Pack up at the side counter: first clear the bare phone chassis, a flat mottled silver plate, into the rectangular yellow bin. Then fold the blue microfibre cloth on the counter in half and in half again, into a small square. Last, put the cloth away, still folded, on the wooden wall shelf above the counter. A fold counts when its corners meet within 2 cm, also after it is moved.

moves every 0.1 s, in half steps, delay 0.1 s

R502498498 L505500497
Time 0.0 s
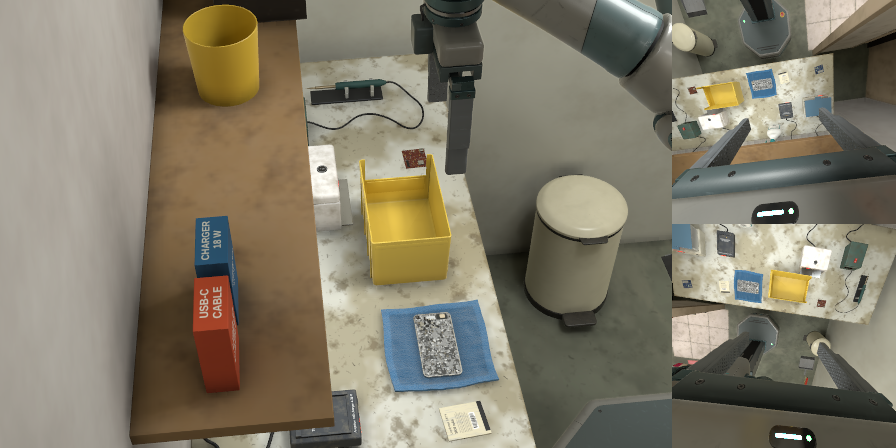C546 R559698586500600500491500600128e619671631 L529697479500600500509500400128e600671457

L504508499500496500500
L506522503500492500496e501500480
R505498497 L505546509500484500500e504500460
L506572515500476500497e505504442
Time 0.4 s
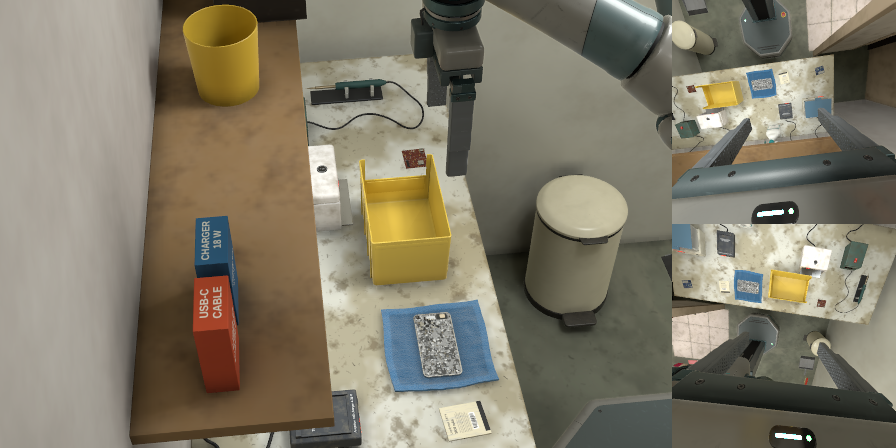C546 R559698586500600500491500600128e619671631 L529699479500600500512500401124e601671456

L507596521500468500500e498512433
L510614526502464500497e494518430
L510624530502460500500e489522436
L510628530502458500497e480526444
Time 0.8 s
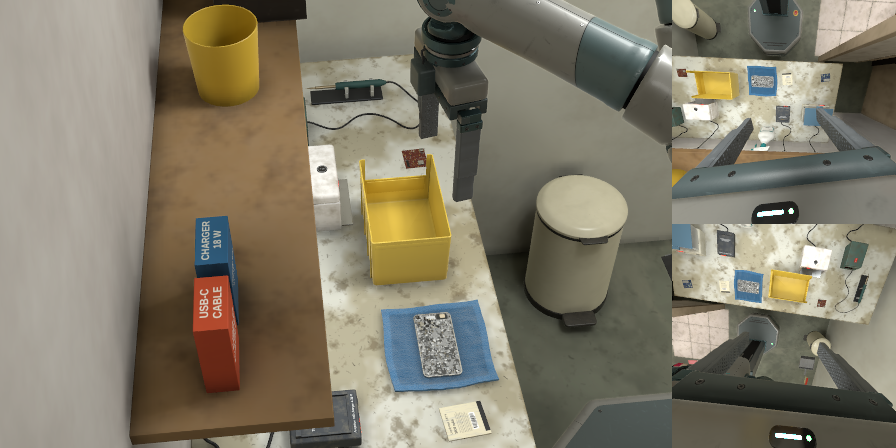C546 R559698586500600500491500600128e619671631 L530716483500600499531499405118e601672445

L510628530502458500500e476528456
L511630532502458500496e469534463
L511630532502456500500e469532477
L509630532500456500497e471526492
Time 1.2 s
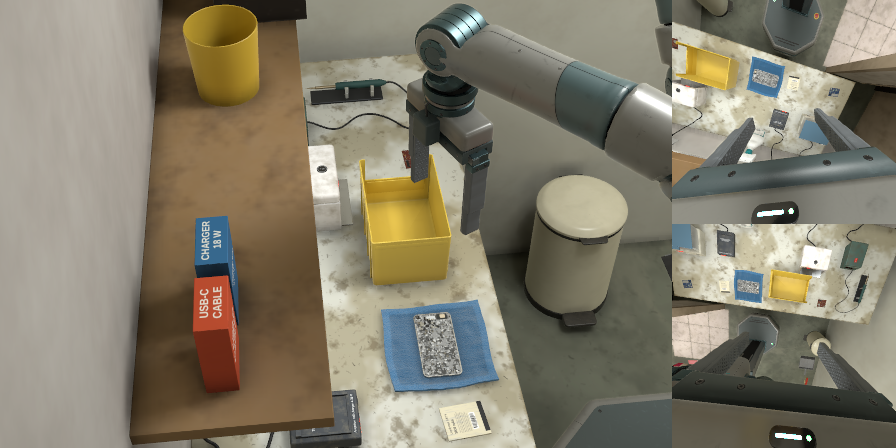C546 R559698586500600500491500600128e619671631 L531739489500600500553500416111e598676437

L510630530500456500500e464530495
L510630530500458500497e458536498
L510630530502458500500e459536506
L508630529502458500496e454542507
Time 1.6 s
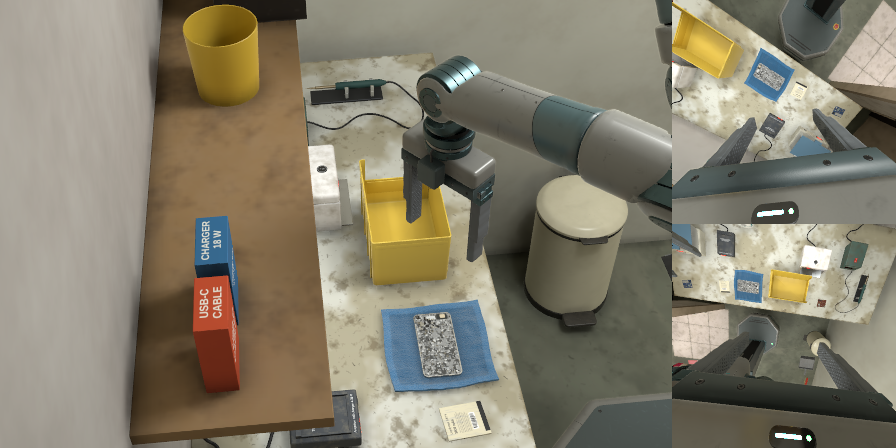C546 R559698586500600500491500600128e619671631 L532762494500600499574499432105e593681435

L508628529502456502500e450544511
L509630532500456500497e447548516
L509630532500456500500e446552522
L509630532500458500497e440562519
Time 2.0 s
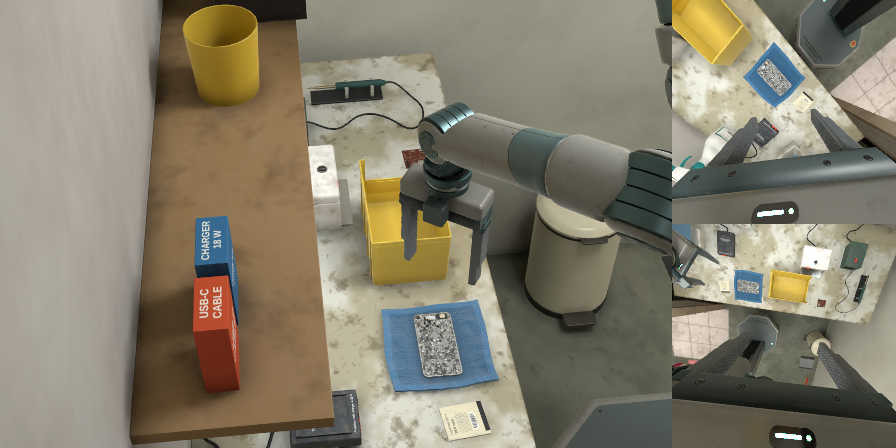C546 R559698586500600500491500600128e619671631 L533785500500600500589500454098e585687437

L510628530502458502500e442566520
L510630530502458502496e440574519
L510630530502456500500e441576528
L510630530502456500500e441584528
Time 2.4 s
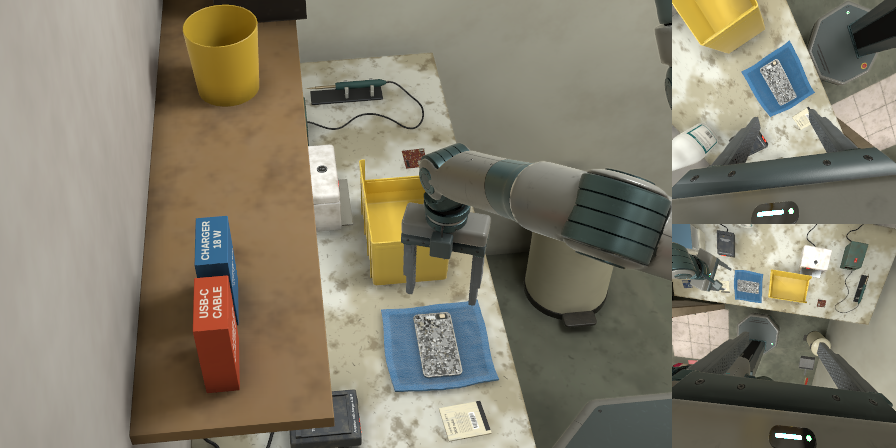C546 R559698586500600500491500600128e619671631 L534808505500600500597500477091e576698441

L508622529500460500500e447580532
L508610526500464502497e452584523
L507588521500470502500e461574516
L506564515502478502500e474554512
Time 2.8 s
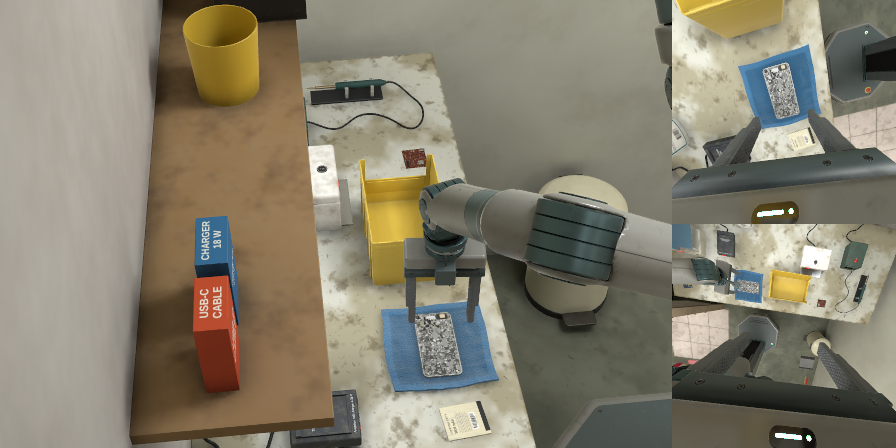C546 R559698586500600500491500600128e619671631 L535828510500600499600500501088e566711447

L505538509502486500500e484530512
Le493514509
hold
L502500498
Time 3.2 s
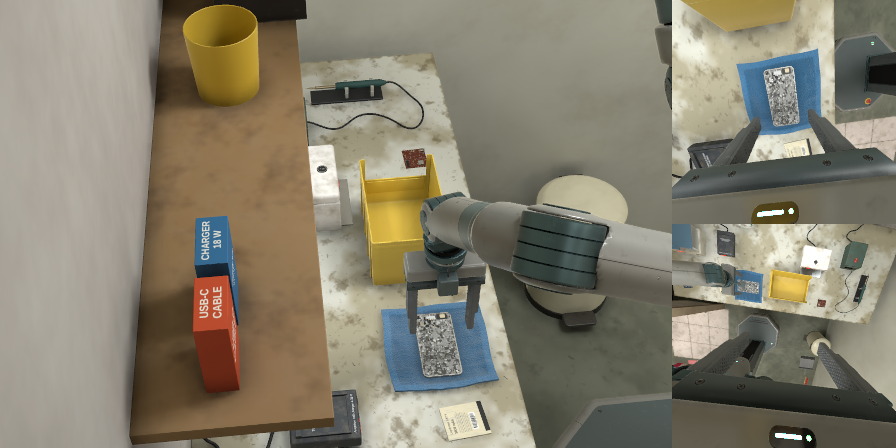C546 R559698586500600500491500600128e619671631 L535835512500600500600500509088e563718449

hold
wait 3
L505498497
hold
L505496497
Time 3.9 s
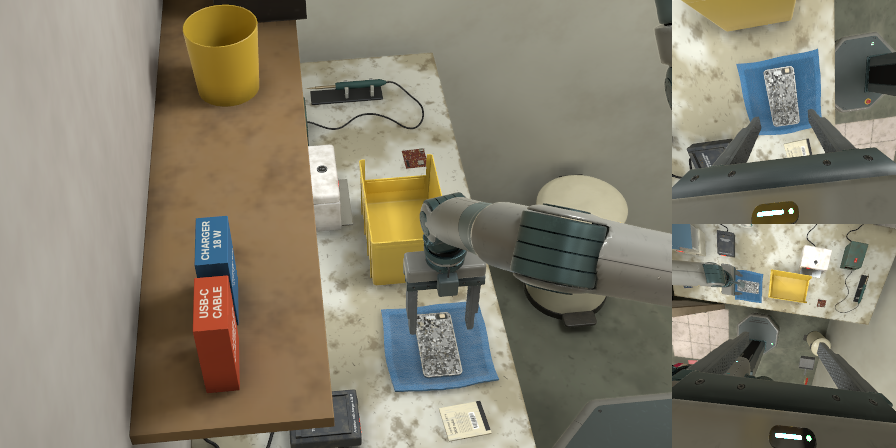C546 R559698586500600500491500600128e619671631 L535835512500600500600500509088e563718449

hold
hold
hold
L502514498e491524493
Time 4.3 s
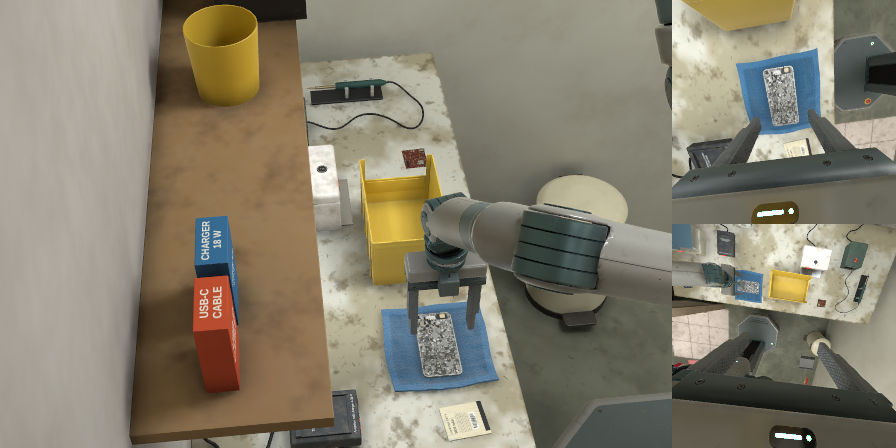C546 R559698586500600500491500600128e619671631 L536835512500600500600500509088e563718448

L502532498500500500497e484546487
L504558499e477562492
L502574498e477564503
L504578499e478570501
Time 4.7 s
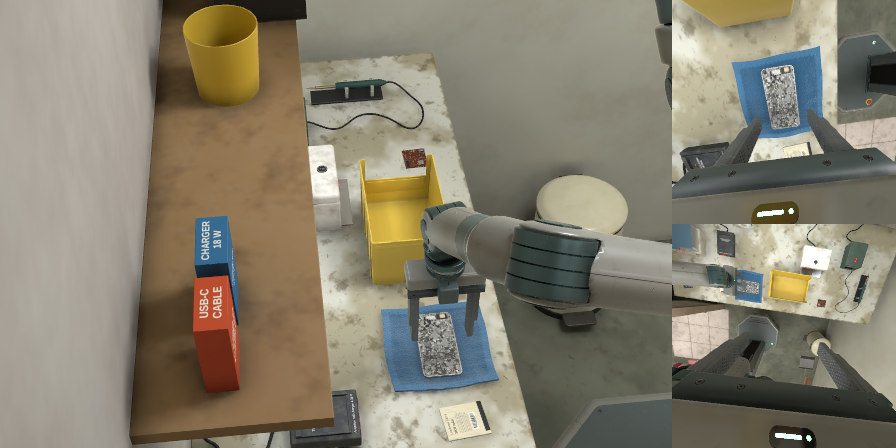C546 R559698586500600500491500600128e619671631 L536840512501600500600499509085e561723447

L504572499e481572495
L502554498e485562492
L502538498e490542497
L502520498e494524499
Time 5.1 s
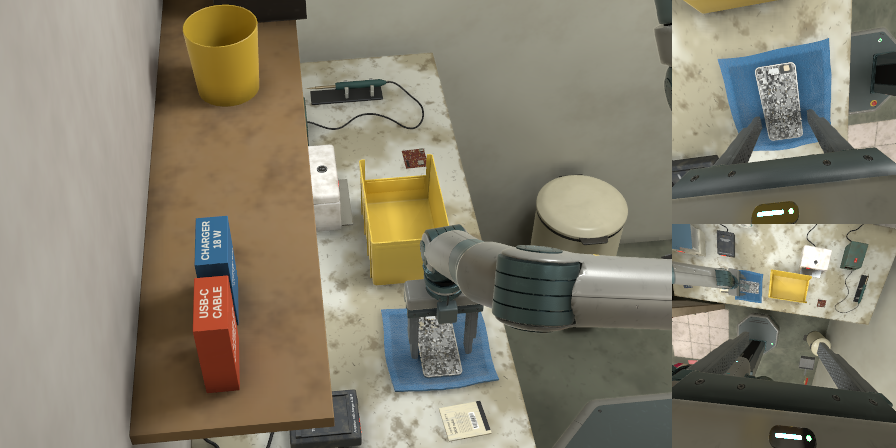C546 R559698586500600500491500600128e619671631 L536853512501600500600499509085e558734447

hold
hold
L502500498500500502492
hold
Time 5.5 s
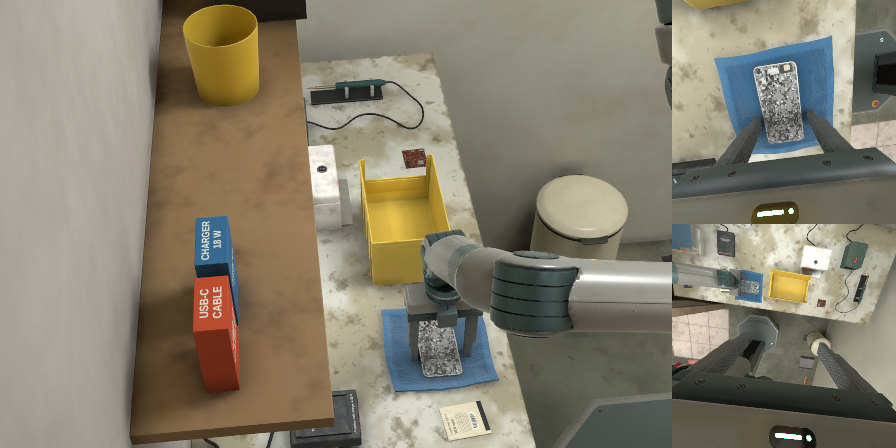C546 R559698586500600500491500600128e619671632 L536855512500600500600500509085e557737447

hold
hold
hold
L502498500500500500487
hold
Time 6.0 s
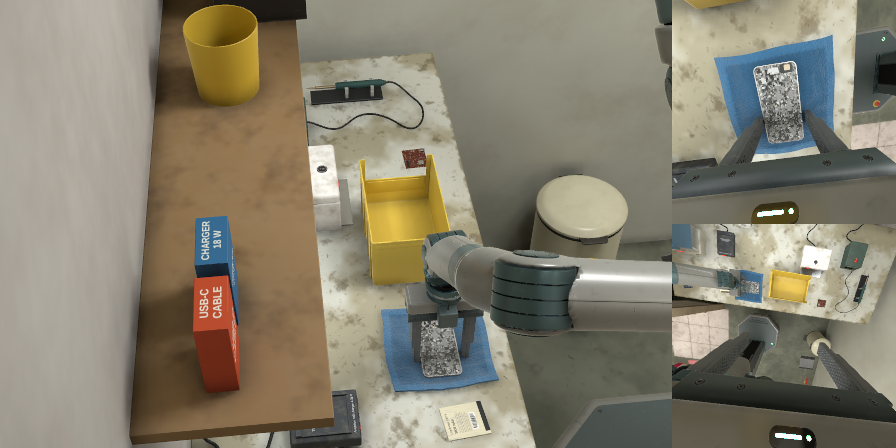C546 R559698586500600500491500600128e619671632 L536855512500600500600500509077e557737447

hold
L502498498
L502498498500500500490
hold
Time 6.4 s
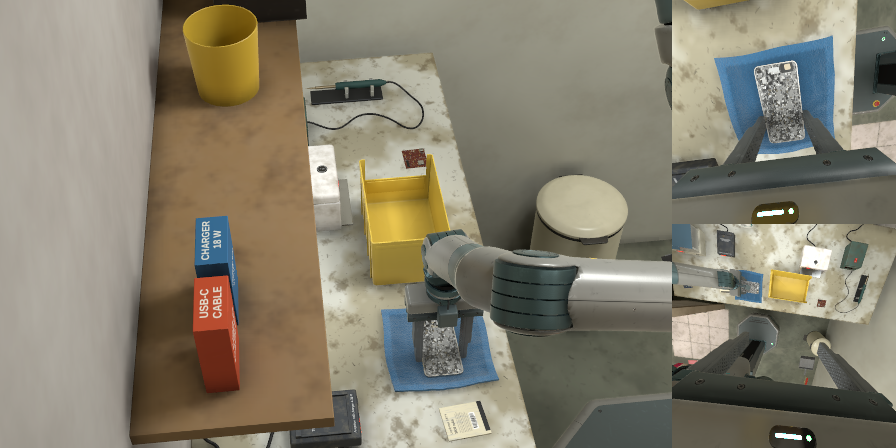C546 R559698586500600500491500600128e619671632 L536855512500600500600500509068e557737447

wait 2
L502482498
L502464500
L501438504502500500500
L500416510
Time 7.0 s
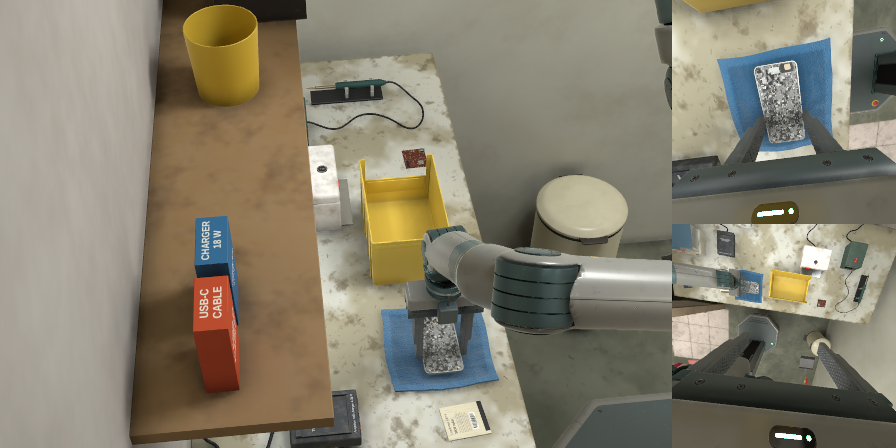C546 R559698586500600500491500600128e619671632 L536852512500600500600500509068e558735447

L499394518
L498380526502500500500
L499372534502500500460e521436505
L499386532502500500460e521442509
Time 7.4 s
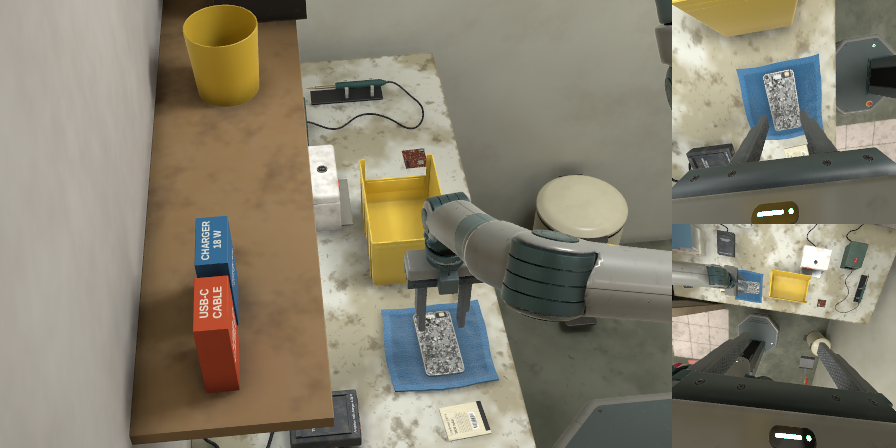C546 R559698586500600500491500600128e619671632 L536837515500600501600500509058e560726445

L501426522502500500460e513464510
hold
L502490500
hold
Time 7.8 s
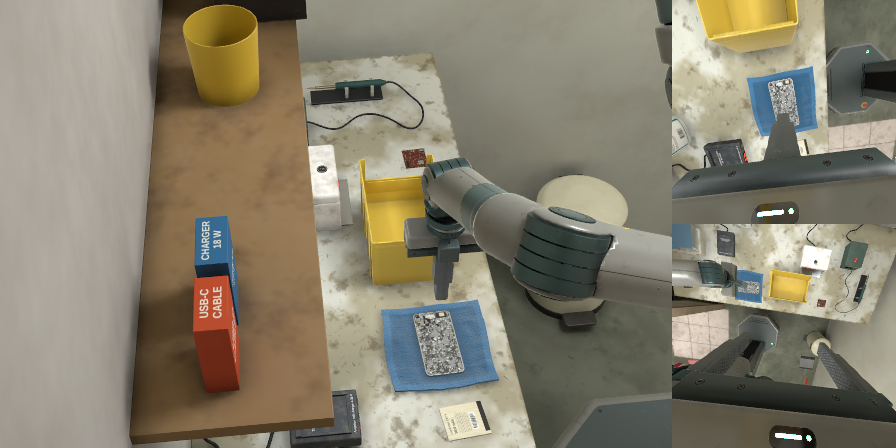C546 R559698586500600500491500600128e619671631 L535822519499600502600500509000e563718446

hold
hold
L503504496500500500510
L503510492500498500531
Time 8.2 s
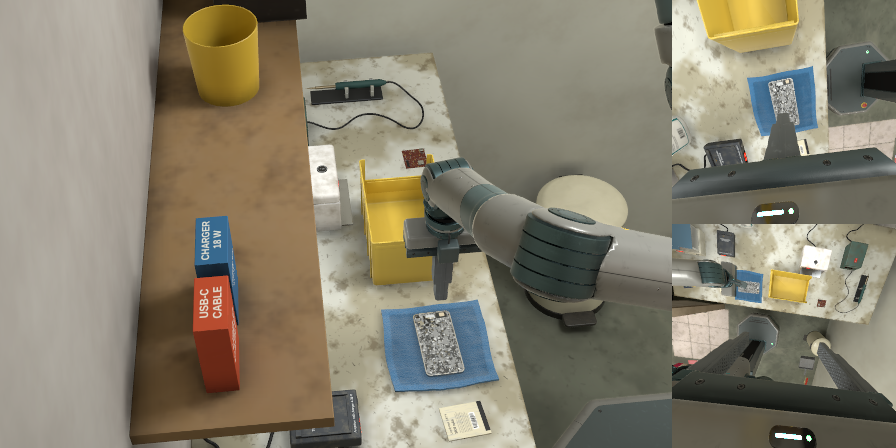C546 R559698586500600500491500600128e619671631 L535822519500600502600500509000e563718446

L504520486
L505528482498498500528
L505538481498496500500
L505542479498496500521
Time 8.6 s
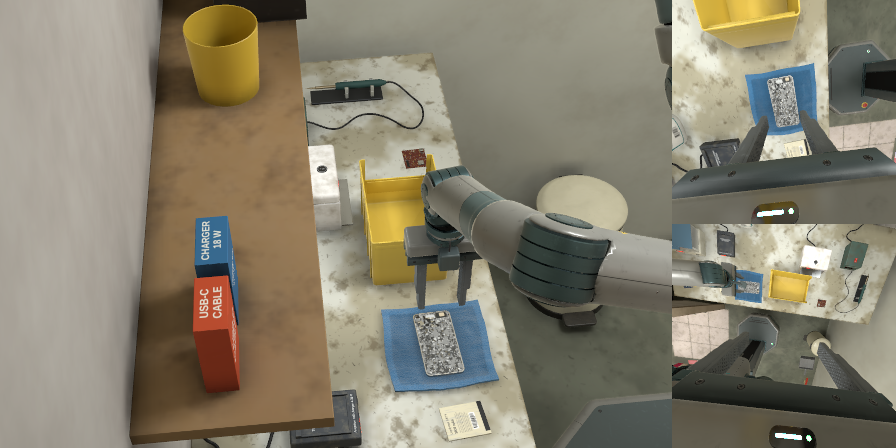C546 R559698586500600500491500600128e619671631 L535825518500600501599500510059e563719446

L505542479498496500500
L505536481498496500508
L504528484
L504520488
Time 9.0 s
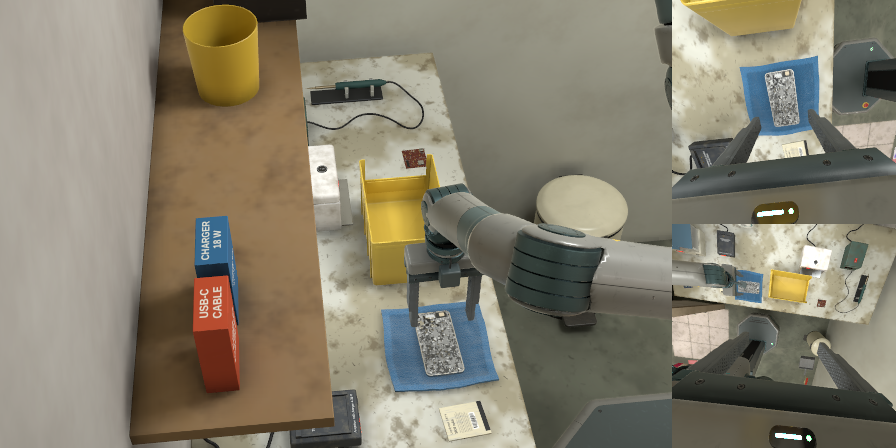C546 R559698586500600500491500600128e619671631 L536833514500600500599500513088e562723445

L503510492
hold
hold
hold
L502514498
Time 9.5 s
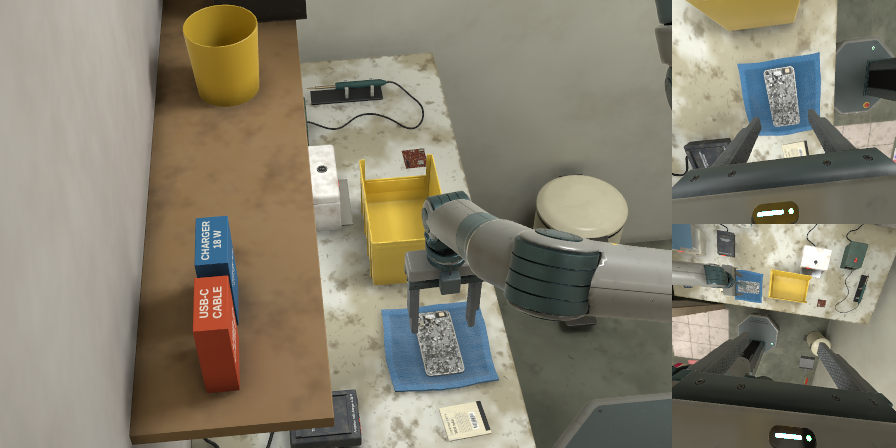C546 R559698586500600500491500600128e619671632 L536835513500600500599500513088e561725444

L502530498500500500497
L502556498e486536512
L502572498e483546516
L504578499e483550516
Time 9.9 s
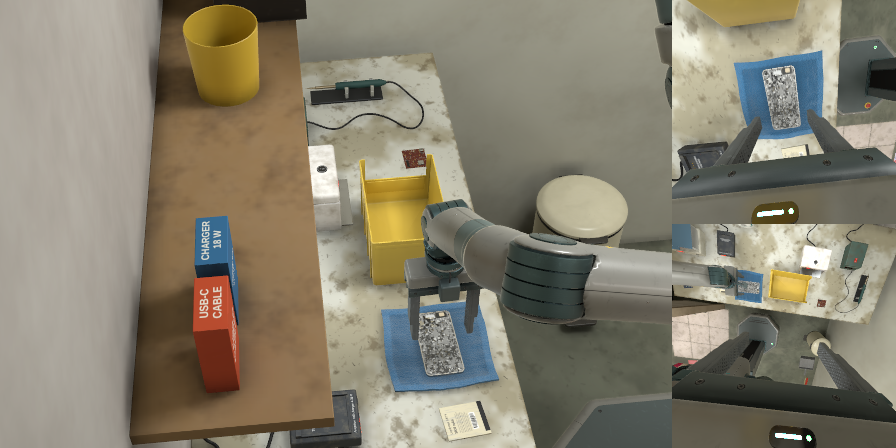C546 R559698586500600500491500600128e619671632 L536840513500600500599500513085e560727445

L502570498e486546514
L503554496
L502538498
L502522498
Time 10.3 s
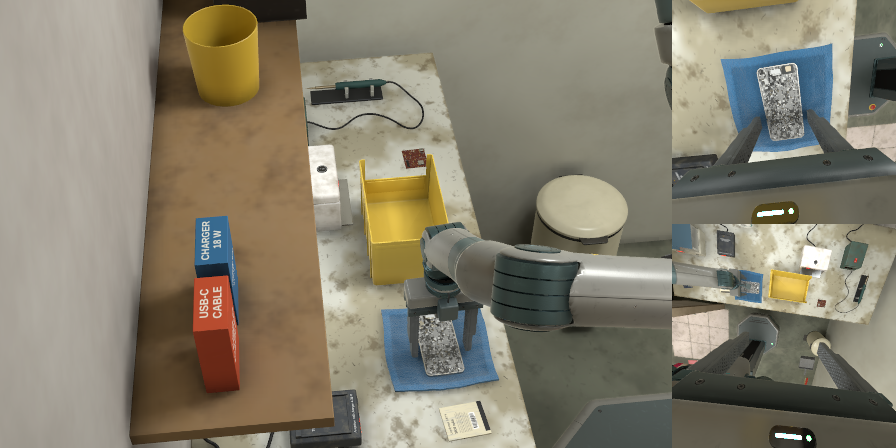C546 R559698586500600500491500600128e619670632 L536853513500600500599500513085e558735448

hold
hold
L502498498502500500492
hold
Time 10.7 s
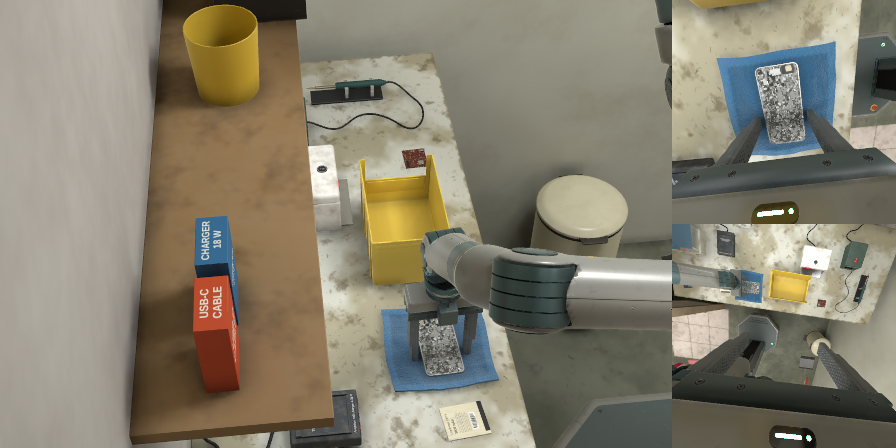C546 R559698586500600500491500600128e619670632 L536856513500600500599500513085e557737448

hold
hold
L502500498500500502487
hold
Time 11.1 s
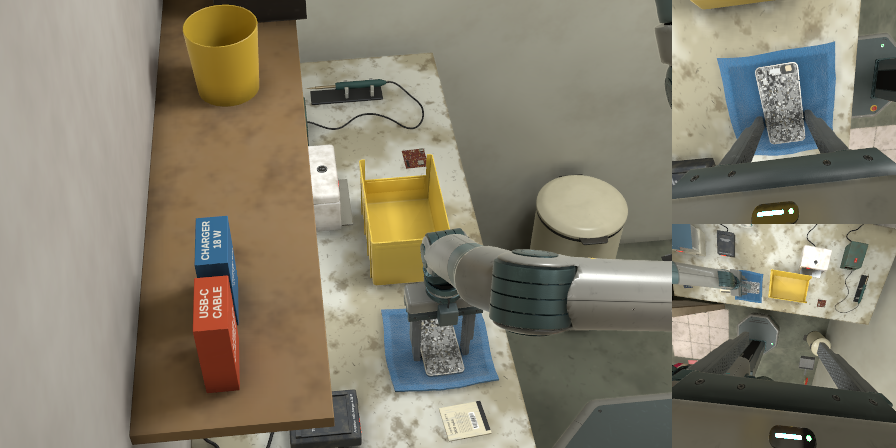C546 R559698586500600500491500600128e619670632 L536855513500600500599500513068e557737448

L502498498
hold
L502498498500500500490
hold
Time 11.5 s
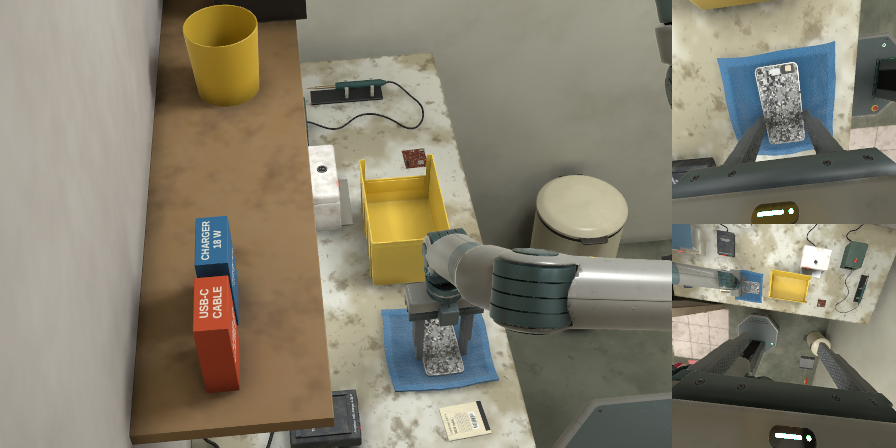C546 R559698586500600500491500600128e619670632 L536855513500600500599500513068e557737448

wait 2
L502484498
L502466500
L501438504
L500418510
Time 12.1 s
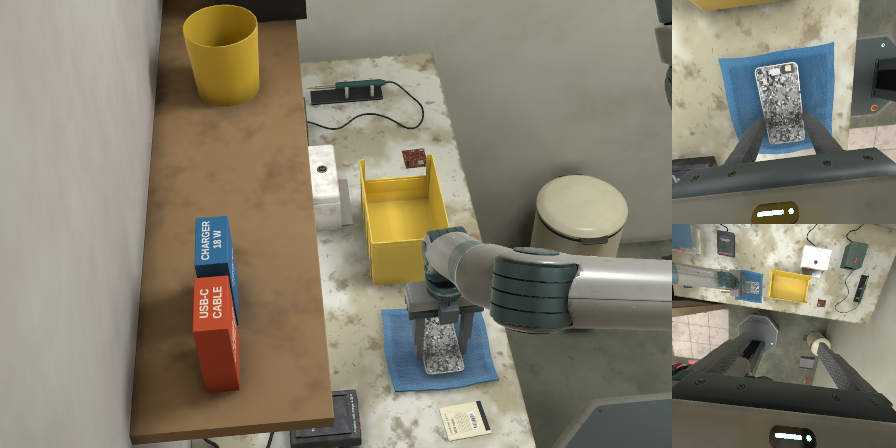C546 R559698586500600500491500600128e619670632 L536854513500600500599500513068e557735448

L499394518
L500378526502500500500e520436501
L499370534e523432506
L498372542504502499500e522438513
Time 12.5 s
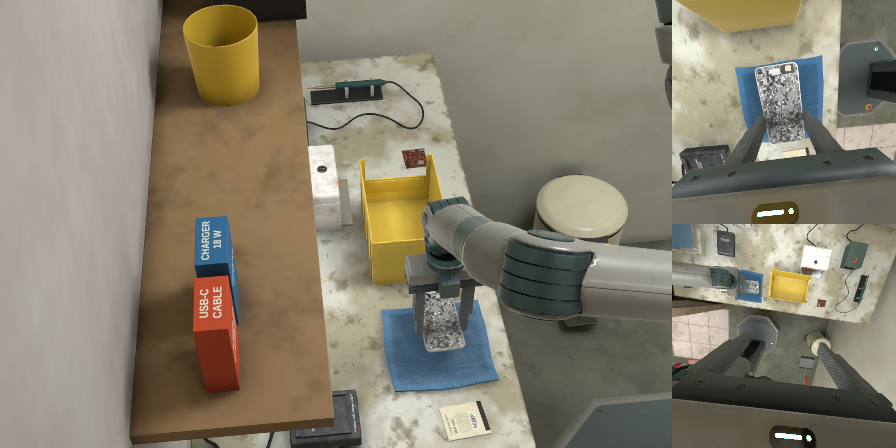C546 R559698586500600500491500600128e619670632 L536837516499600500599501513068e560726447

L491388561e513458534
L485410585504502501500e503476559
L477442610504502501500e493500588
L473470623504502501500
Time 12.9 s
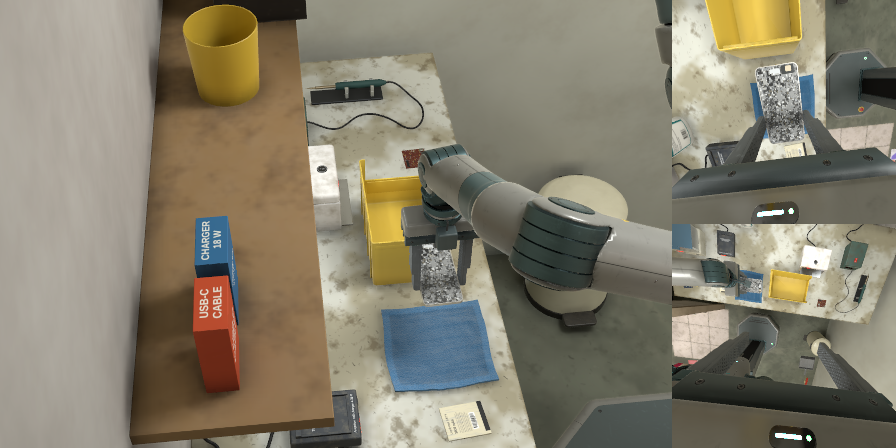C546 R559698586500600500491500600128e619671631 L535819524500600502599500512068e563717452

L472490631504502501500
L470496633506502503500
L470498633506502503500
L470500631506502503500
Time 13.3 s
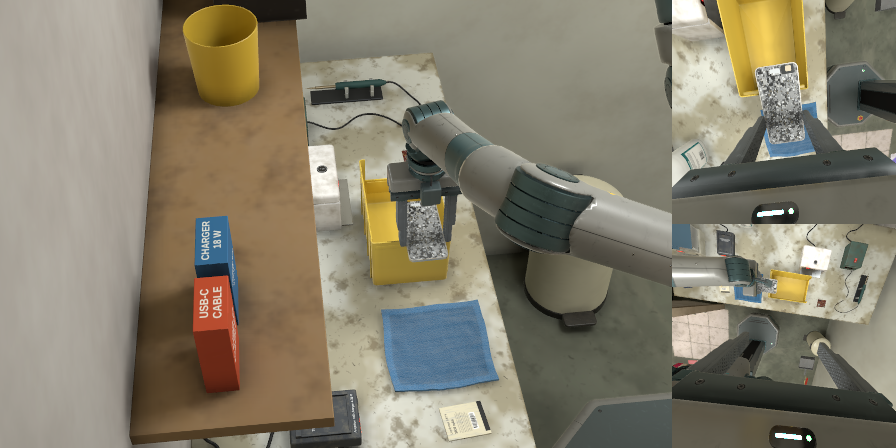C546 R559698586500600500491500600128e619670632 L529814548500600504599499511068e561721471

L473512623
L475532612504502503500
L484566577
L492594539
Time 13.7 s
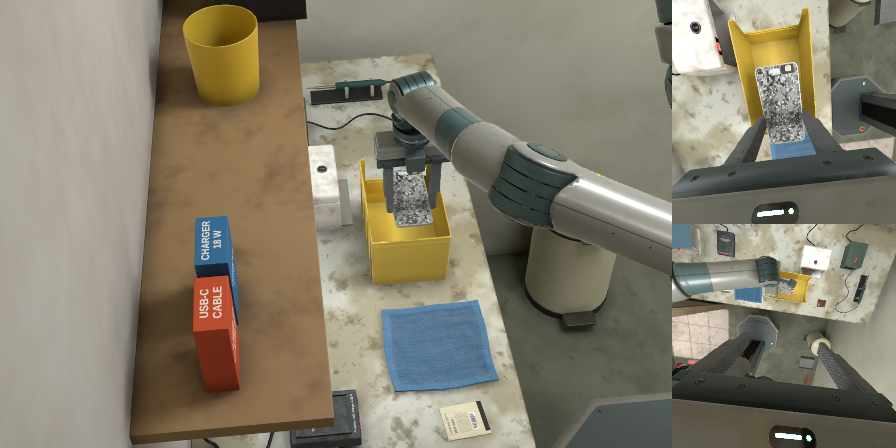C546 R559698586500600500491500600128e619670631 L524816570500600506600499510068e562731492

L496612512
L500618500
L501614496e493586507
L502604498e495586509
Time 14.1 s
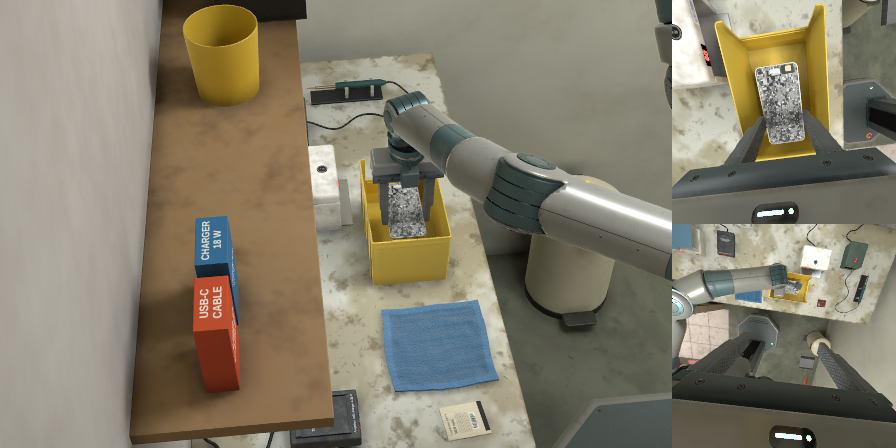C546 R559698586500600500491500600128e619670631 L523834575500600506600500510068e562744498

L502584498e496580501
L504564499e498568502
L504546499
L503536496
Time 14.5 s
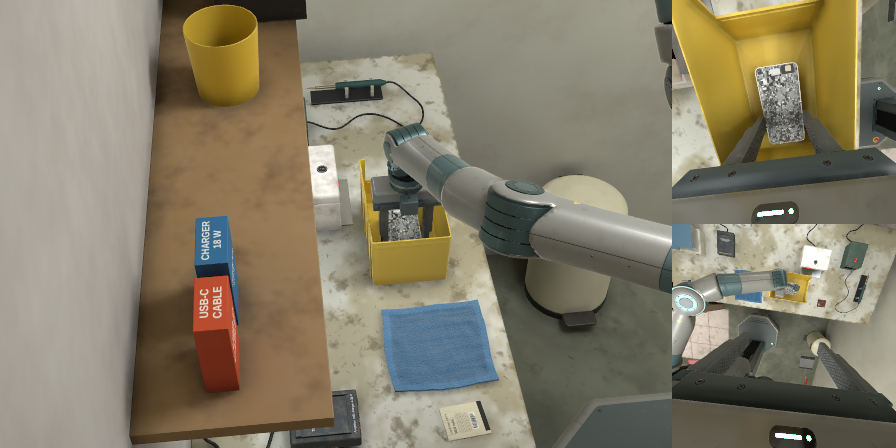C546 R559698586500600500491500600128e619670631 L523850575500600506600500509068e561757499

L502518498
L502508498
L502500498
hold
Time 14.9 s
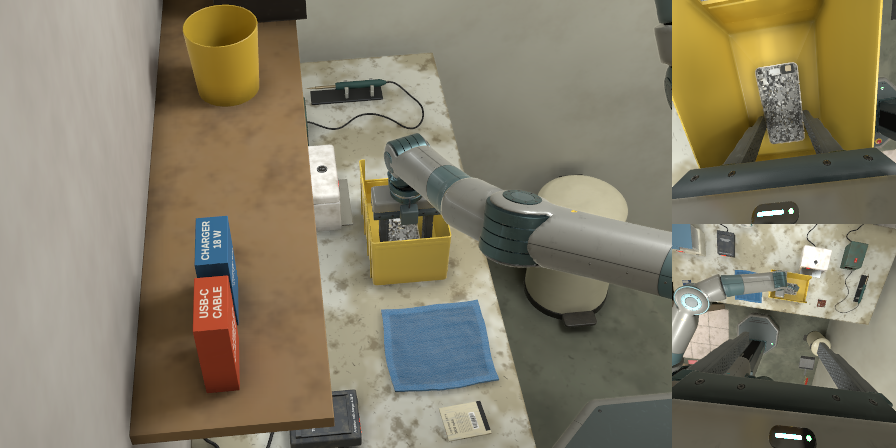C546 R559698586500600500491500600128e619670631 L523855575500600506600500510068e561761499

hold
L502500498502500500516
hold
hold
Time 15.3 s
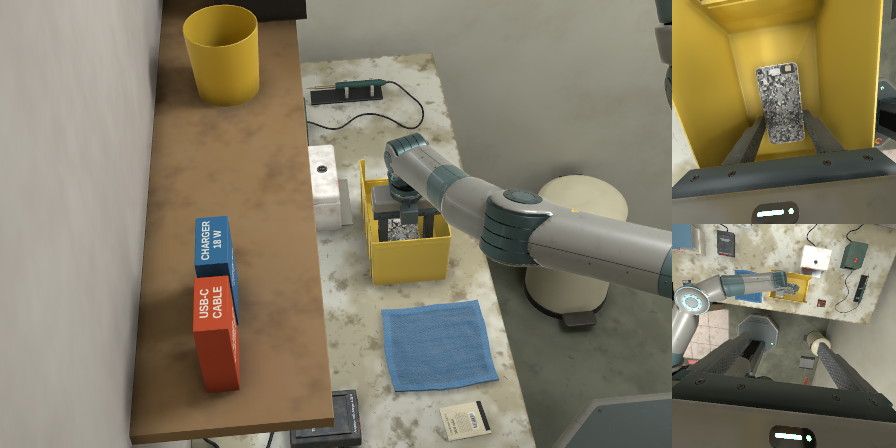C546 R559698586500600500491500600128e619670631 L523855575500600506600500509084e561761499

hold
hold
hold
L502490498
L502474498
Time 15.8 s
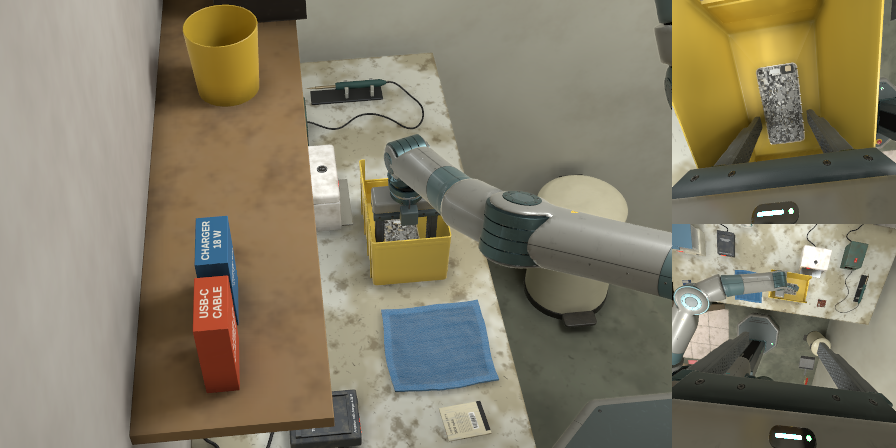C546 R559698586500600500491500600128e619670631 L523855575500600507600500509084e561761499

L502450498500504500500
L502424498500508502500
L502400498500518502500
L502382498500526502500
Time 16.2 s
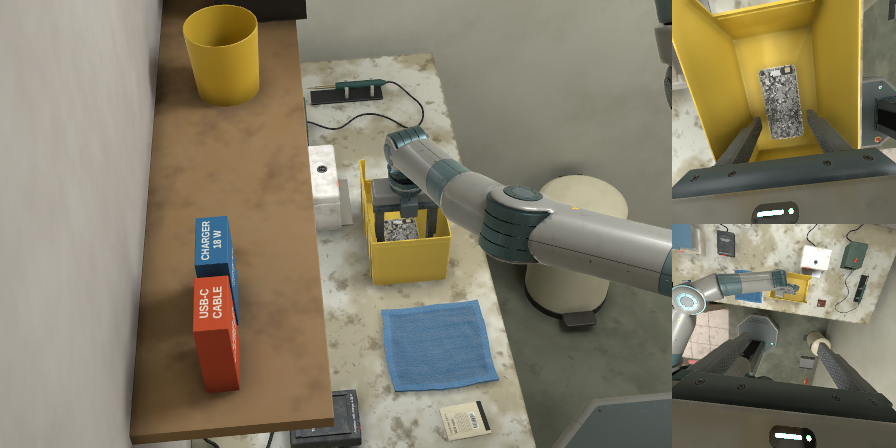C546 R559698586500600500491500600128e619670631 L522849575499600507600500508084e560757498

L503370494500534500500
L506368489498538500500
L508382475498542500500
L512412457498544502500
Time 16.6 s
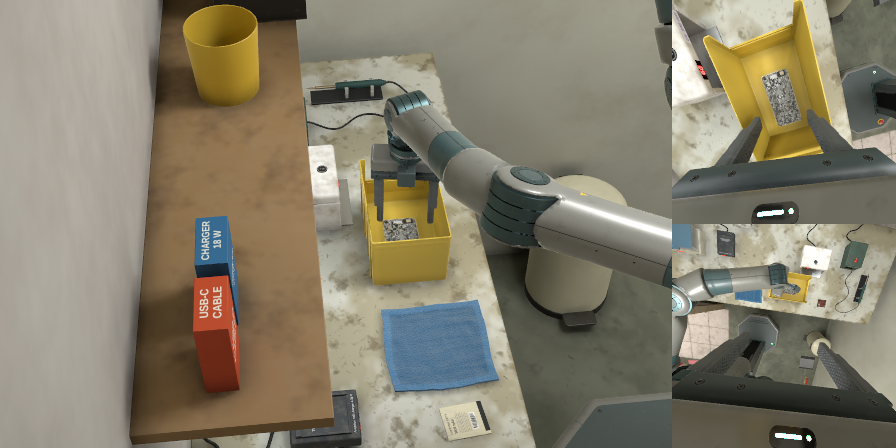C546 R559698586500600500491500600128e619670631 L522831575499600507600501493084e561745495

L516444436498544502500
L520470418498544502500
L522488406498544500500
L523496402498546500500
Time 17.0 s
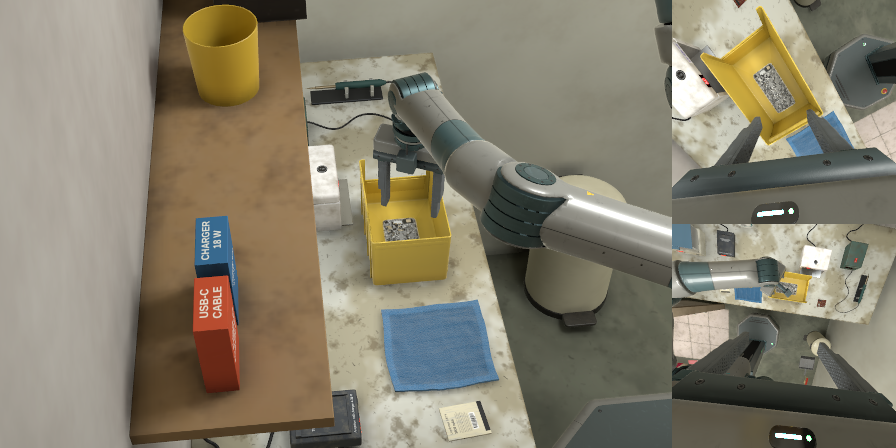C546 R559698586500600500491500600128e619670631 L525816566500600505593502464084e559736485

L523502398498546500500
L524508396498546500500e495492402
L525520390498544500500e497498398
L526532383498544500500e498512394
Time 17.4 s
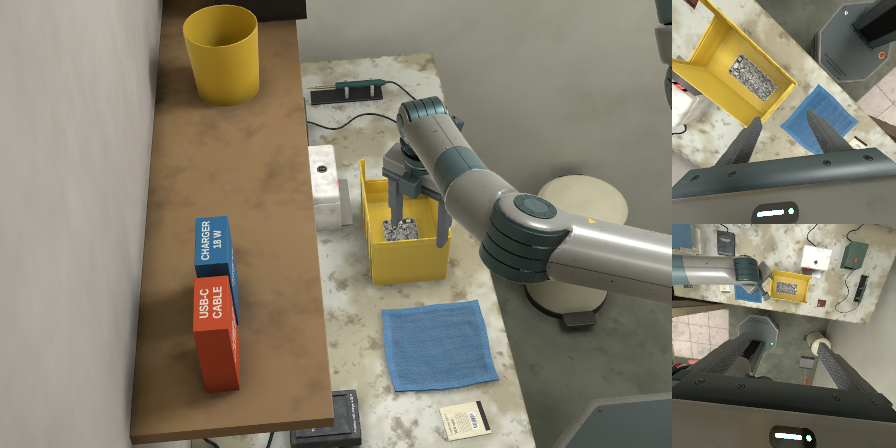C546 R559698586500600500491500600128e619671631 L528816549500600504580502440084e557734467

L525542376496544499500e500524391
L525548374498546502500e505528389
L525550374498546502500e510528390
L525550374498546502500e516526391
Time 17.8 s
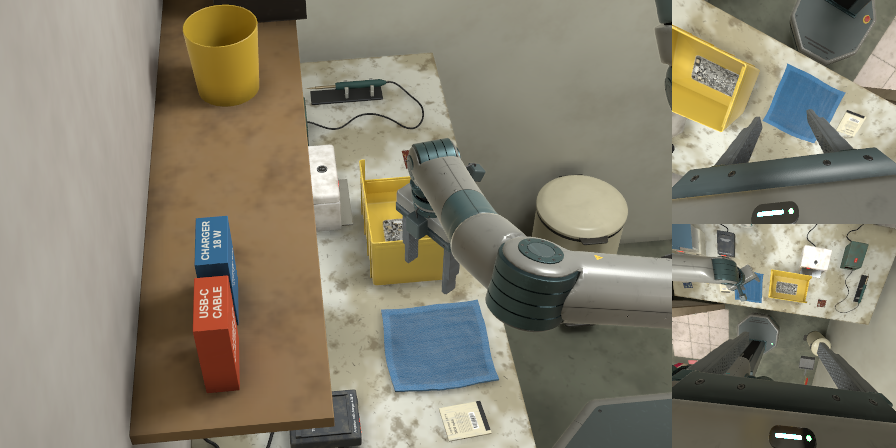C546 R559698586500600500491500600128e619671631 L532823528501600503561502421084e557736448

L524548380496542499500
L522544392498538500500
L517534414498532500500
L514526433498524500500
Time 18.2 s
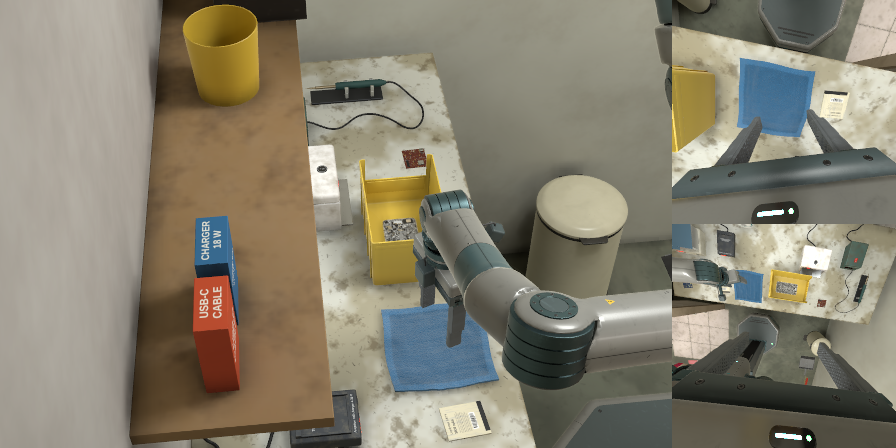C546 R559698586500600500491500600128e619671632 L535832508500600502539501408084e560741429

L511516457498514500500
hold
hold
hold
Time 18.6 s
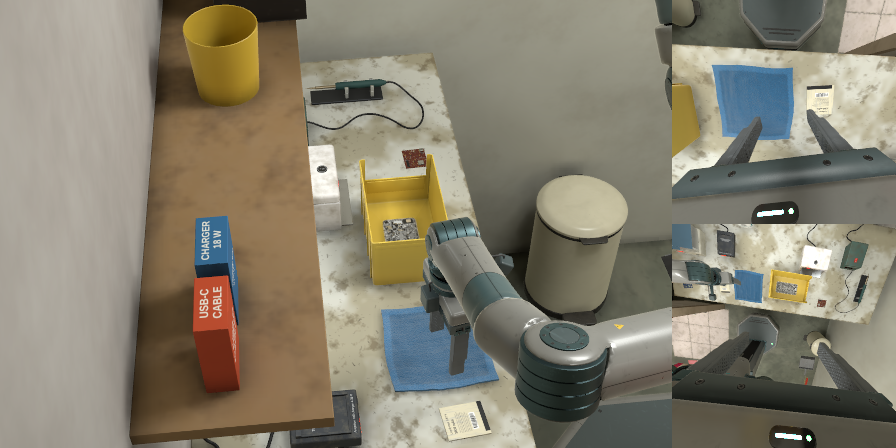C546 R559698586500600500491500600128e619671632 L537835499501600501529501404084e563743422

hold
hold
L502508498502504500492
L503520496504508503474
L505538497506514503500
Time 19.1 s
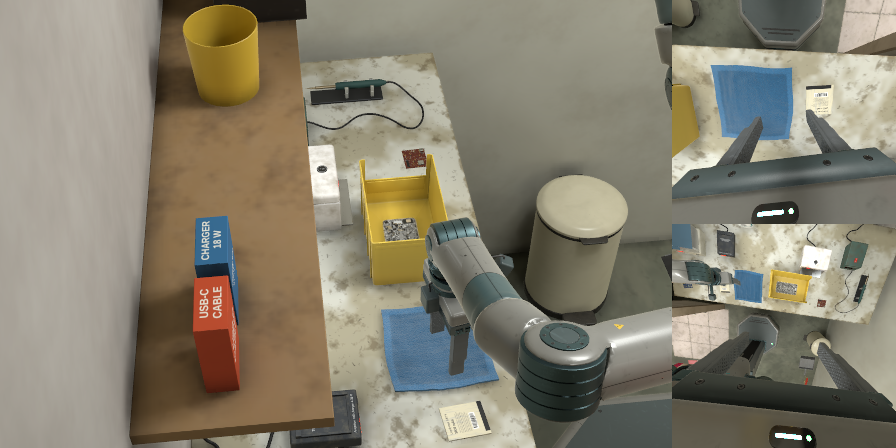C546 R559698586500600500491500600128e619671632 L537836499501600501528501404076e563743422

L505552495508518503480
L507564497510522503500
L507568495512522504500
L507564497508516501500e502544488
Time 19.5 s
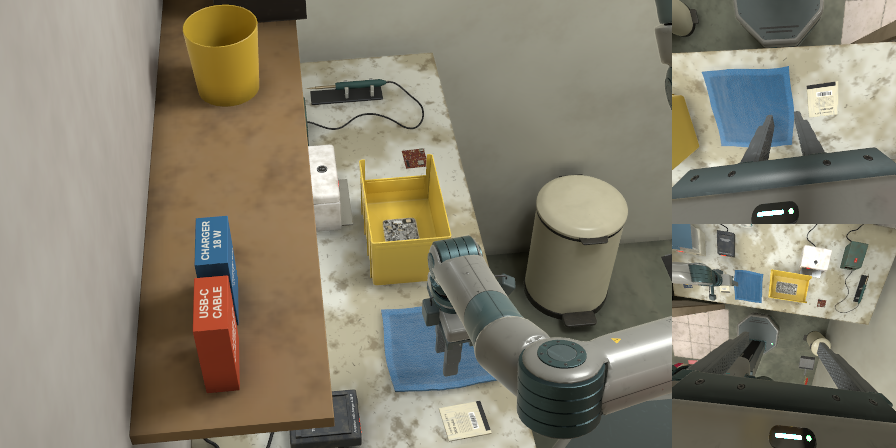C546 R559698586500600500491500600128e619671632 L537844499499600505518505402038e563749419

L505556497
L502542498
L504530501
L502516500
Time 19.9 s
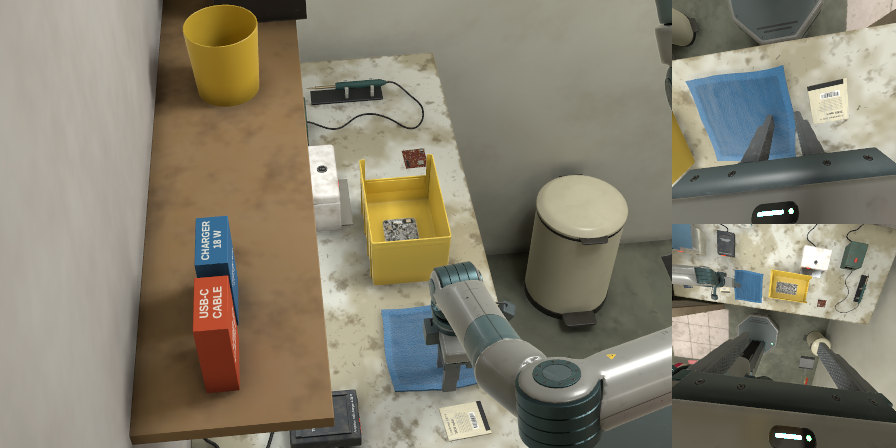C546 R559698586500600500491500600128e619671632 L538853498499600508511508401038e563756417

hold
L502502498
L502502498502500502490
hold
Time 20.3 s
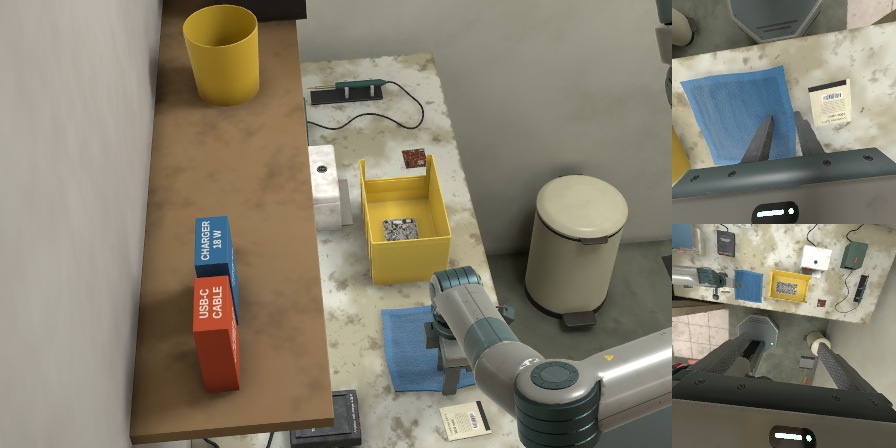C546 R559698586500600500491500600128e619671632 L538856498499600508511508401038e563757418

hold
L502500500500500500500
L502500500500500500490
hold
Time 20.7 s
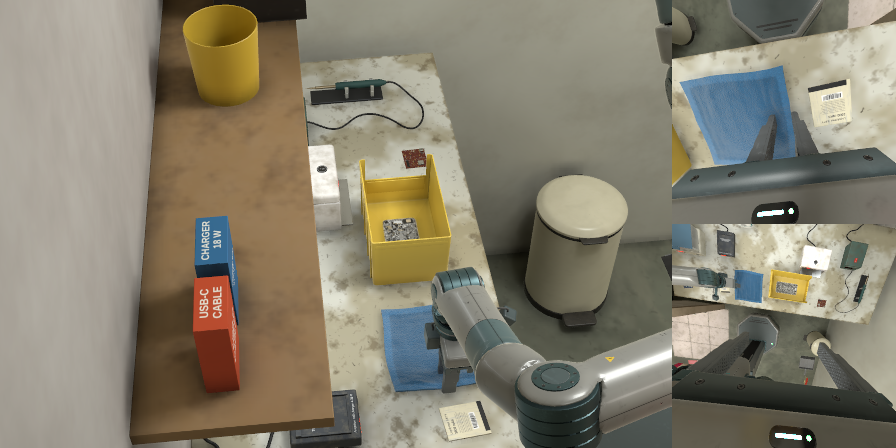C546 R559698586500600500491500600128e619671632 L538856498499600509511509401028e563757417

hold
hold
L502500498500500500491
hold
L502500498500500500495
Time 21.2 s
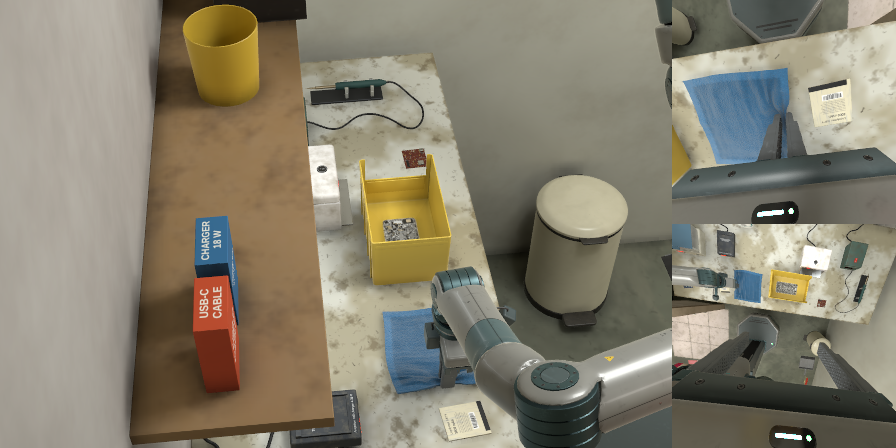C546 R559698586500600500491500600128e619671632 L538856498499600508511509401009e563757417

hold
hold
hold
L503488509496500499500
L501476520492500499500
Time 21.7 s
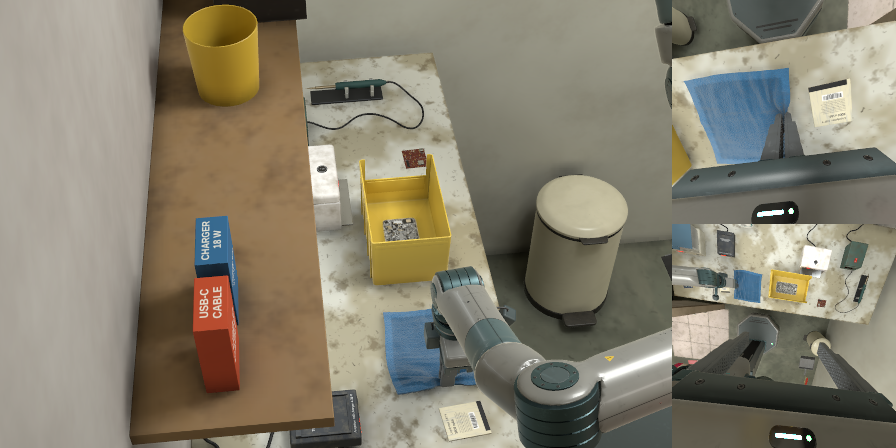C546 R559698586500600500491500600128e619671632 L538856498499600508511508401004e563757417

L500456542488500498500
L499442561486500498500
L500440579
L498448593494500499500
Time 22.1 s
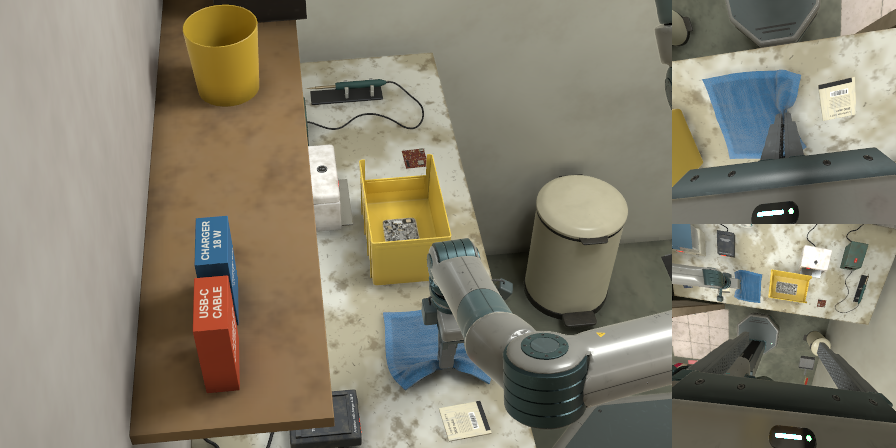C546 R559698586500600500491500600128e619671631 L537849506500600502511502401004e560753426

L499472603e477488602
L498496605
L498520595
L498536581
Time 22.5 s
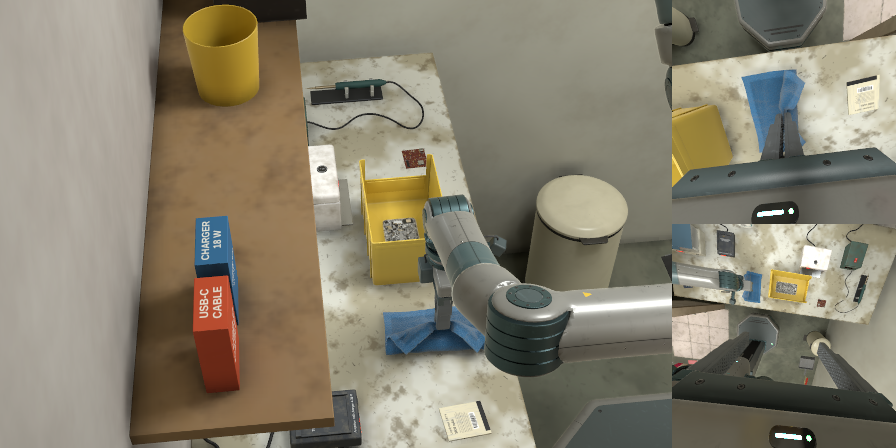C546 R559698586500600500491500600128e619671631 L537845523501600500511499401004e556750443

L499540559
L502536539502500502519
L502522527
L501512522500500502509
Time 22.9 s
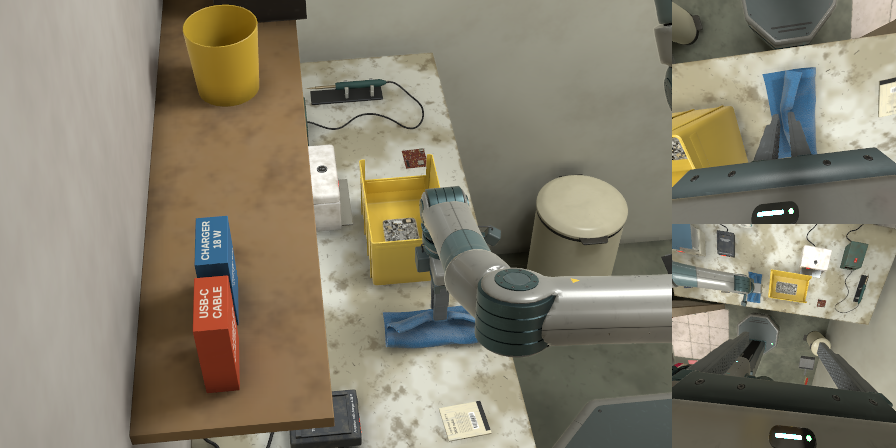C546 R559698586500600500491500600128e619671631 L536851533500600500511500401016e554755455

L498502528
L497498536500500500500
L497498548
L496494554
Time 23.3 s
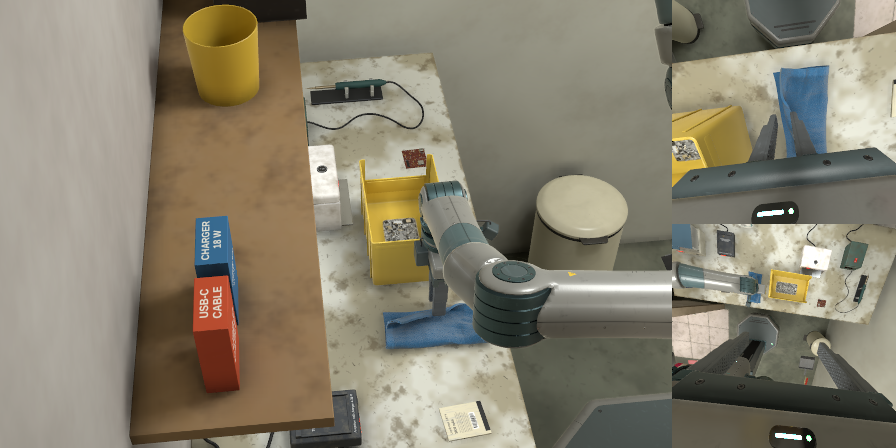C546 R559698586500600500491500600128e619671631 L536853538500600500511499401025e554757460

L497478548
L497460536
L492454511500488502500
L490460488500476502503
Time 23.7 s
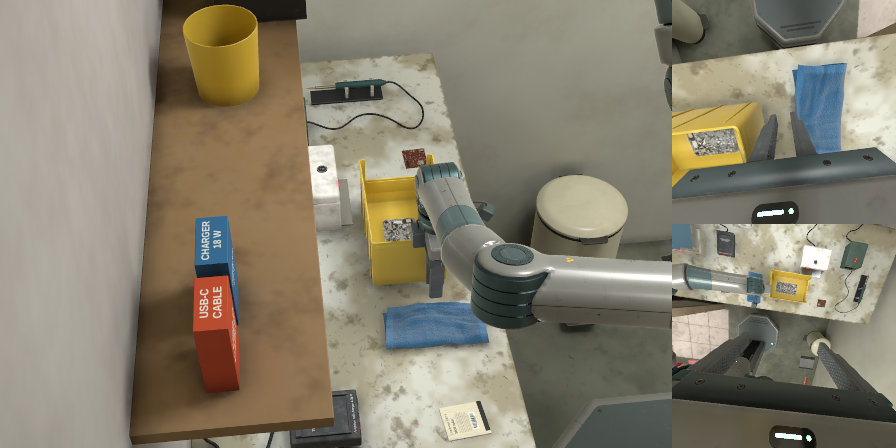C546 R559698586500600500491500600128e619671631 L535849547500600500512500401025e554757468

L486470472502464500500
L485478463502460500504
L482482459500456500500
L482484459500456500500e500486474
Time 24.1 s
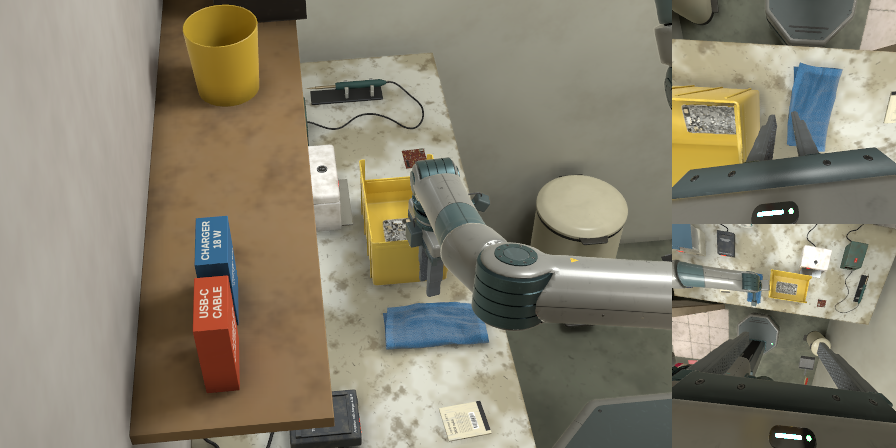C546 R559698586500600500491500600128e619671631 L532844543500600500532500405029e554753464

L482484457500456500500e500486472
L482484457500456500504e501488468
L482484457500456500500e503486466
L482486457500456500500
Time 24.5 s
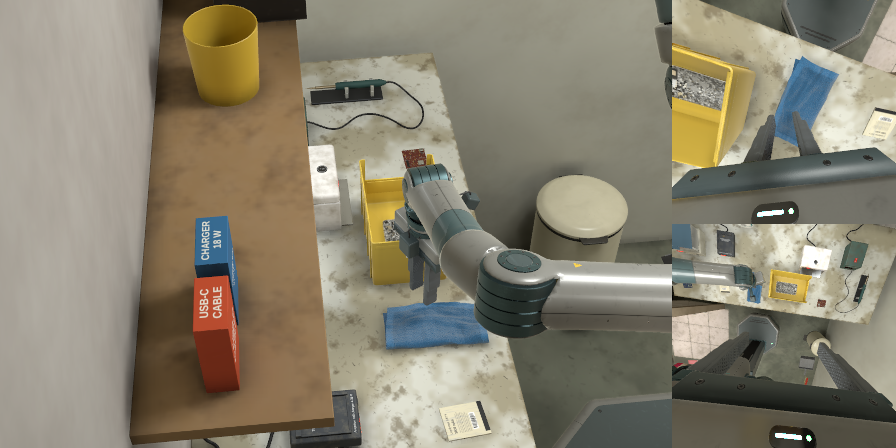C546 R559698586500600500491500600128e619670632 L529842536500600500555500417033e554750459

L482486457500456500500
L482484457500456500504
L482484457500456500500
L482484457500454500500
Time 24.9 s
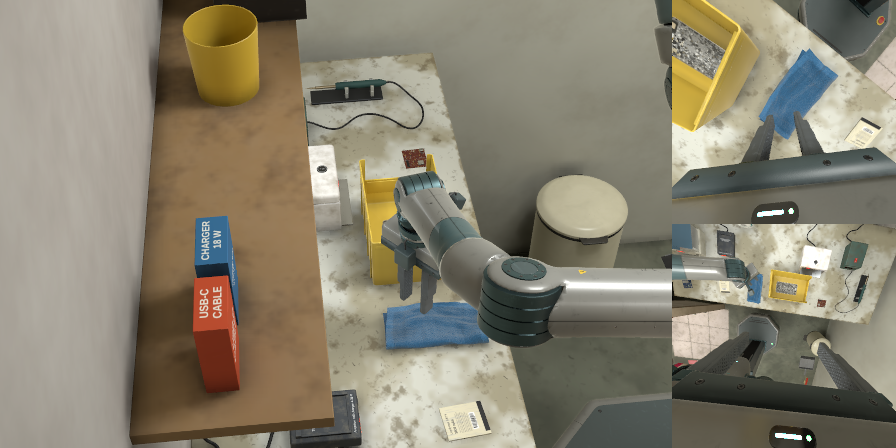C546 R559698586500600500491500600128e619671631 L525839529500600500575500434037e555748453

L484484459500456500500
L482484459500456500503
L484486461500460500500
L485486465500464500500
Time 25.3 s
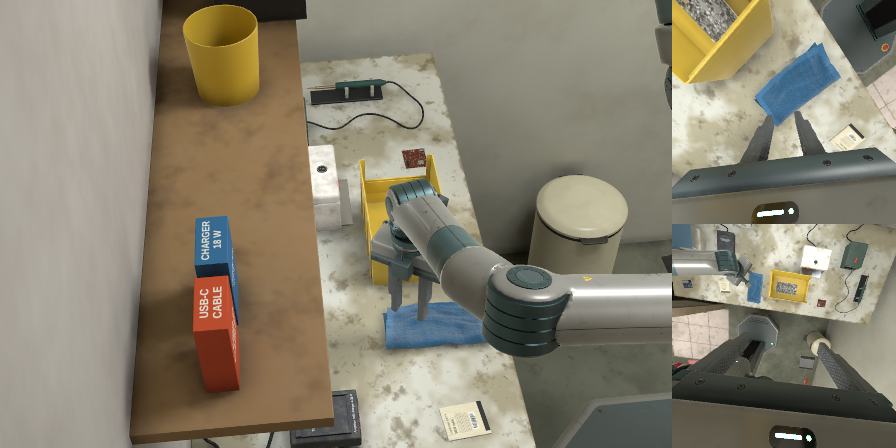C546 R559698586500600500491500600128e619671631 L522837522500600500589500454040e556746448

L490490472500472500500
L495492481500482502500
L498496490500490502500
L501496494
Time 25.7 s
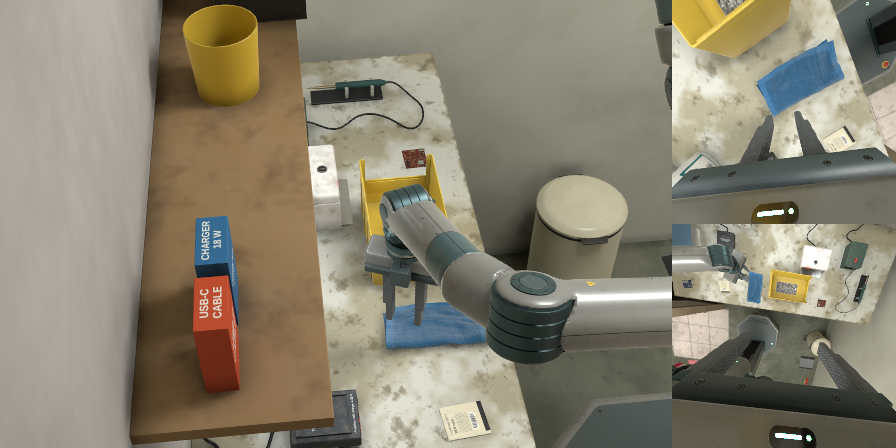C546 R559698586500600500491500600128e619671631 L520836517500600500596500471040e556745444

hold
hold
hold
L499504504500496498500
L499512510501490496500
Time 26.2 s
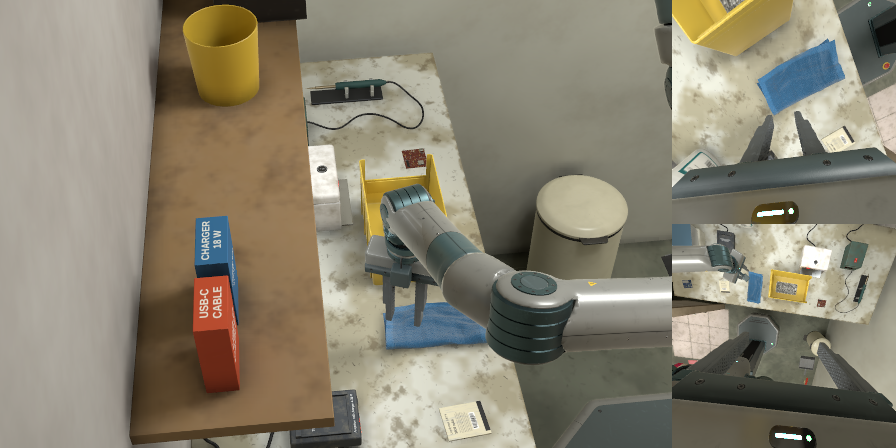C546 R559698586500600500491500600128e619671631 L520835517500600500596500472040e556744444

L495522518499484494500
L492532525499478494500
L489542533499472492500
L486548536499466492500
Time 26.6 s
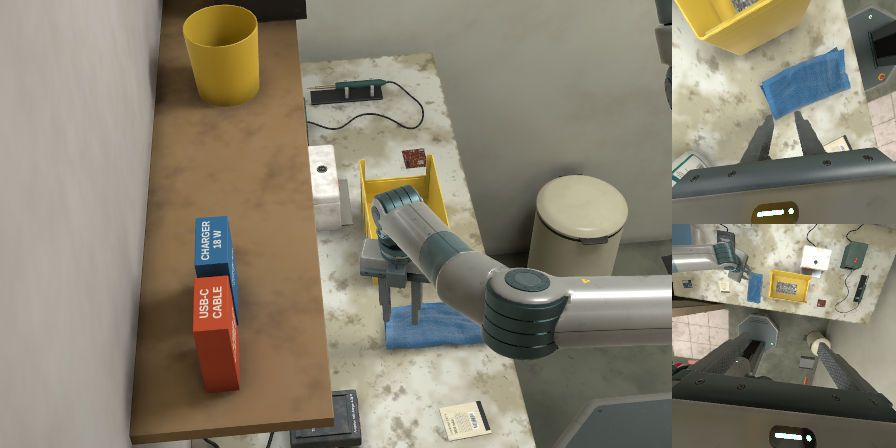C546 R559698586500600500491500600128e619671631 L519839520503600500598497480040e555748448

L488550537500466490500
L489548533499468492500
L492548523499476494500
L496546514
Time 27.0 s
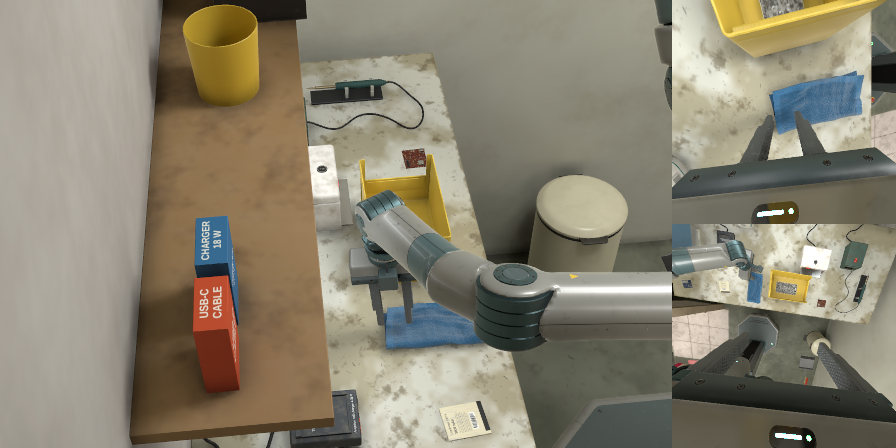C546 R559698586500600500491500600128e619671631 L516849527510600500600490502040e554756457

L499540506
L502530502
L502516500
L502506498
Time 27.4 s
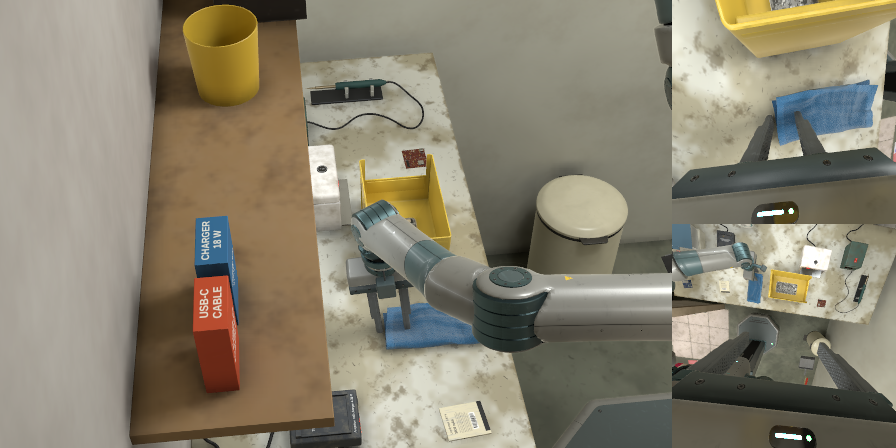C546 R559698586500600500491500600128e619671631 L515855528511599500599489506040e554761461

hold
L502500498500500500490
hold
hold
hold
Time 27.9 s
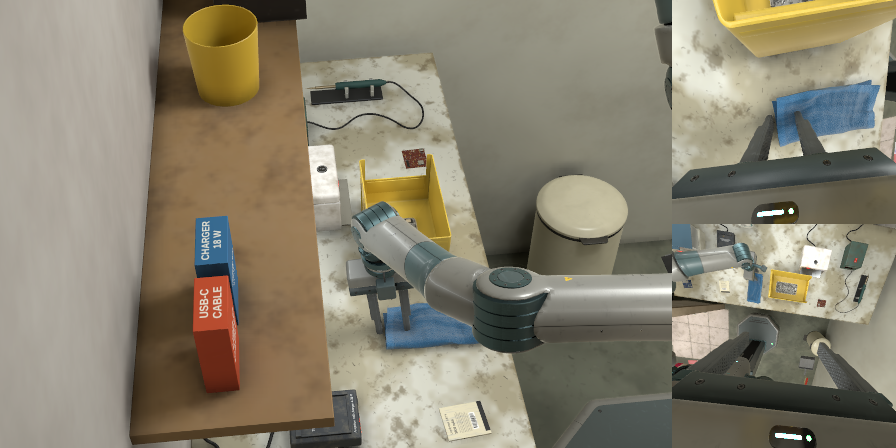C546 R559698586500600500491500600128e619671631 L515856528511599500599489506040e554762461

hold
hold
L502500498502500500490
hold
hold
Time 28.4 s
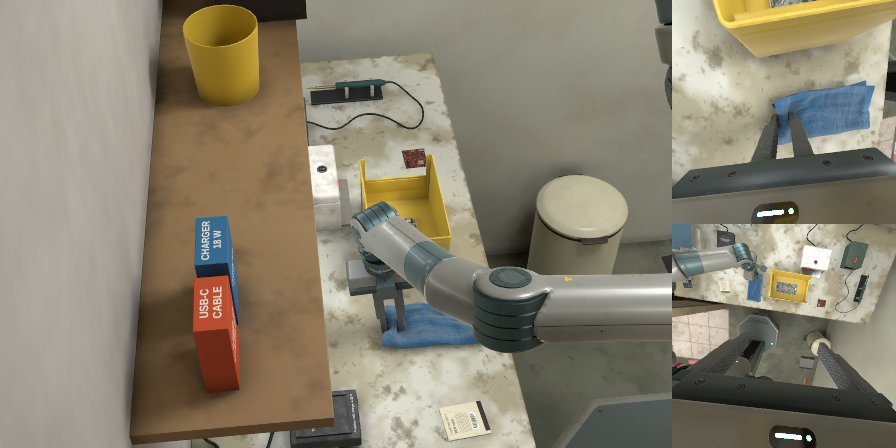C546 R559698586500600500491500600128e619671631 L515856528511599500599489505020e554762461

hold
L502500498500500502490
hold
hold
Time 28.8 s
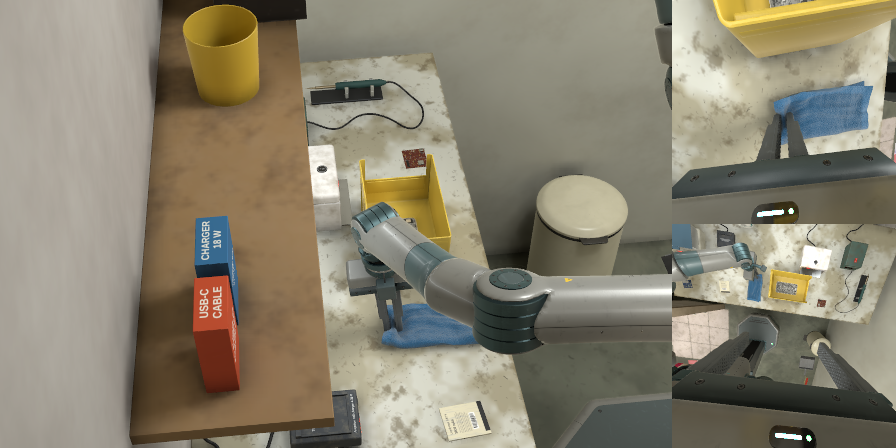C546 R559698586500600500491500600128e619671631 L515856528511599501599489505011e554762461

hold
L500500498500500500495
L500500498500500500495
hold
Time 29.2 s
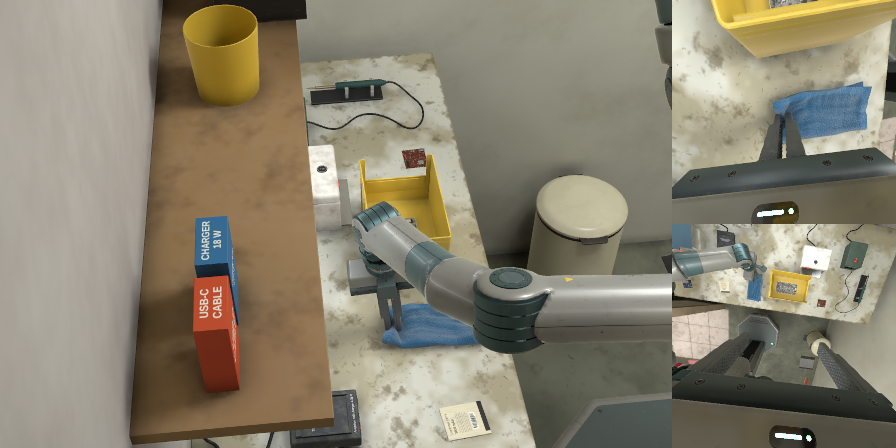C546 R559698586500600500491500600128e619671631 L515856528510599501599490505007e554762461

hold
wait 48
L510488498499500504500
L520474499501500508500e500464486
L538454500500500516500e502438470
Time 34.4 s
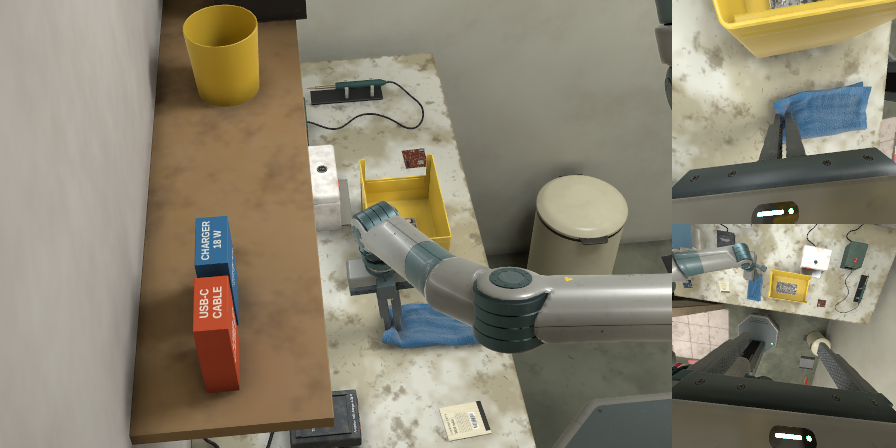C546 R559698586500600500491500600128e619671631 L516855528510599500599490506007e554761461

L555438500499500518500
L574434503500500514500
L589440503
L600466505500500502500
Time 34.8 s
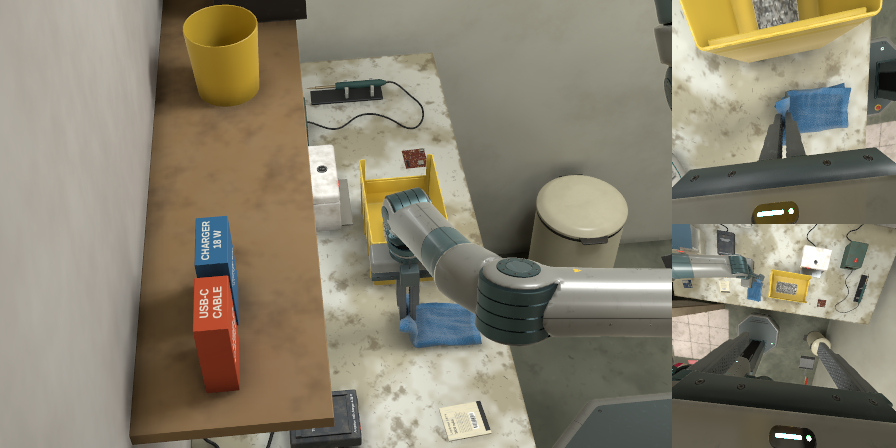C546 R559698586500600500491500600128e619671631 L524847529501600500600499506007e554750455

L603492503
L592520504
L576536503
L556542502
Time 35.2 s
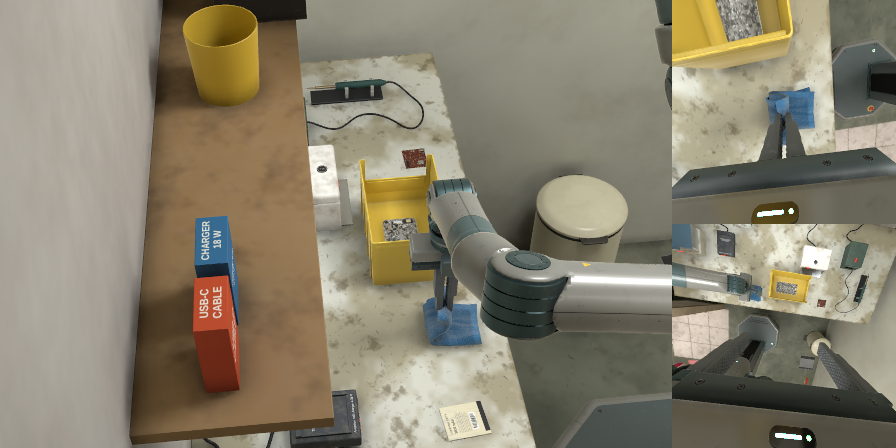C546 R559698586500600500491500600128e619671631 L538843530499600500600501506007e555744453

L538538500500500500519
L529524498
L526512500500500500518
L530502501
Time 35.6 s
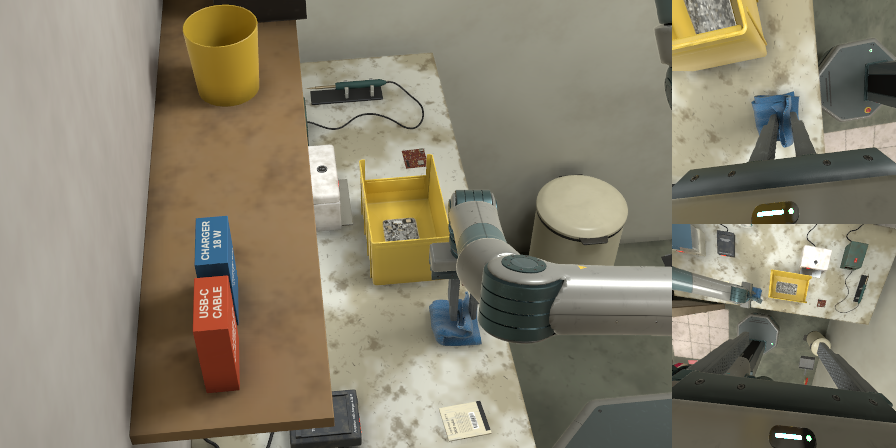C546 R559698586500600500491500600128e619671631 L547850530500600500600500506024e555747453

L538498500e501490508
L548494501e501488506
L555486500500500500506e501484504
L543464494e503476490
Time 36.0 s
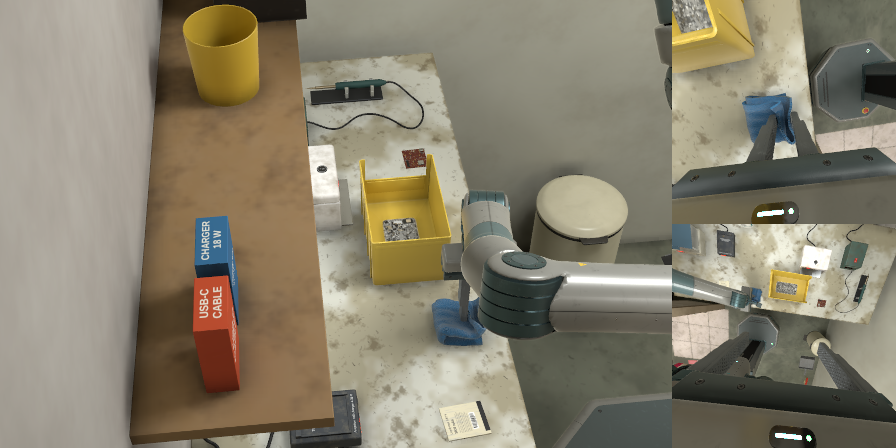C546 R559698586500600500491500600128e619671631 L553851530499600500600501506028e555746454

L520440485500500500520e508460477
L495430469e512452461
L481434455500500498508
L477448454
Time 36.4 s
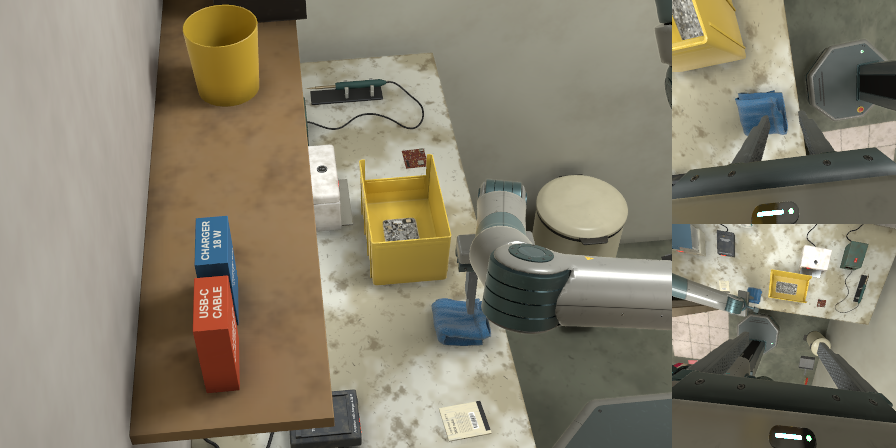C546 R559698586500600500491500600128e619670631 L558843529499600500600501506054e556740452

L481462463
L489478478
hold
L501496496
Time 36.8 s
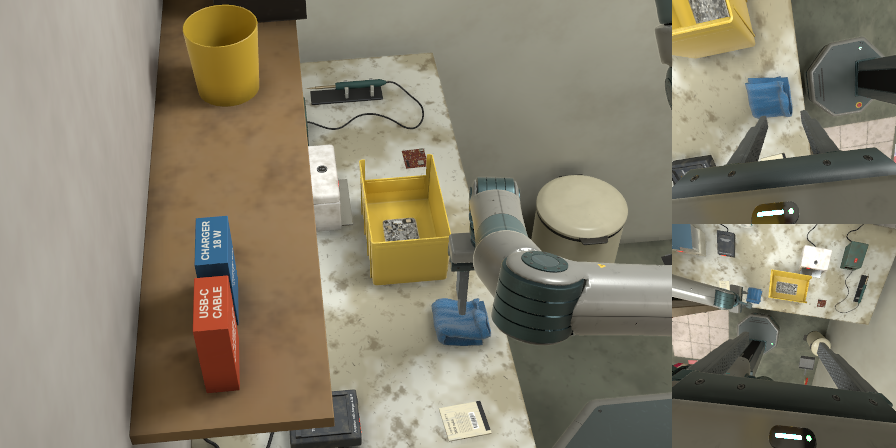C546 R559698586500600500491500600128e619671631 L554836522500600500600500506062e558735444

hold
hold
hold
L501512506501502506500
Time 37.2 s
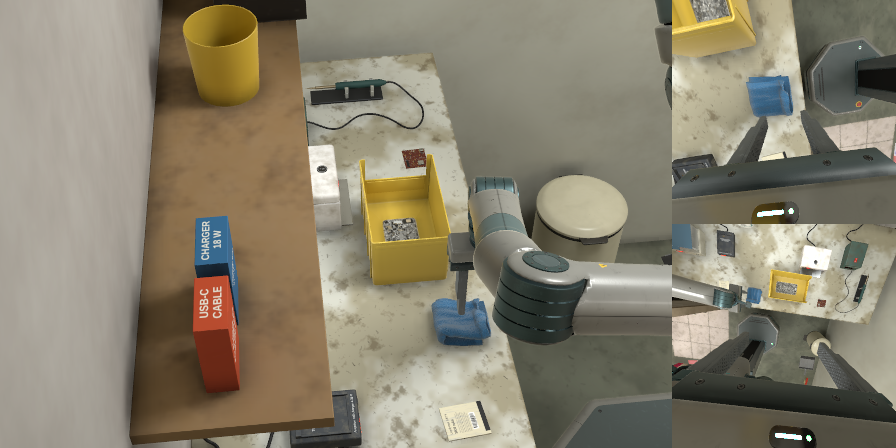C546 R559698586500600500491500600128e619671631 L554835522500600500600500506062e558735444

L499528518500504512500
L499552536499506520500
L497568550498508524500
L497576546499506522500
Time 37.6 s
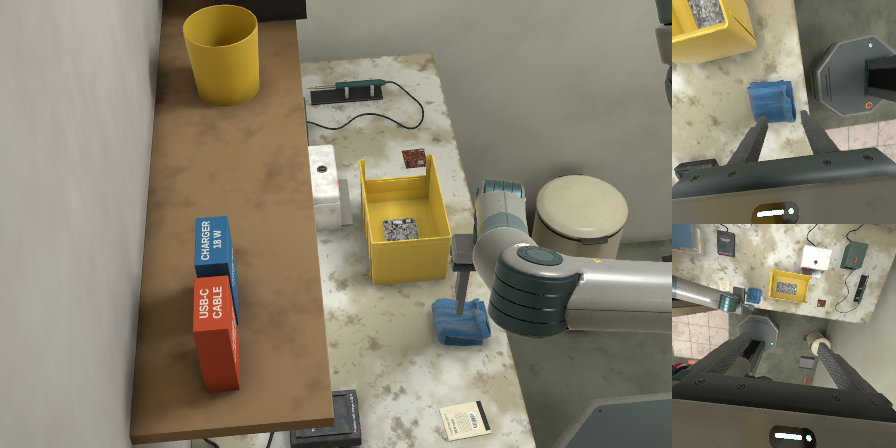C546 R559698586500600500491500600128e619671631 L553841526493600500600507504062e557737448

L499572536501506518500
L499558518
L501542506501502506500e495528519
L502524500e498514514
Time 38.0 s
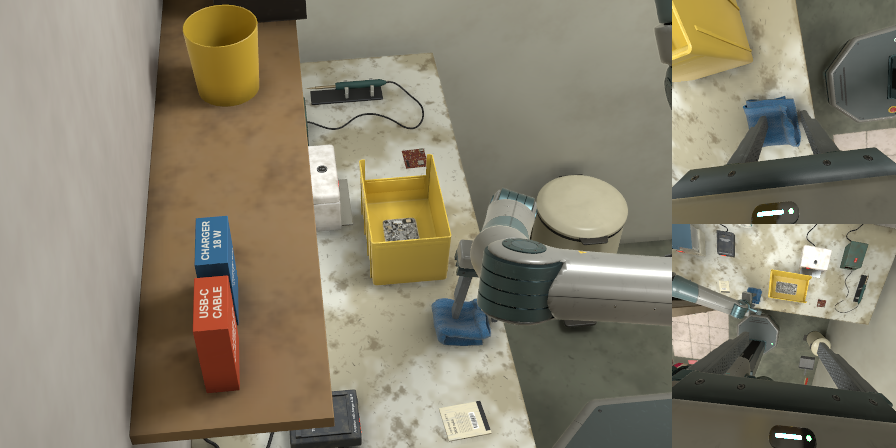C546 R559698586500600500491500600128e619671631 L553853532483599500599517500062e555744458

hold
hold
L502500498500500500484
hold
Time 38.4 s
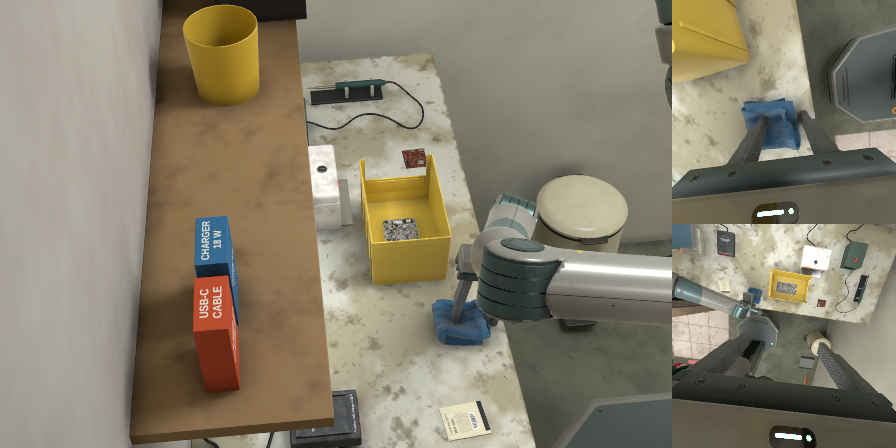C546 R559698586500600500491500600128e619671631 L553855532482598500598518500062e555745460

hold
hold
L502500498500500498490
L502500498500500498490
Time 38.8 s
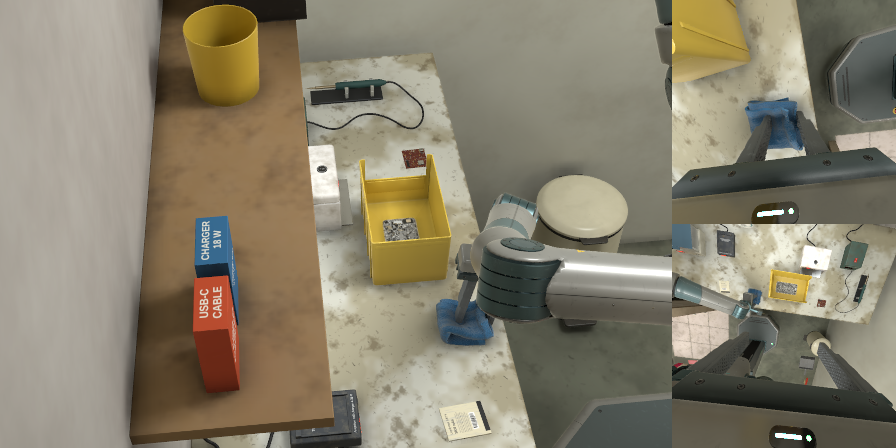C546 R559698586500600500491500600128e619671631 L553855532482598500598518500036e555745460

L504502499500500498493
hold
L505502497500500500490
L505502497500500500490
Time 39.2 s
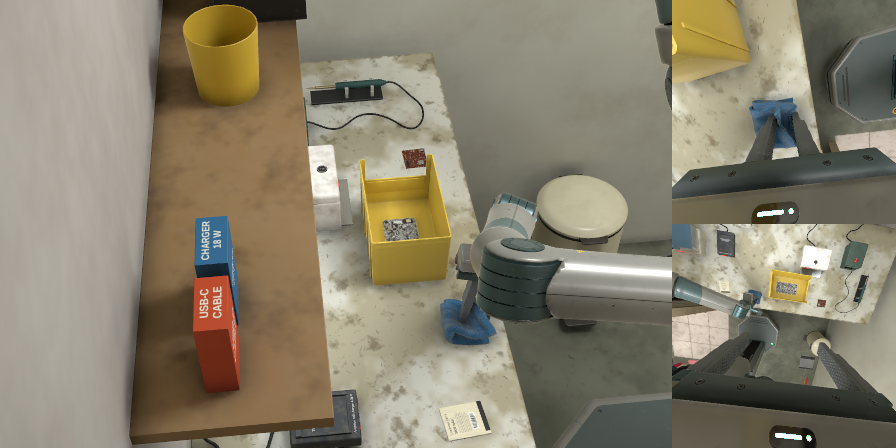C546 R559698586500600500491500600128e619671631 L553855532482598500598518500020e555745460

L505502497500500498494
hold
hold
hold
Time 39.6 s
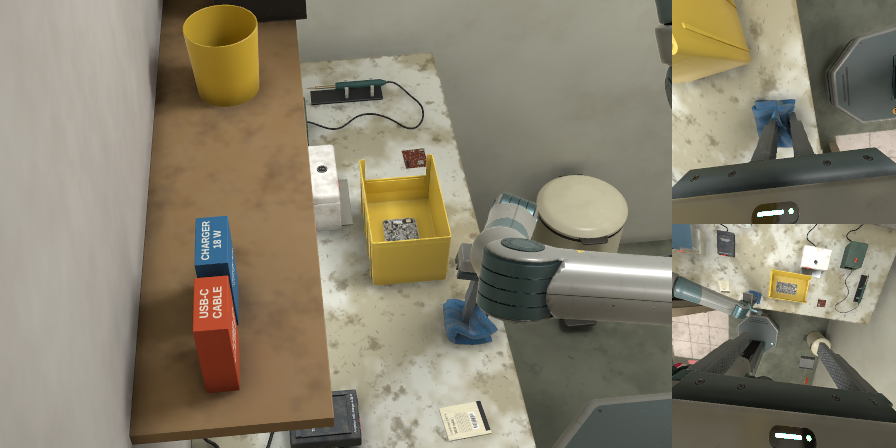C546 R559698586500600500491500600128e619671631 L553855532482598500598518500020e555745460

hold
hold
L505504497500500500492
L505504497500500500492
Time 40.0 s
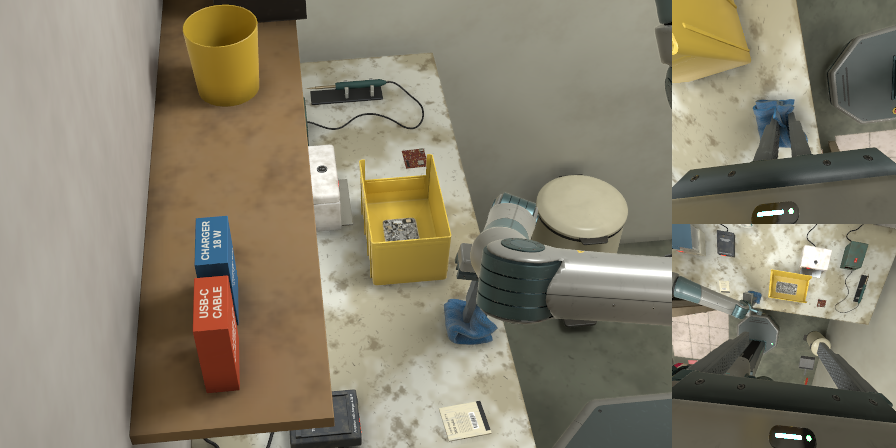C546 R559698586500600500491500600128e619671631 L553855532482598500598518500012e555745460

L505504497500500498494
L505504497500500498494
L505504497500498498495
L505504497500498498495
L505504497500498498495
hold
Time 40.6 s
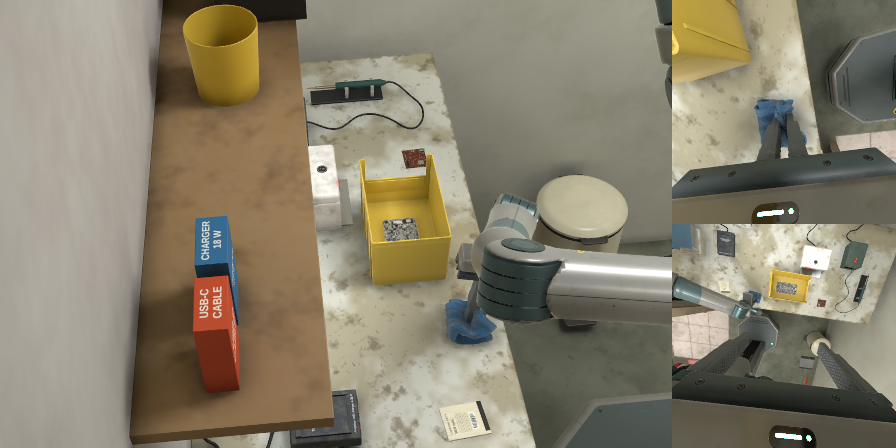C546 R559698586500600500491500600128e619671631 L553855532482598500598518500010e555745460

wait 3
L500490498
L494472497
L488450496
L484432496
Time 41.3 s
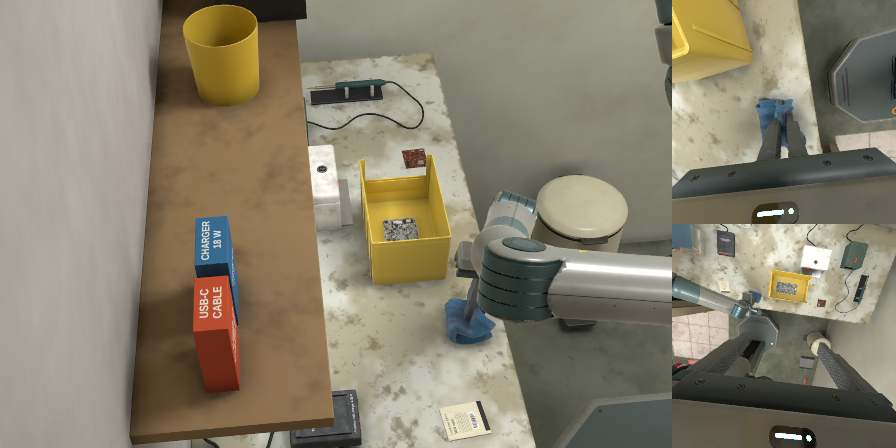C546 R559698586500600500491500600128e619671631 L552852532482598500598518501010e555744459

L481418491499500504500
L476408484499500508500e516432476
L469392477498498512500e522418473
L464380472498496514500
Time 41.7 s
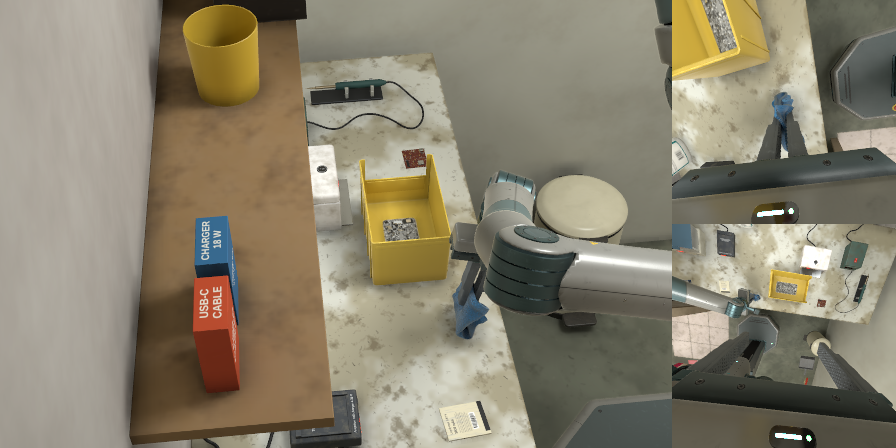C546 R559698586500600500491500600128e619671631 L549841531480598500598520500010e557735456

L460372472500496516500
L460370470500496516500
L460368470500496516500e538418461
L460368470499496518500e542420466
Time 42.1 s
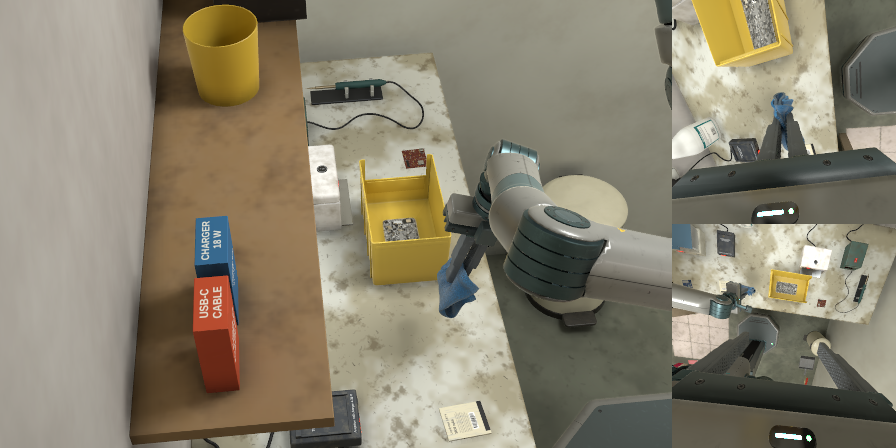C546 R559698586500600500491500600128e619671631 L541817526472596499596528502010e562720449

L460366470499496518500e544424466
L460368470499498518500e545430468
L458366467499496520500
L458366467499496520500
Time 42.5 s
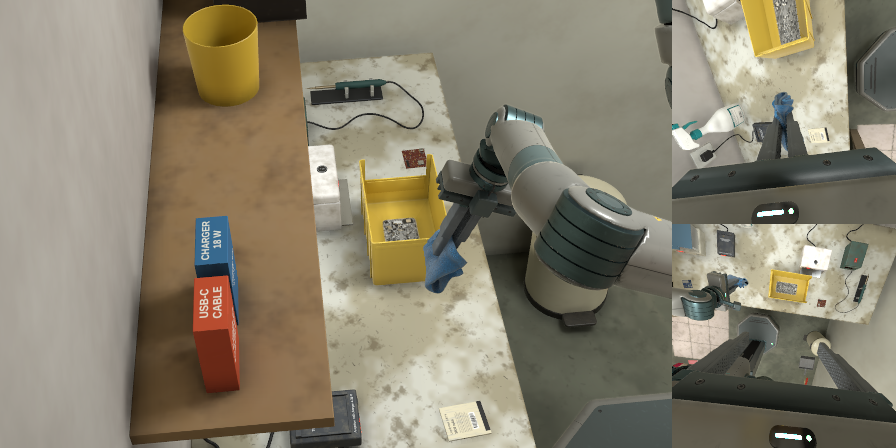C546 R559698586500600500491500600128e619671631 L534794521463593498593537503010e569707442

L458366467499496520500
L460368470497498518500
L460366470497498518500
L460366470499498518500e545452483
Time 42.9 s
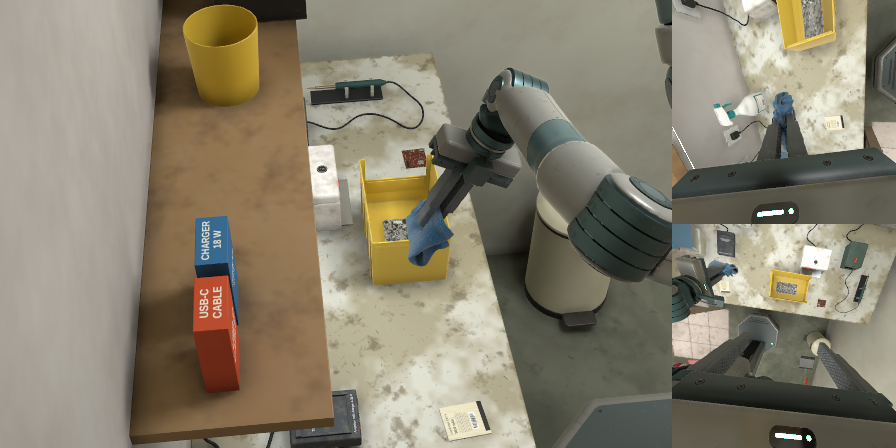C546 R559698586500600500491500600128e619671631 L526772516454589497589546504010e577697437

L460366470499496520500
L460366468499496520500
L460366468499496520500
L456366469499498520500
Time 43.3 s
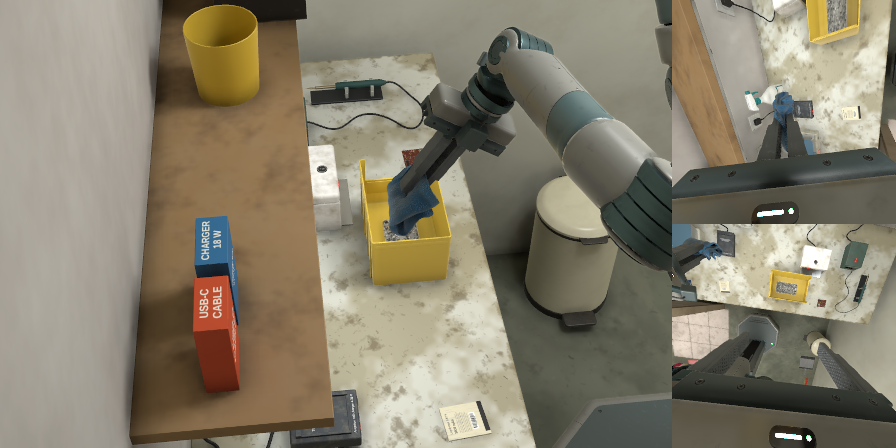C546 R559698586500600500491500600128e619671631 L520752511446584496584554505010e585689434

L446372468499496522500
L434380468499496522500e519478507
L418400469499496518500e504490515
L403422473500498514500e488502525
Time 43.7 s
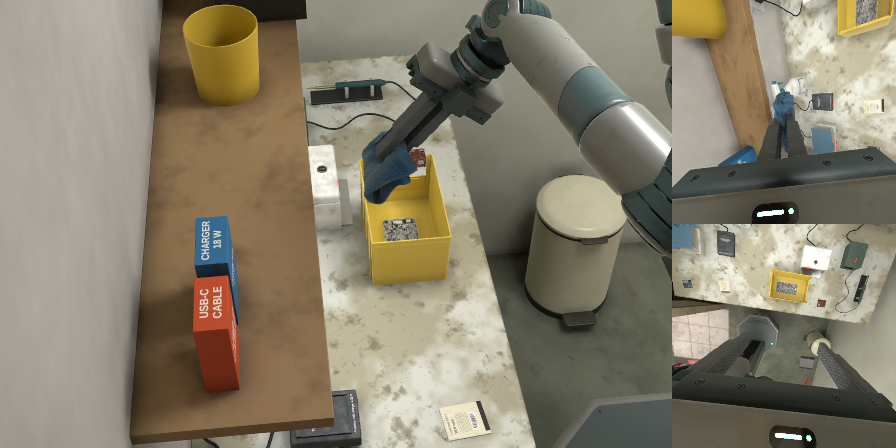C546 R559698586500600500491500600128e619671631 L509728506437578494577563507010e589685434

L390450475
L384474478
L381492482499500506500
L381504486
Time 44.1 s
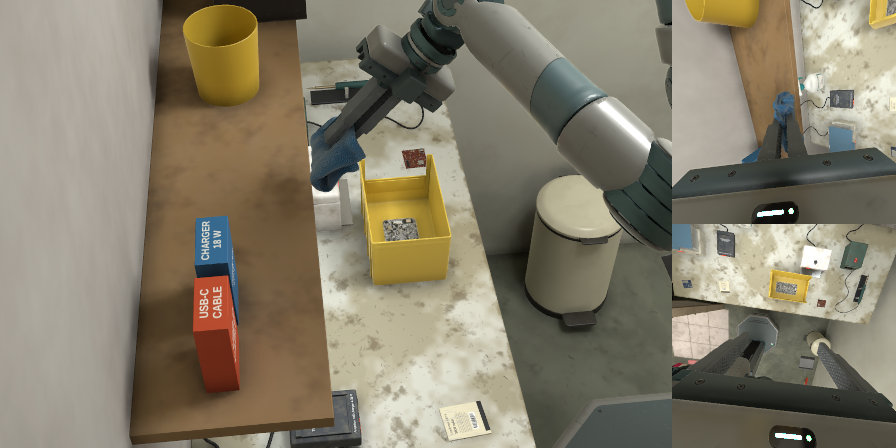C546 R559698586500600500491500600128e619671631 L493720502435576494576565507010e586686439

L381510486
L383512486
L395520488
L412530491
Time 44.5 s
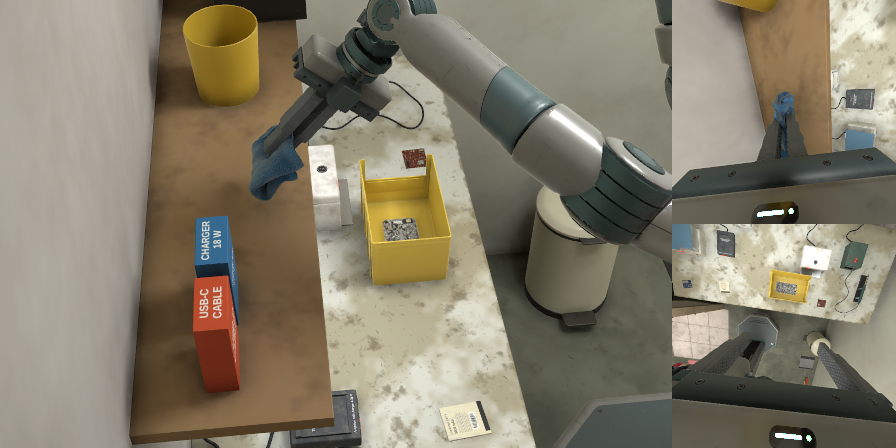C546 R559698586500600500491500600128e619671632 L469722500435576494575565507010e577694449

L448546494
L482558495
L509558497
L523550497
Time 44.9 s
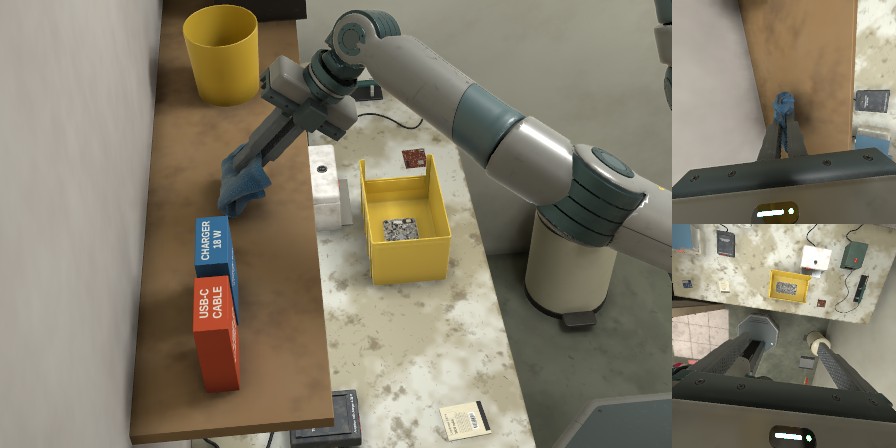C546 R559698586500600500491500600128e619671632 L460730499434575493574566507010e571701454

L526540500
L524534502
L516522502
hold
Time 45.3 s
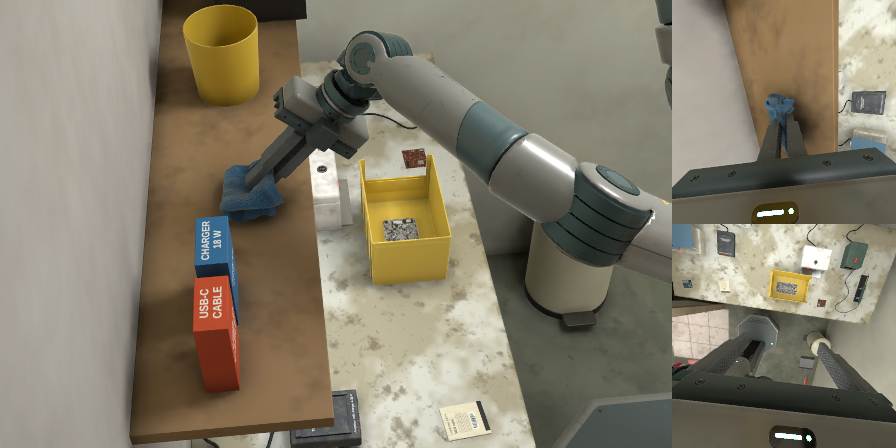C546 R559698586500600500491500600128e619671632 L464737499434575494574567507010e571702448

hold
L505498497
hold
hold
L498494498500500502518
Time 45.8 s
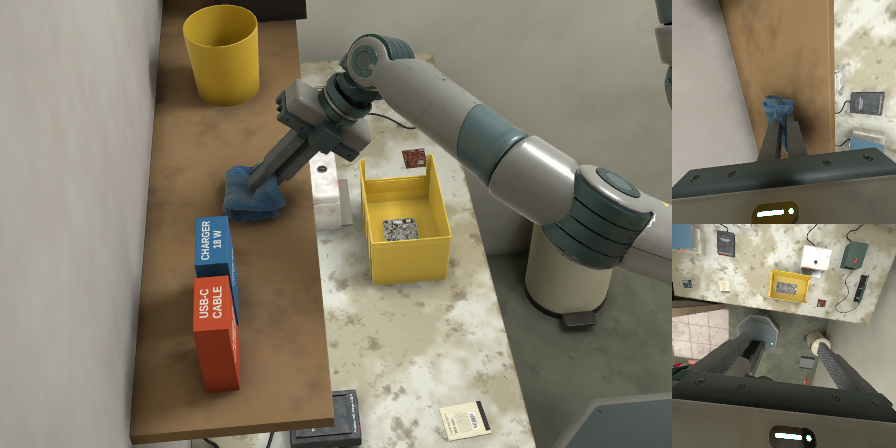C546 R559698586500600500491500600128e619671632 L465738500434575494574567507010e571702447

L494492497500500502535
L492488497
L496494497
L504486499
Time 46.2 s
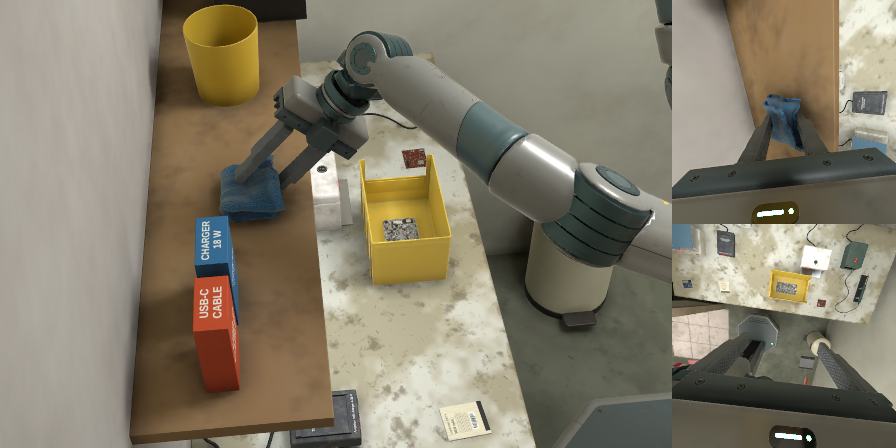C546 R559698586500600500491500600128e619671632 L464737499433574494574567507044e571702447

L516474498
L532462501
L543454498500500500521
L550448493
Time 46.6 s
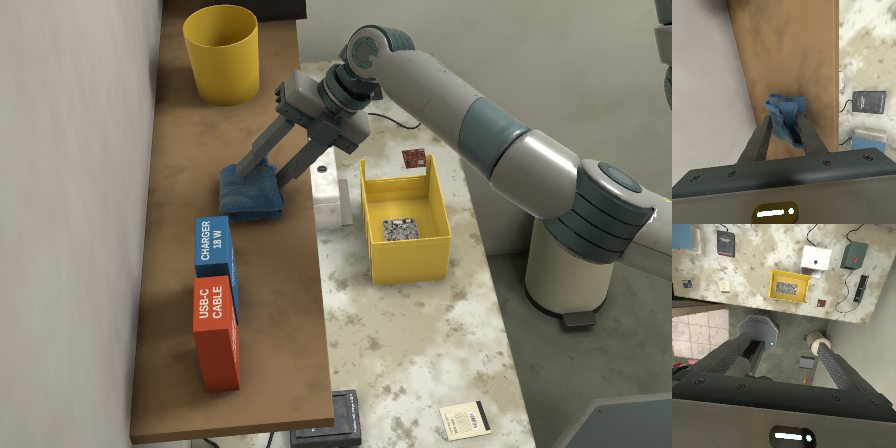C546 R559698586500600500491500600128e619671632 L465734500433574494574567507045e572701447

L552446490500500500530e528466486
L553444484e531464480
L554444480500500500510
L547452481
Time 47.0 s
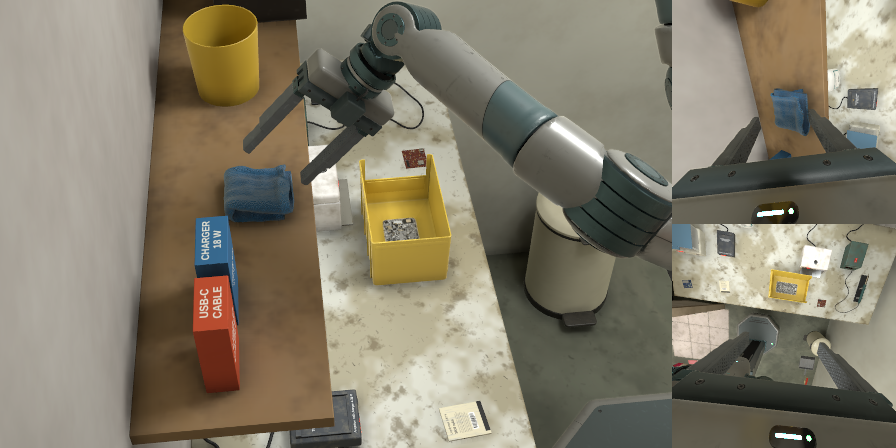C546 R559698586500600500491500600128e619671631 L473725499433574494574567506090e578694444

L537464485
L522480489
hold
hold
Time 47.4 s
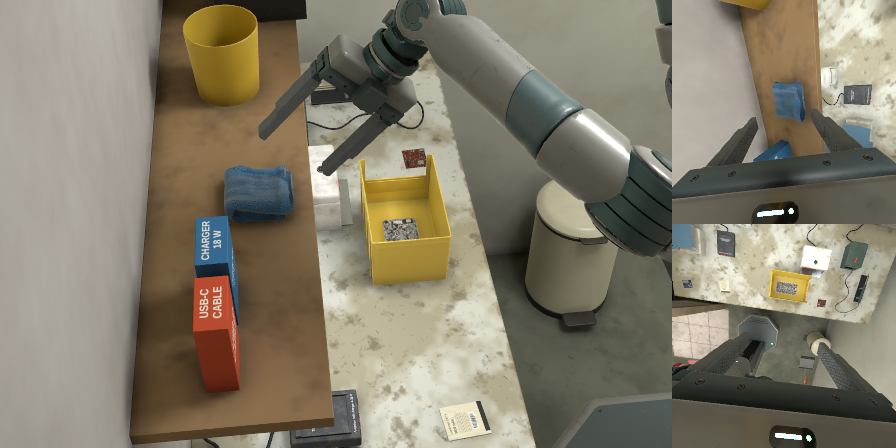C546 R559698586500600500491500600128e619671631 L479718496433574494574567506100e582690441

hold
hold
hold
hold
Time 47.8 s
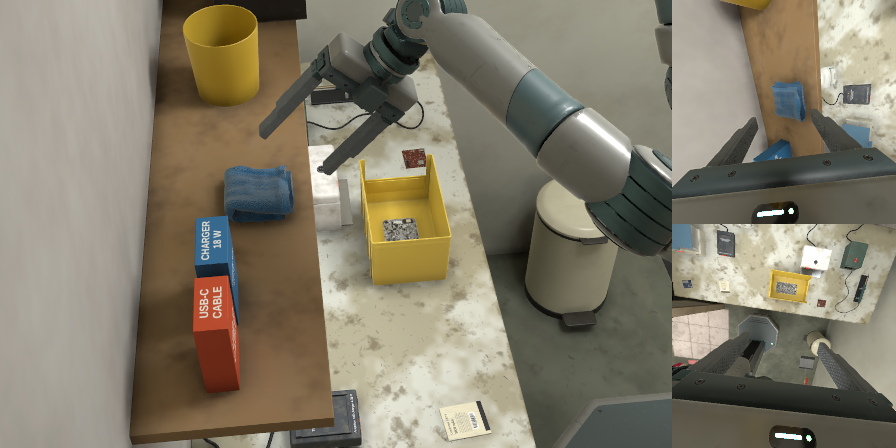C546 R559698586500600500491500600128e619671631 L480718496433574494574567506100e582690441

hold
hold
hold
hold
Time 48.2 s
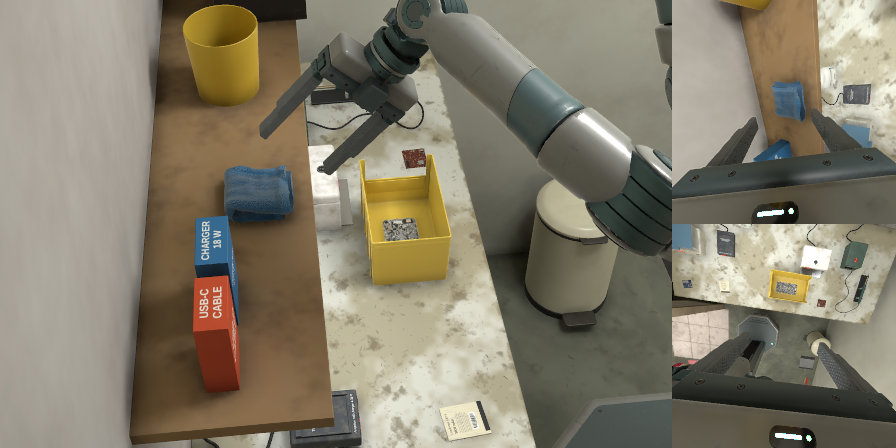C546 R559698586500600500491500600128e619671631 L480718496433574494574567506100e582690441

hold
hold
hold
hold
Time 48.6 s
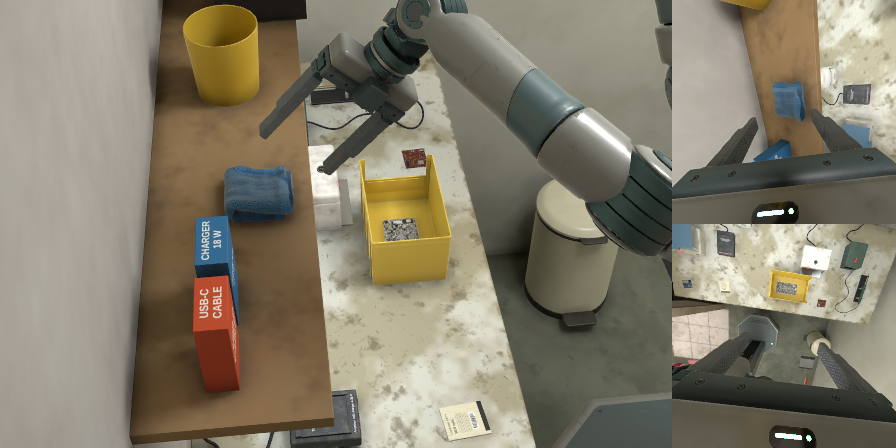C546 R559698586500600500491500600128e619671631 L480718496433574494574567506100e582690441

done
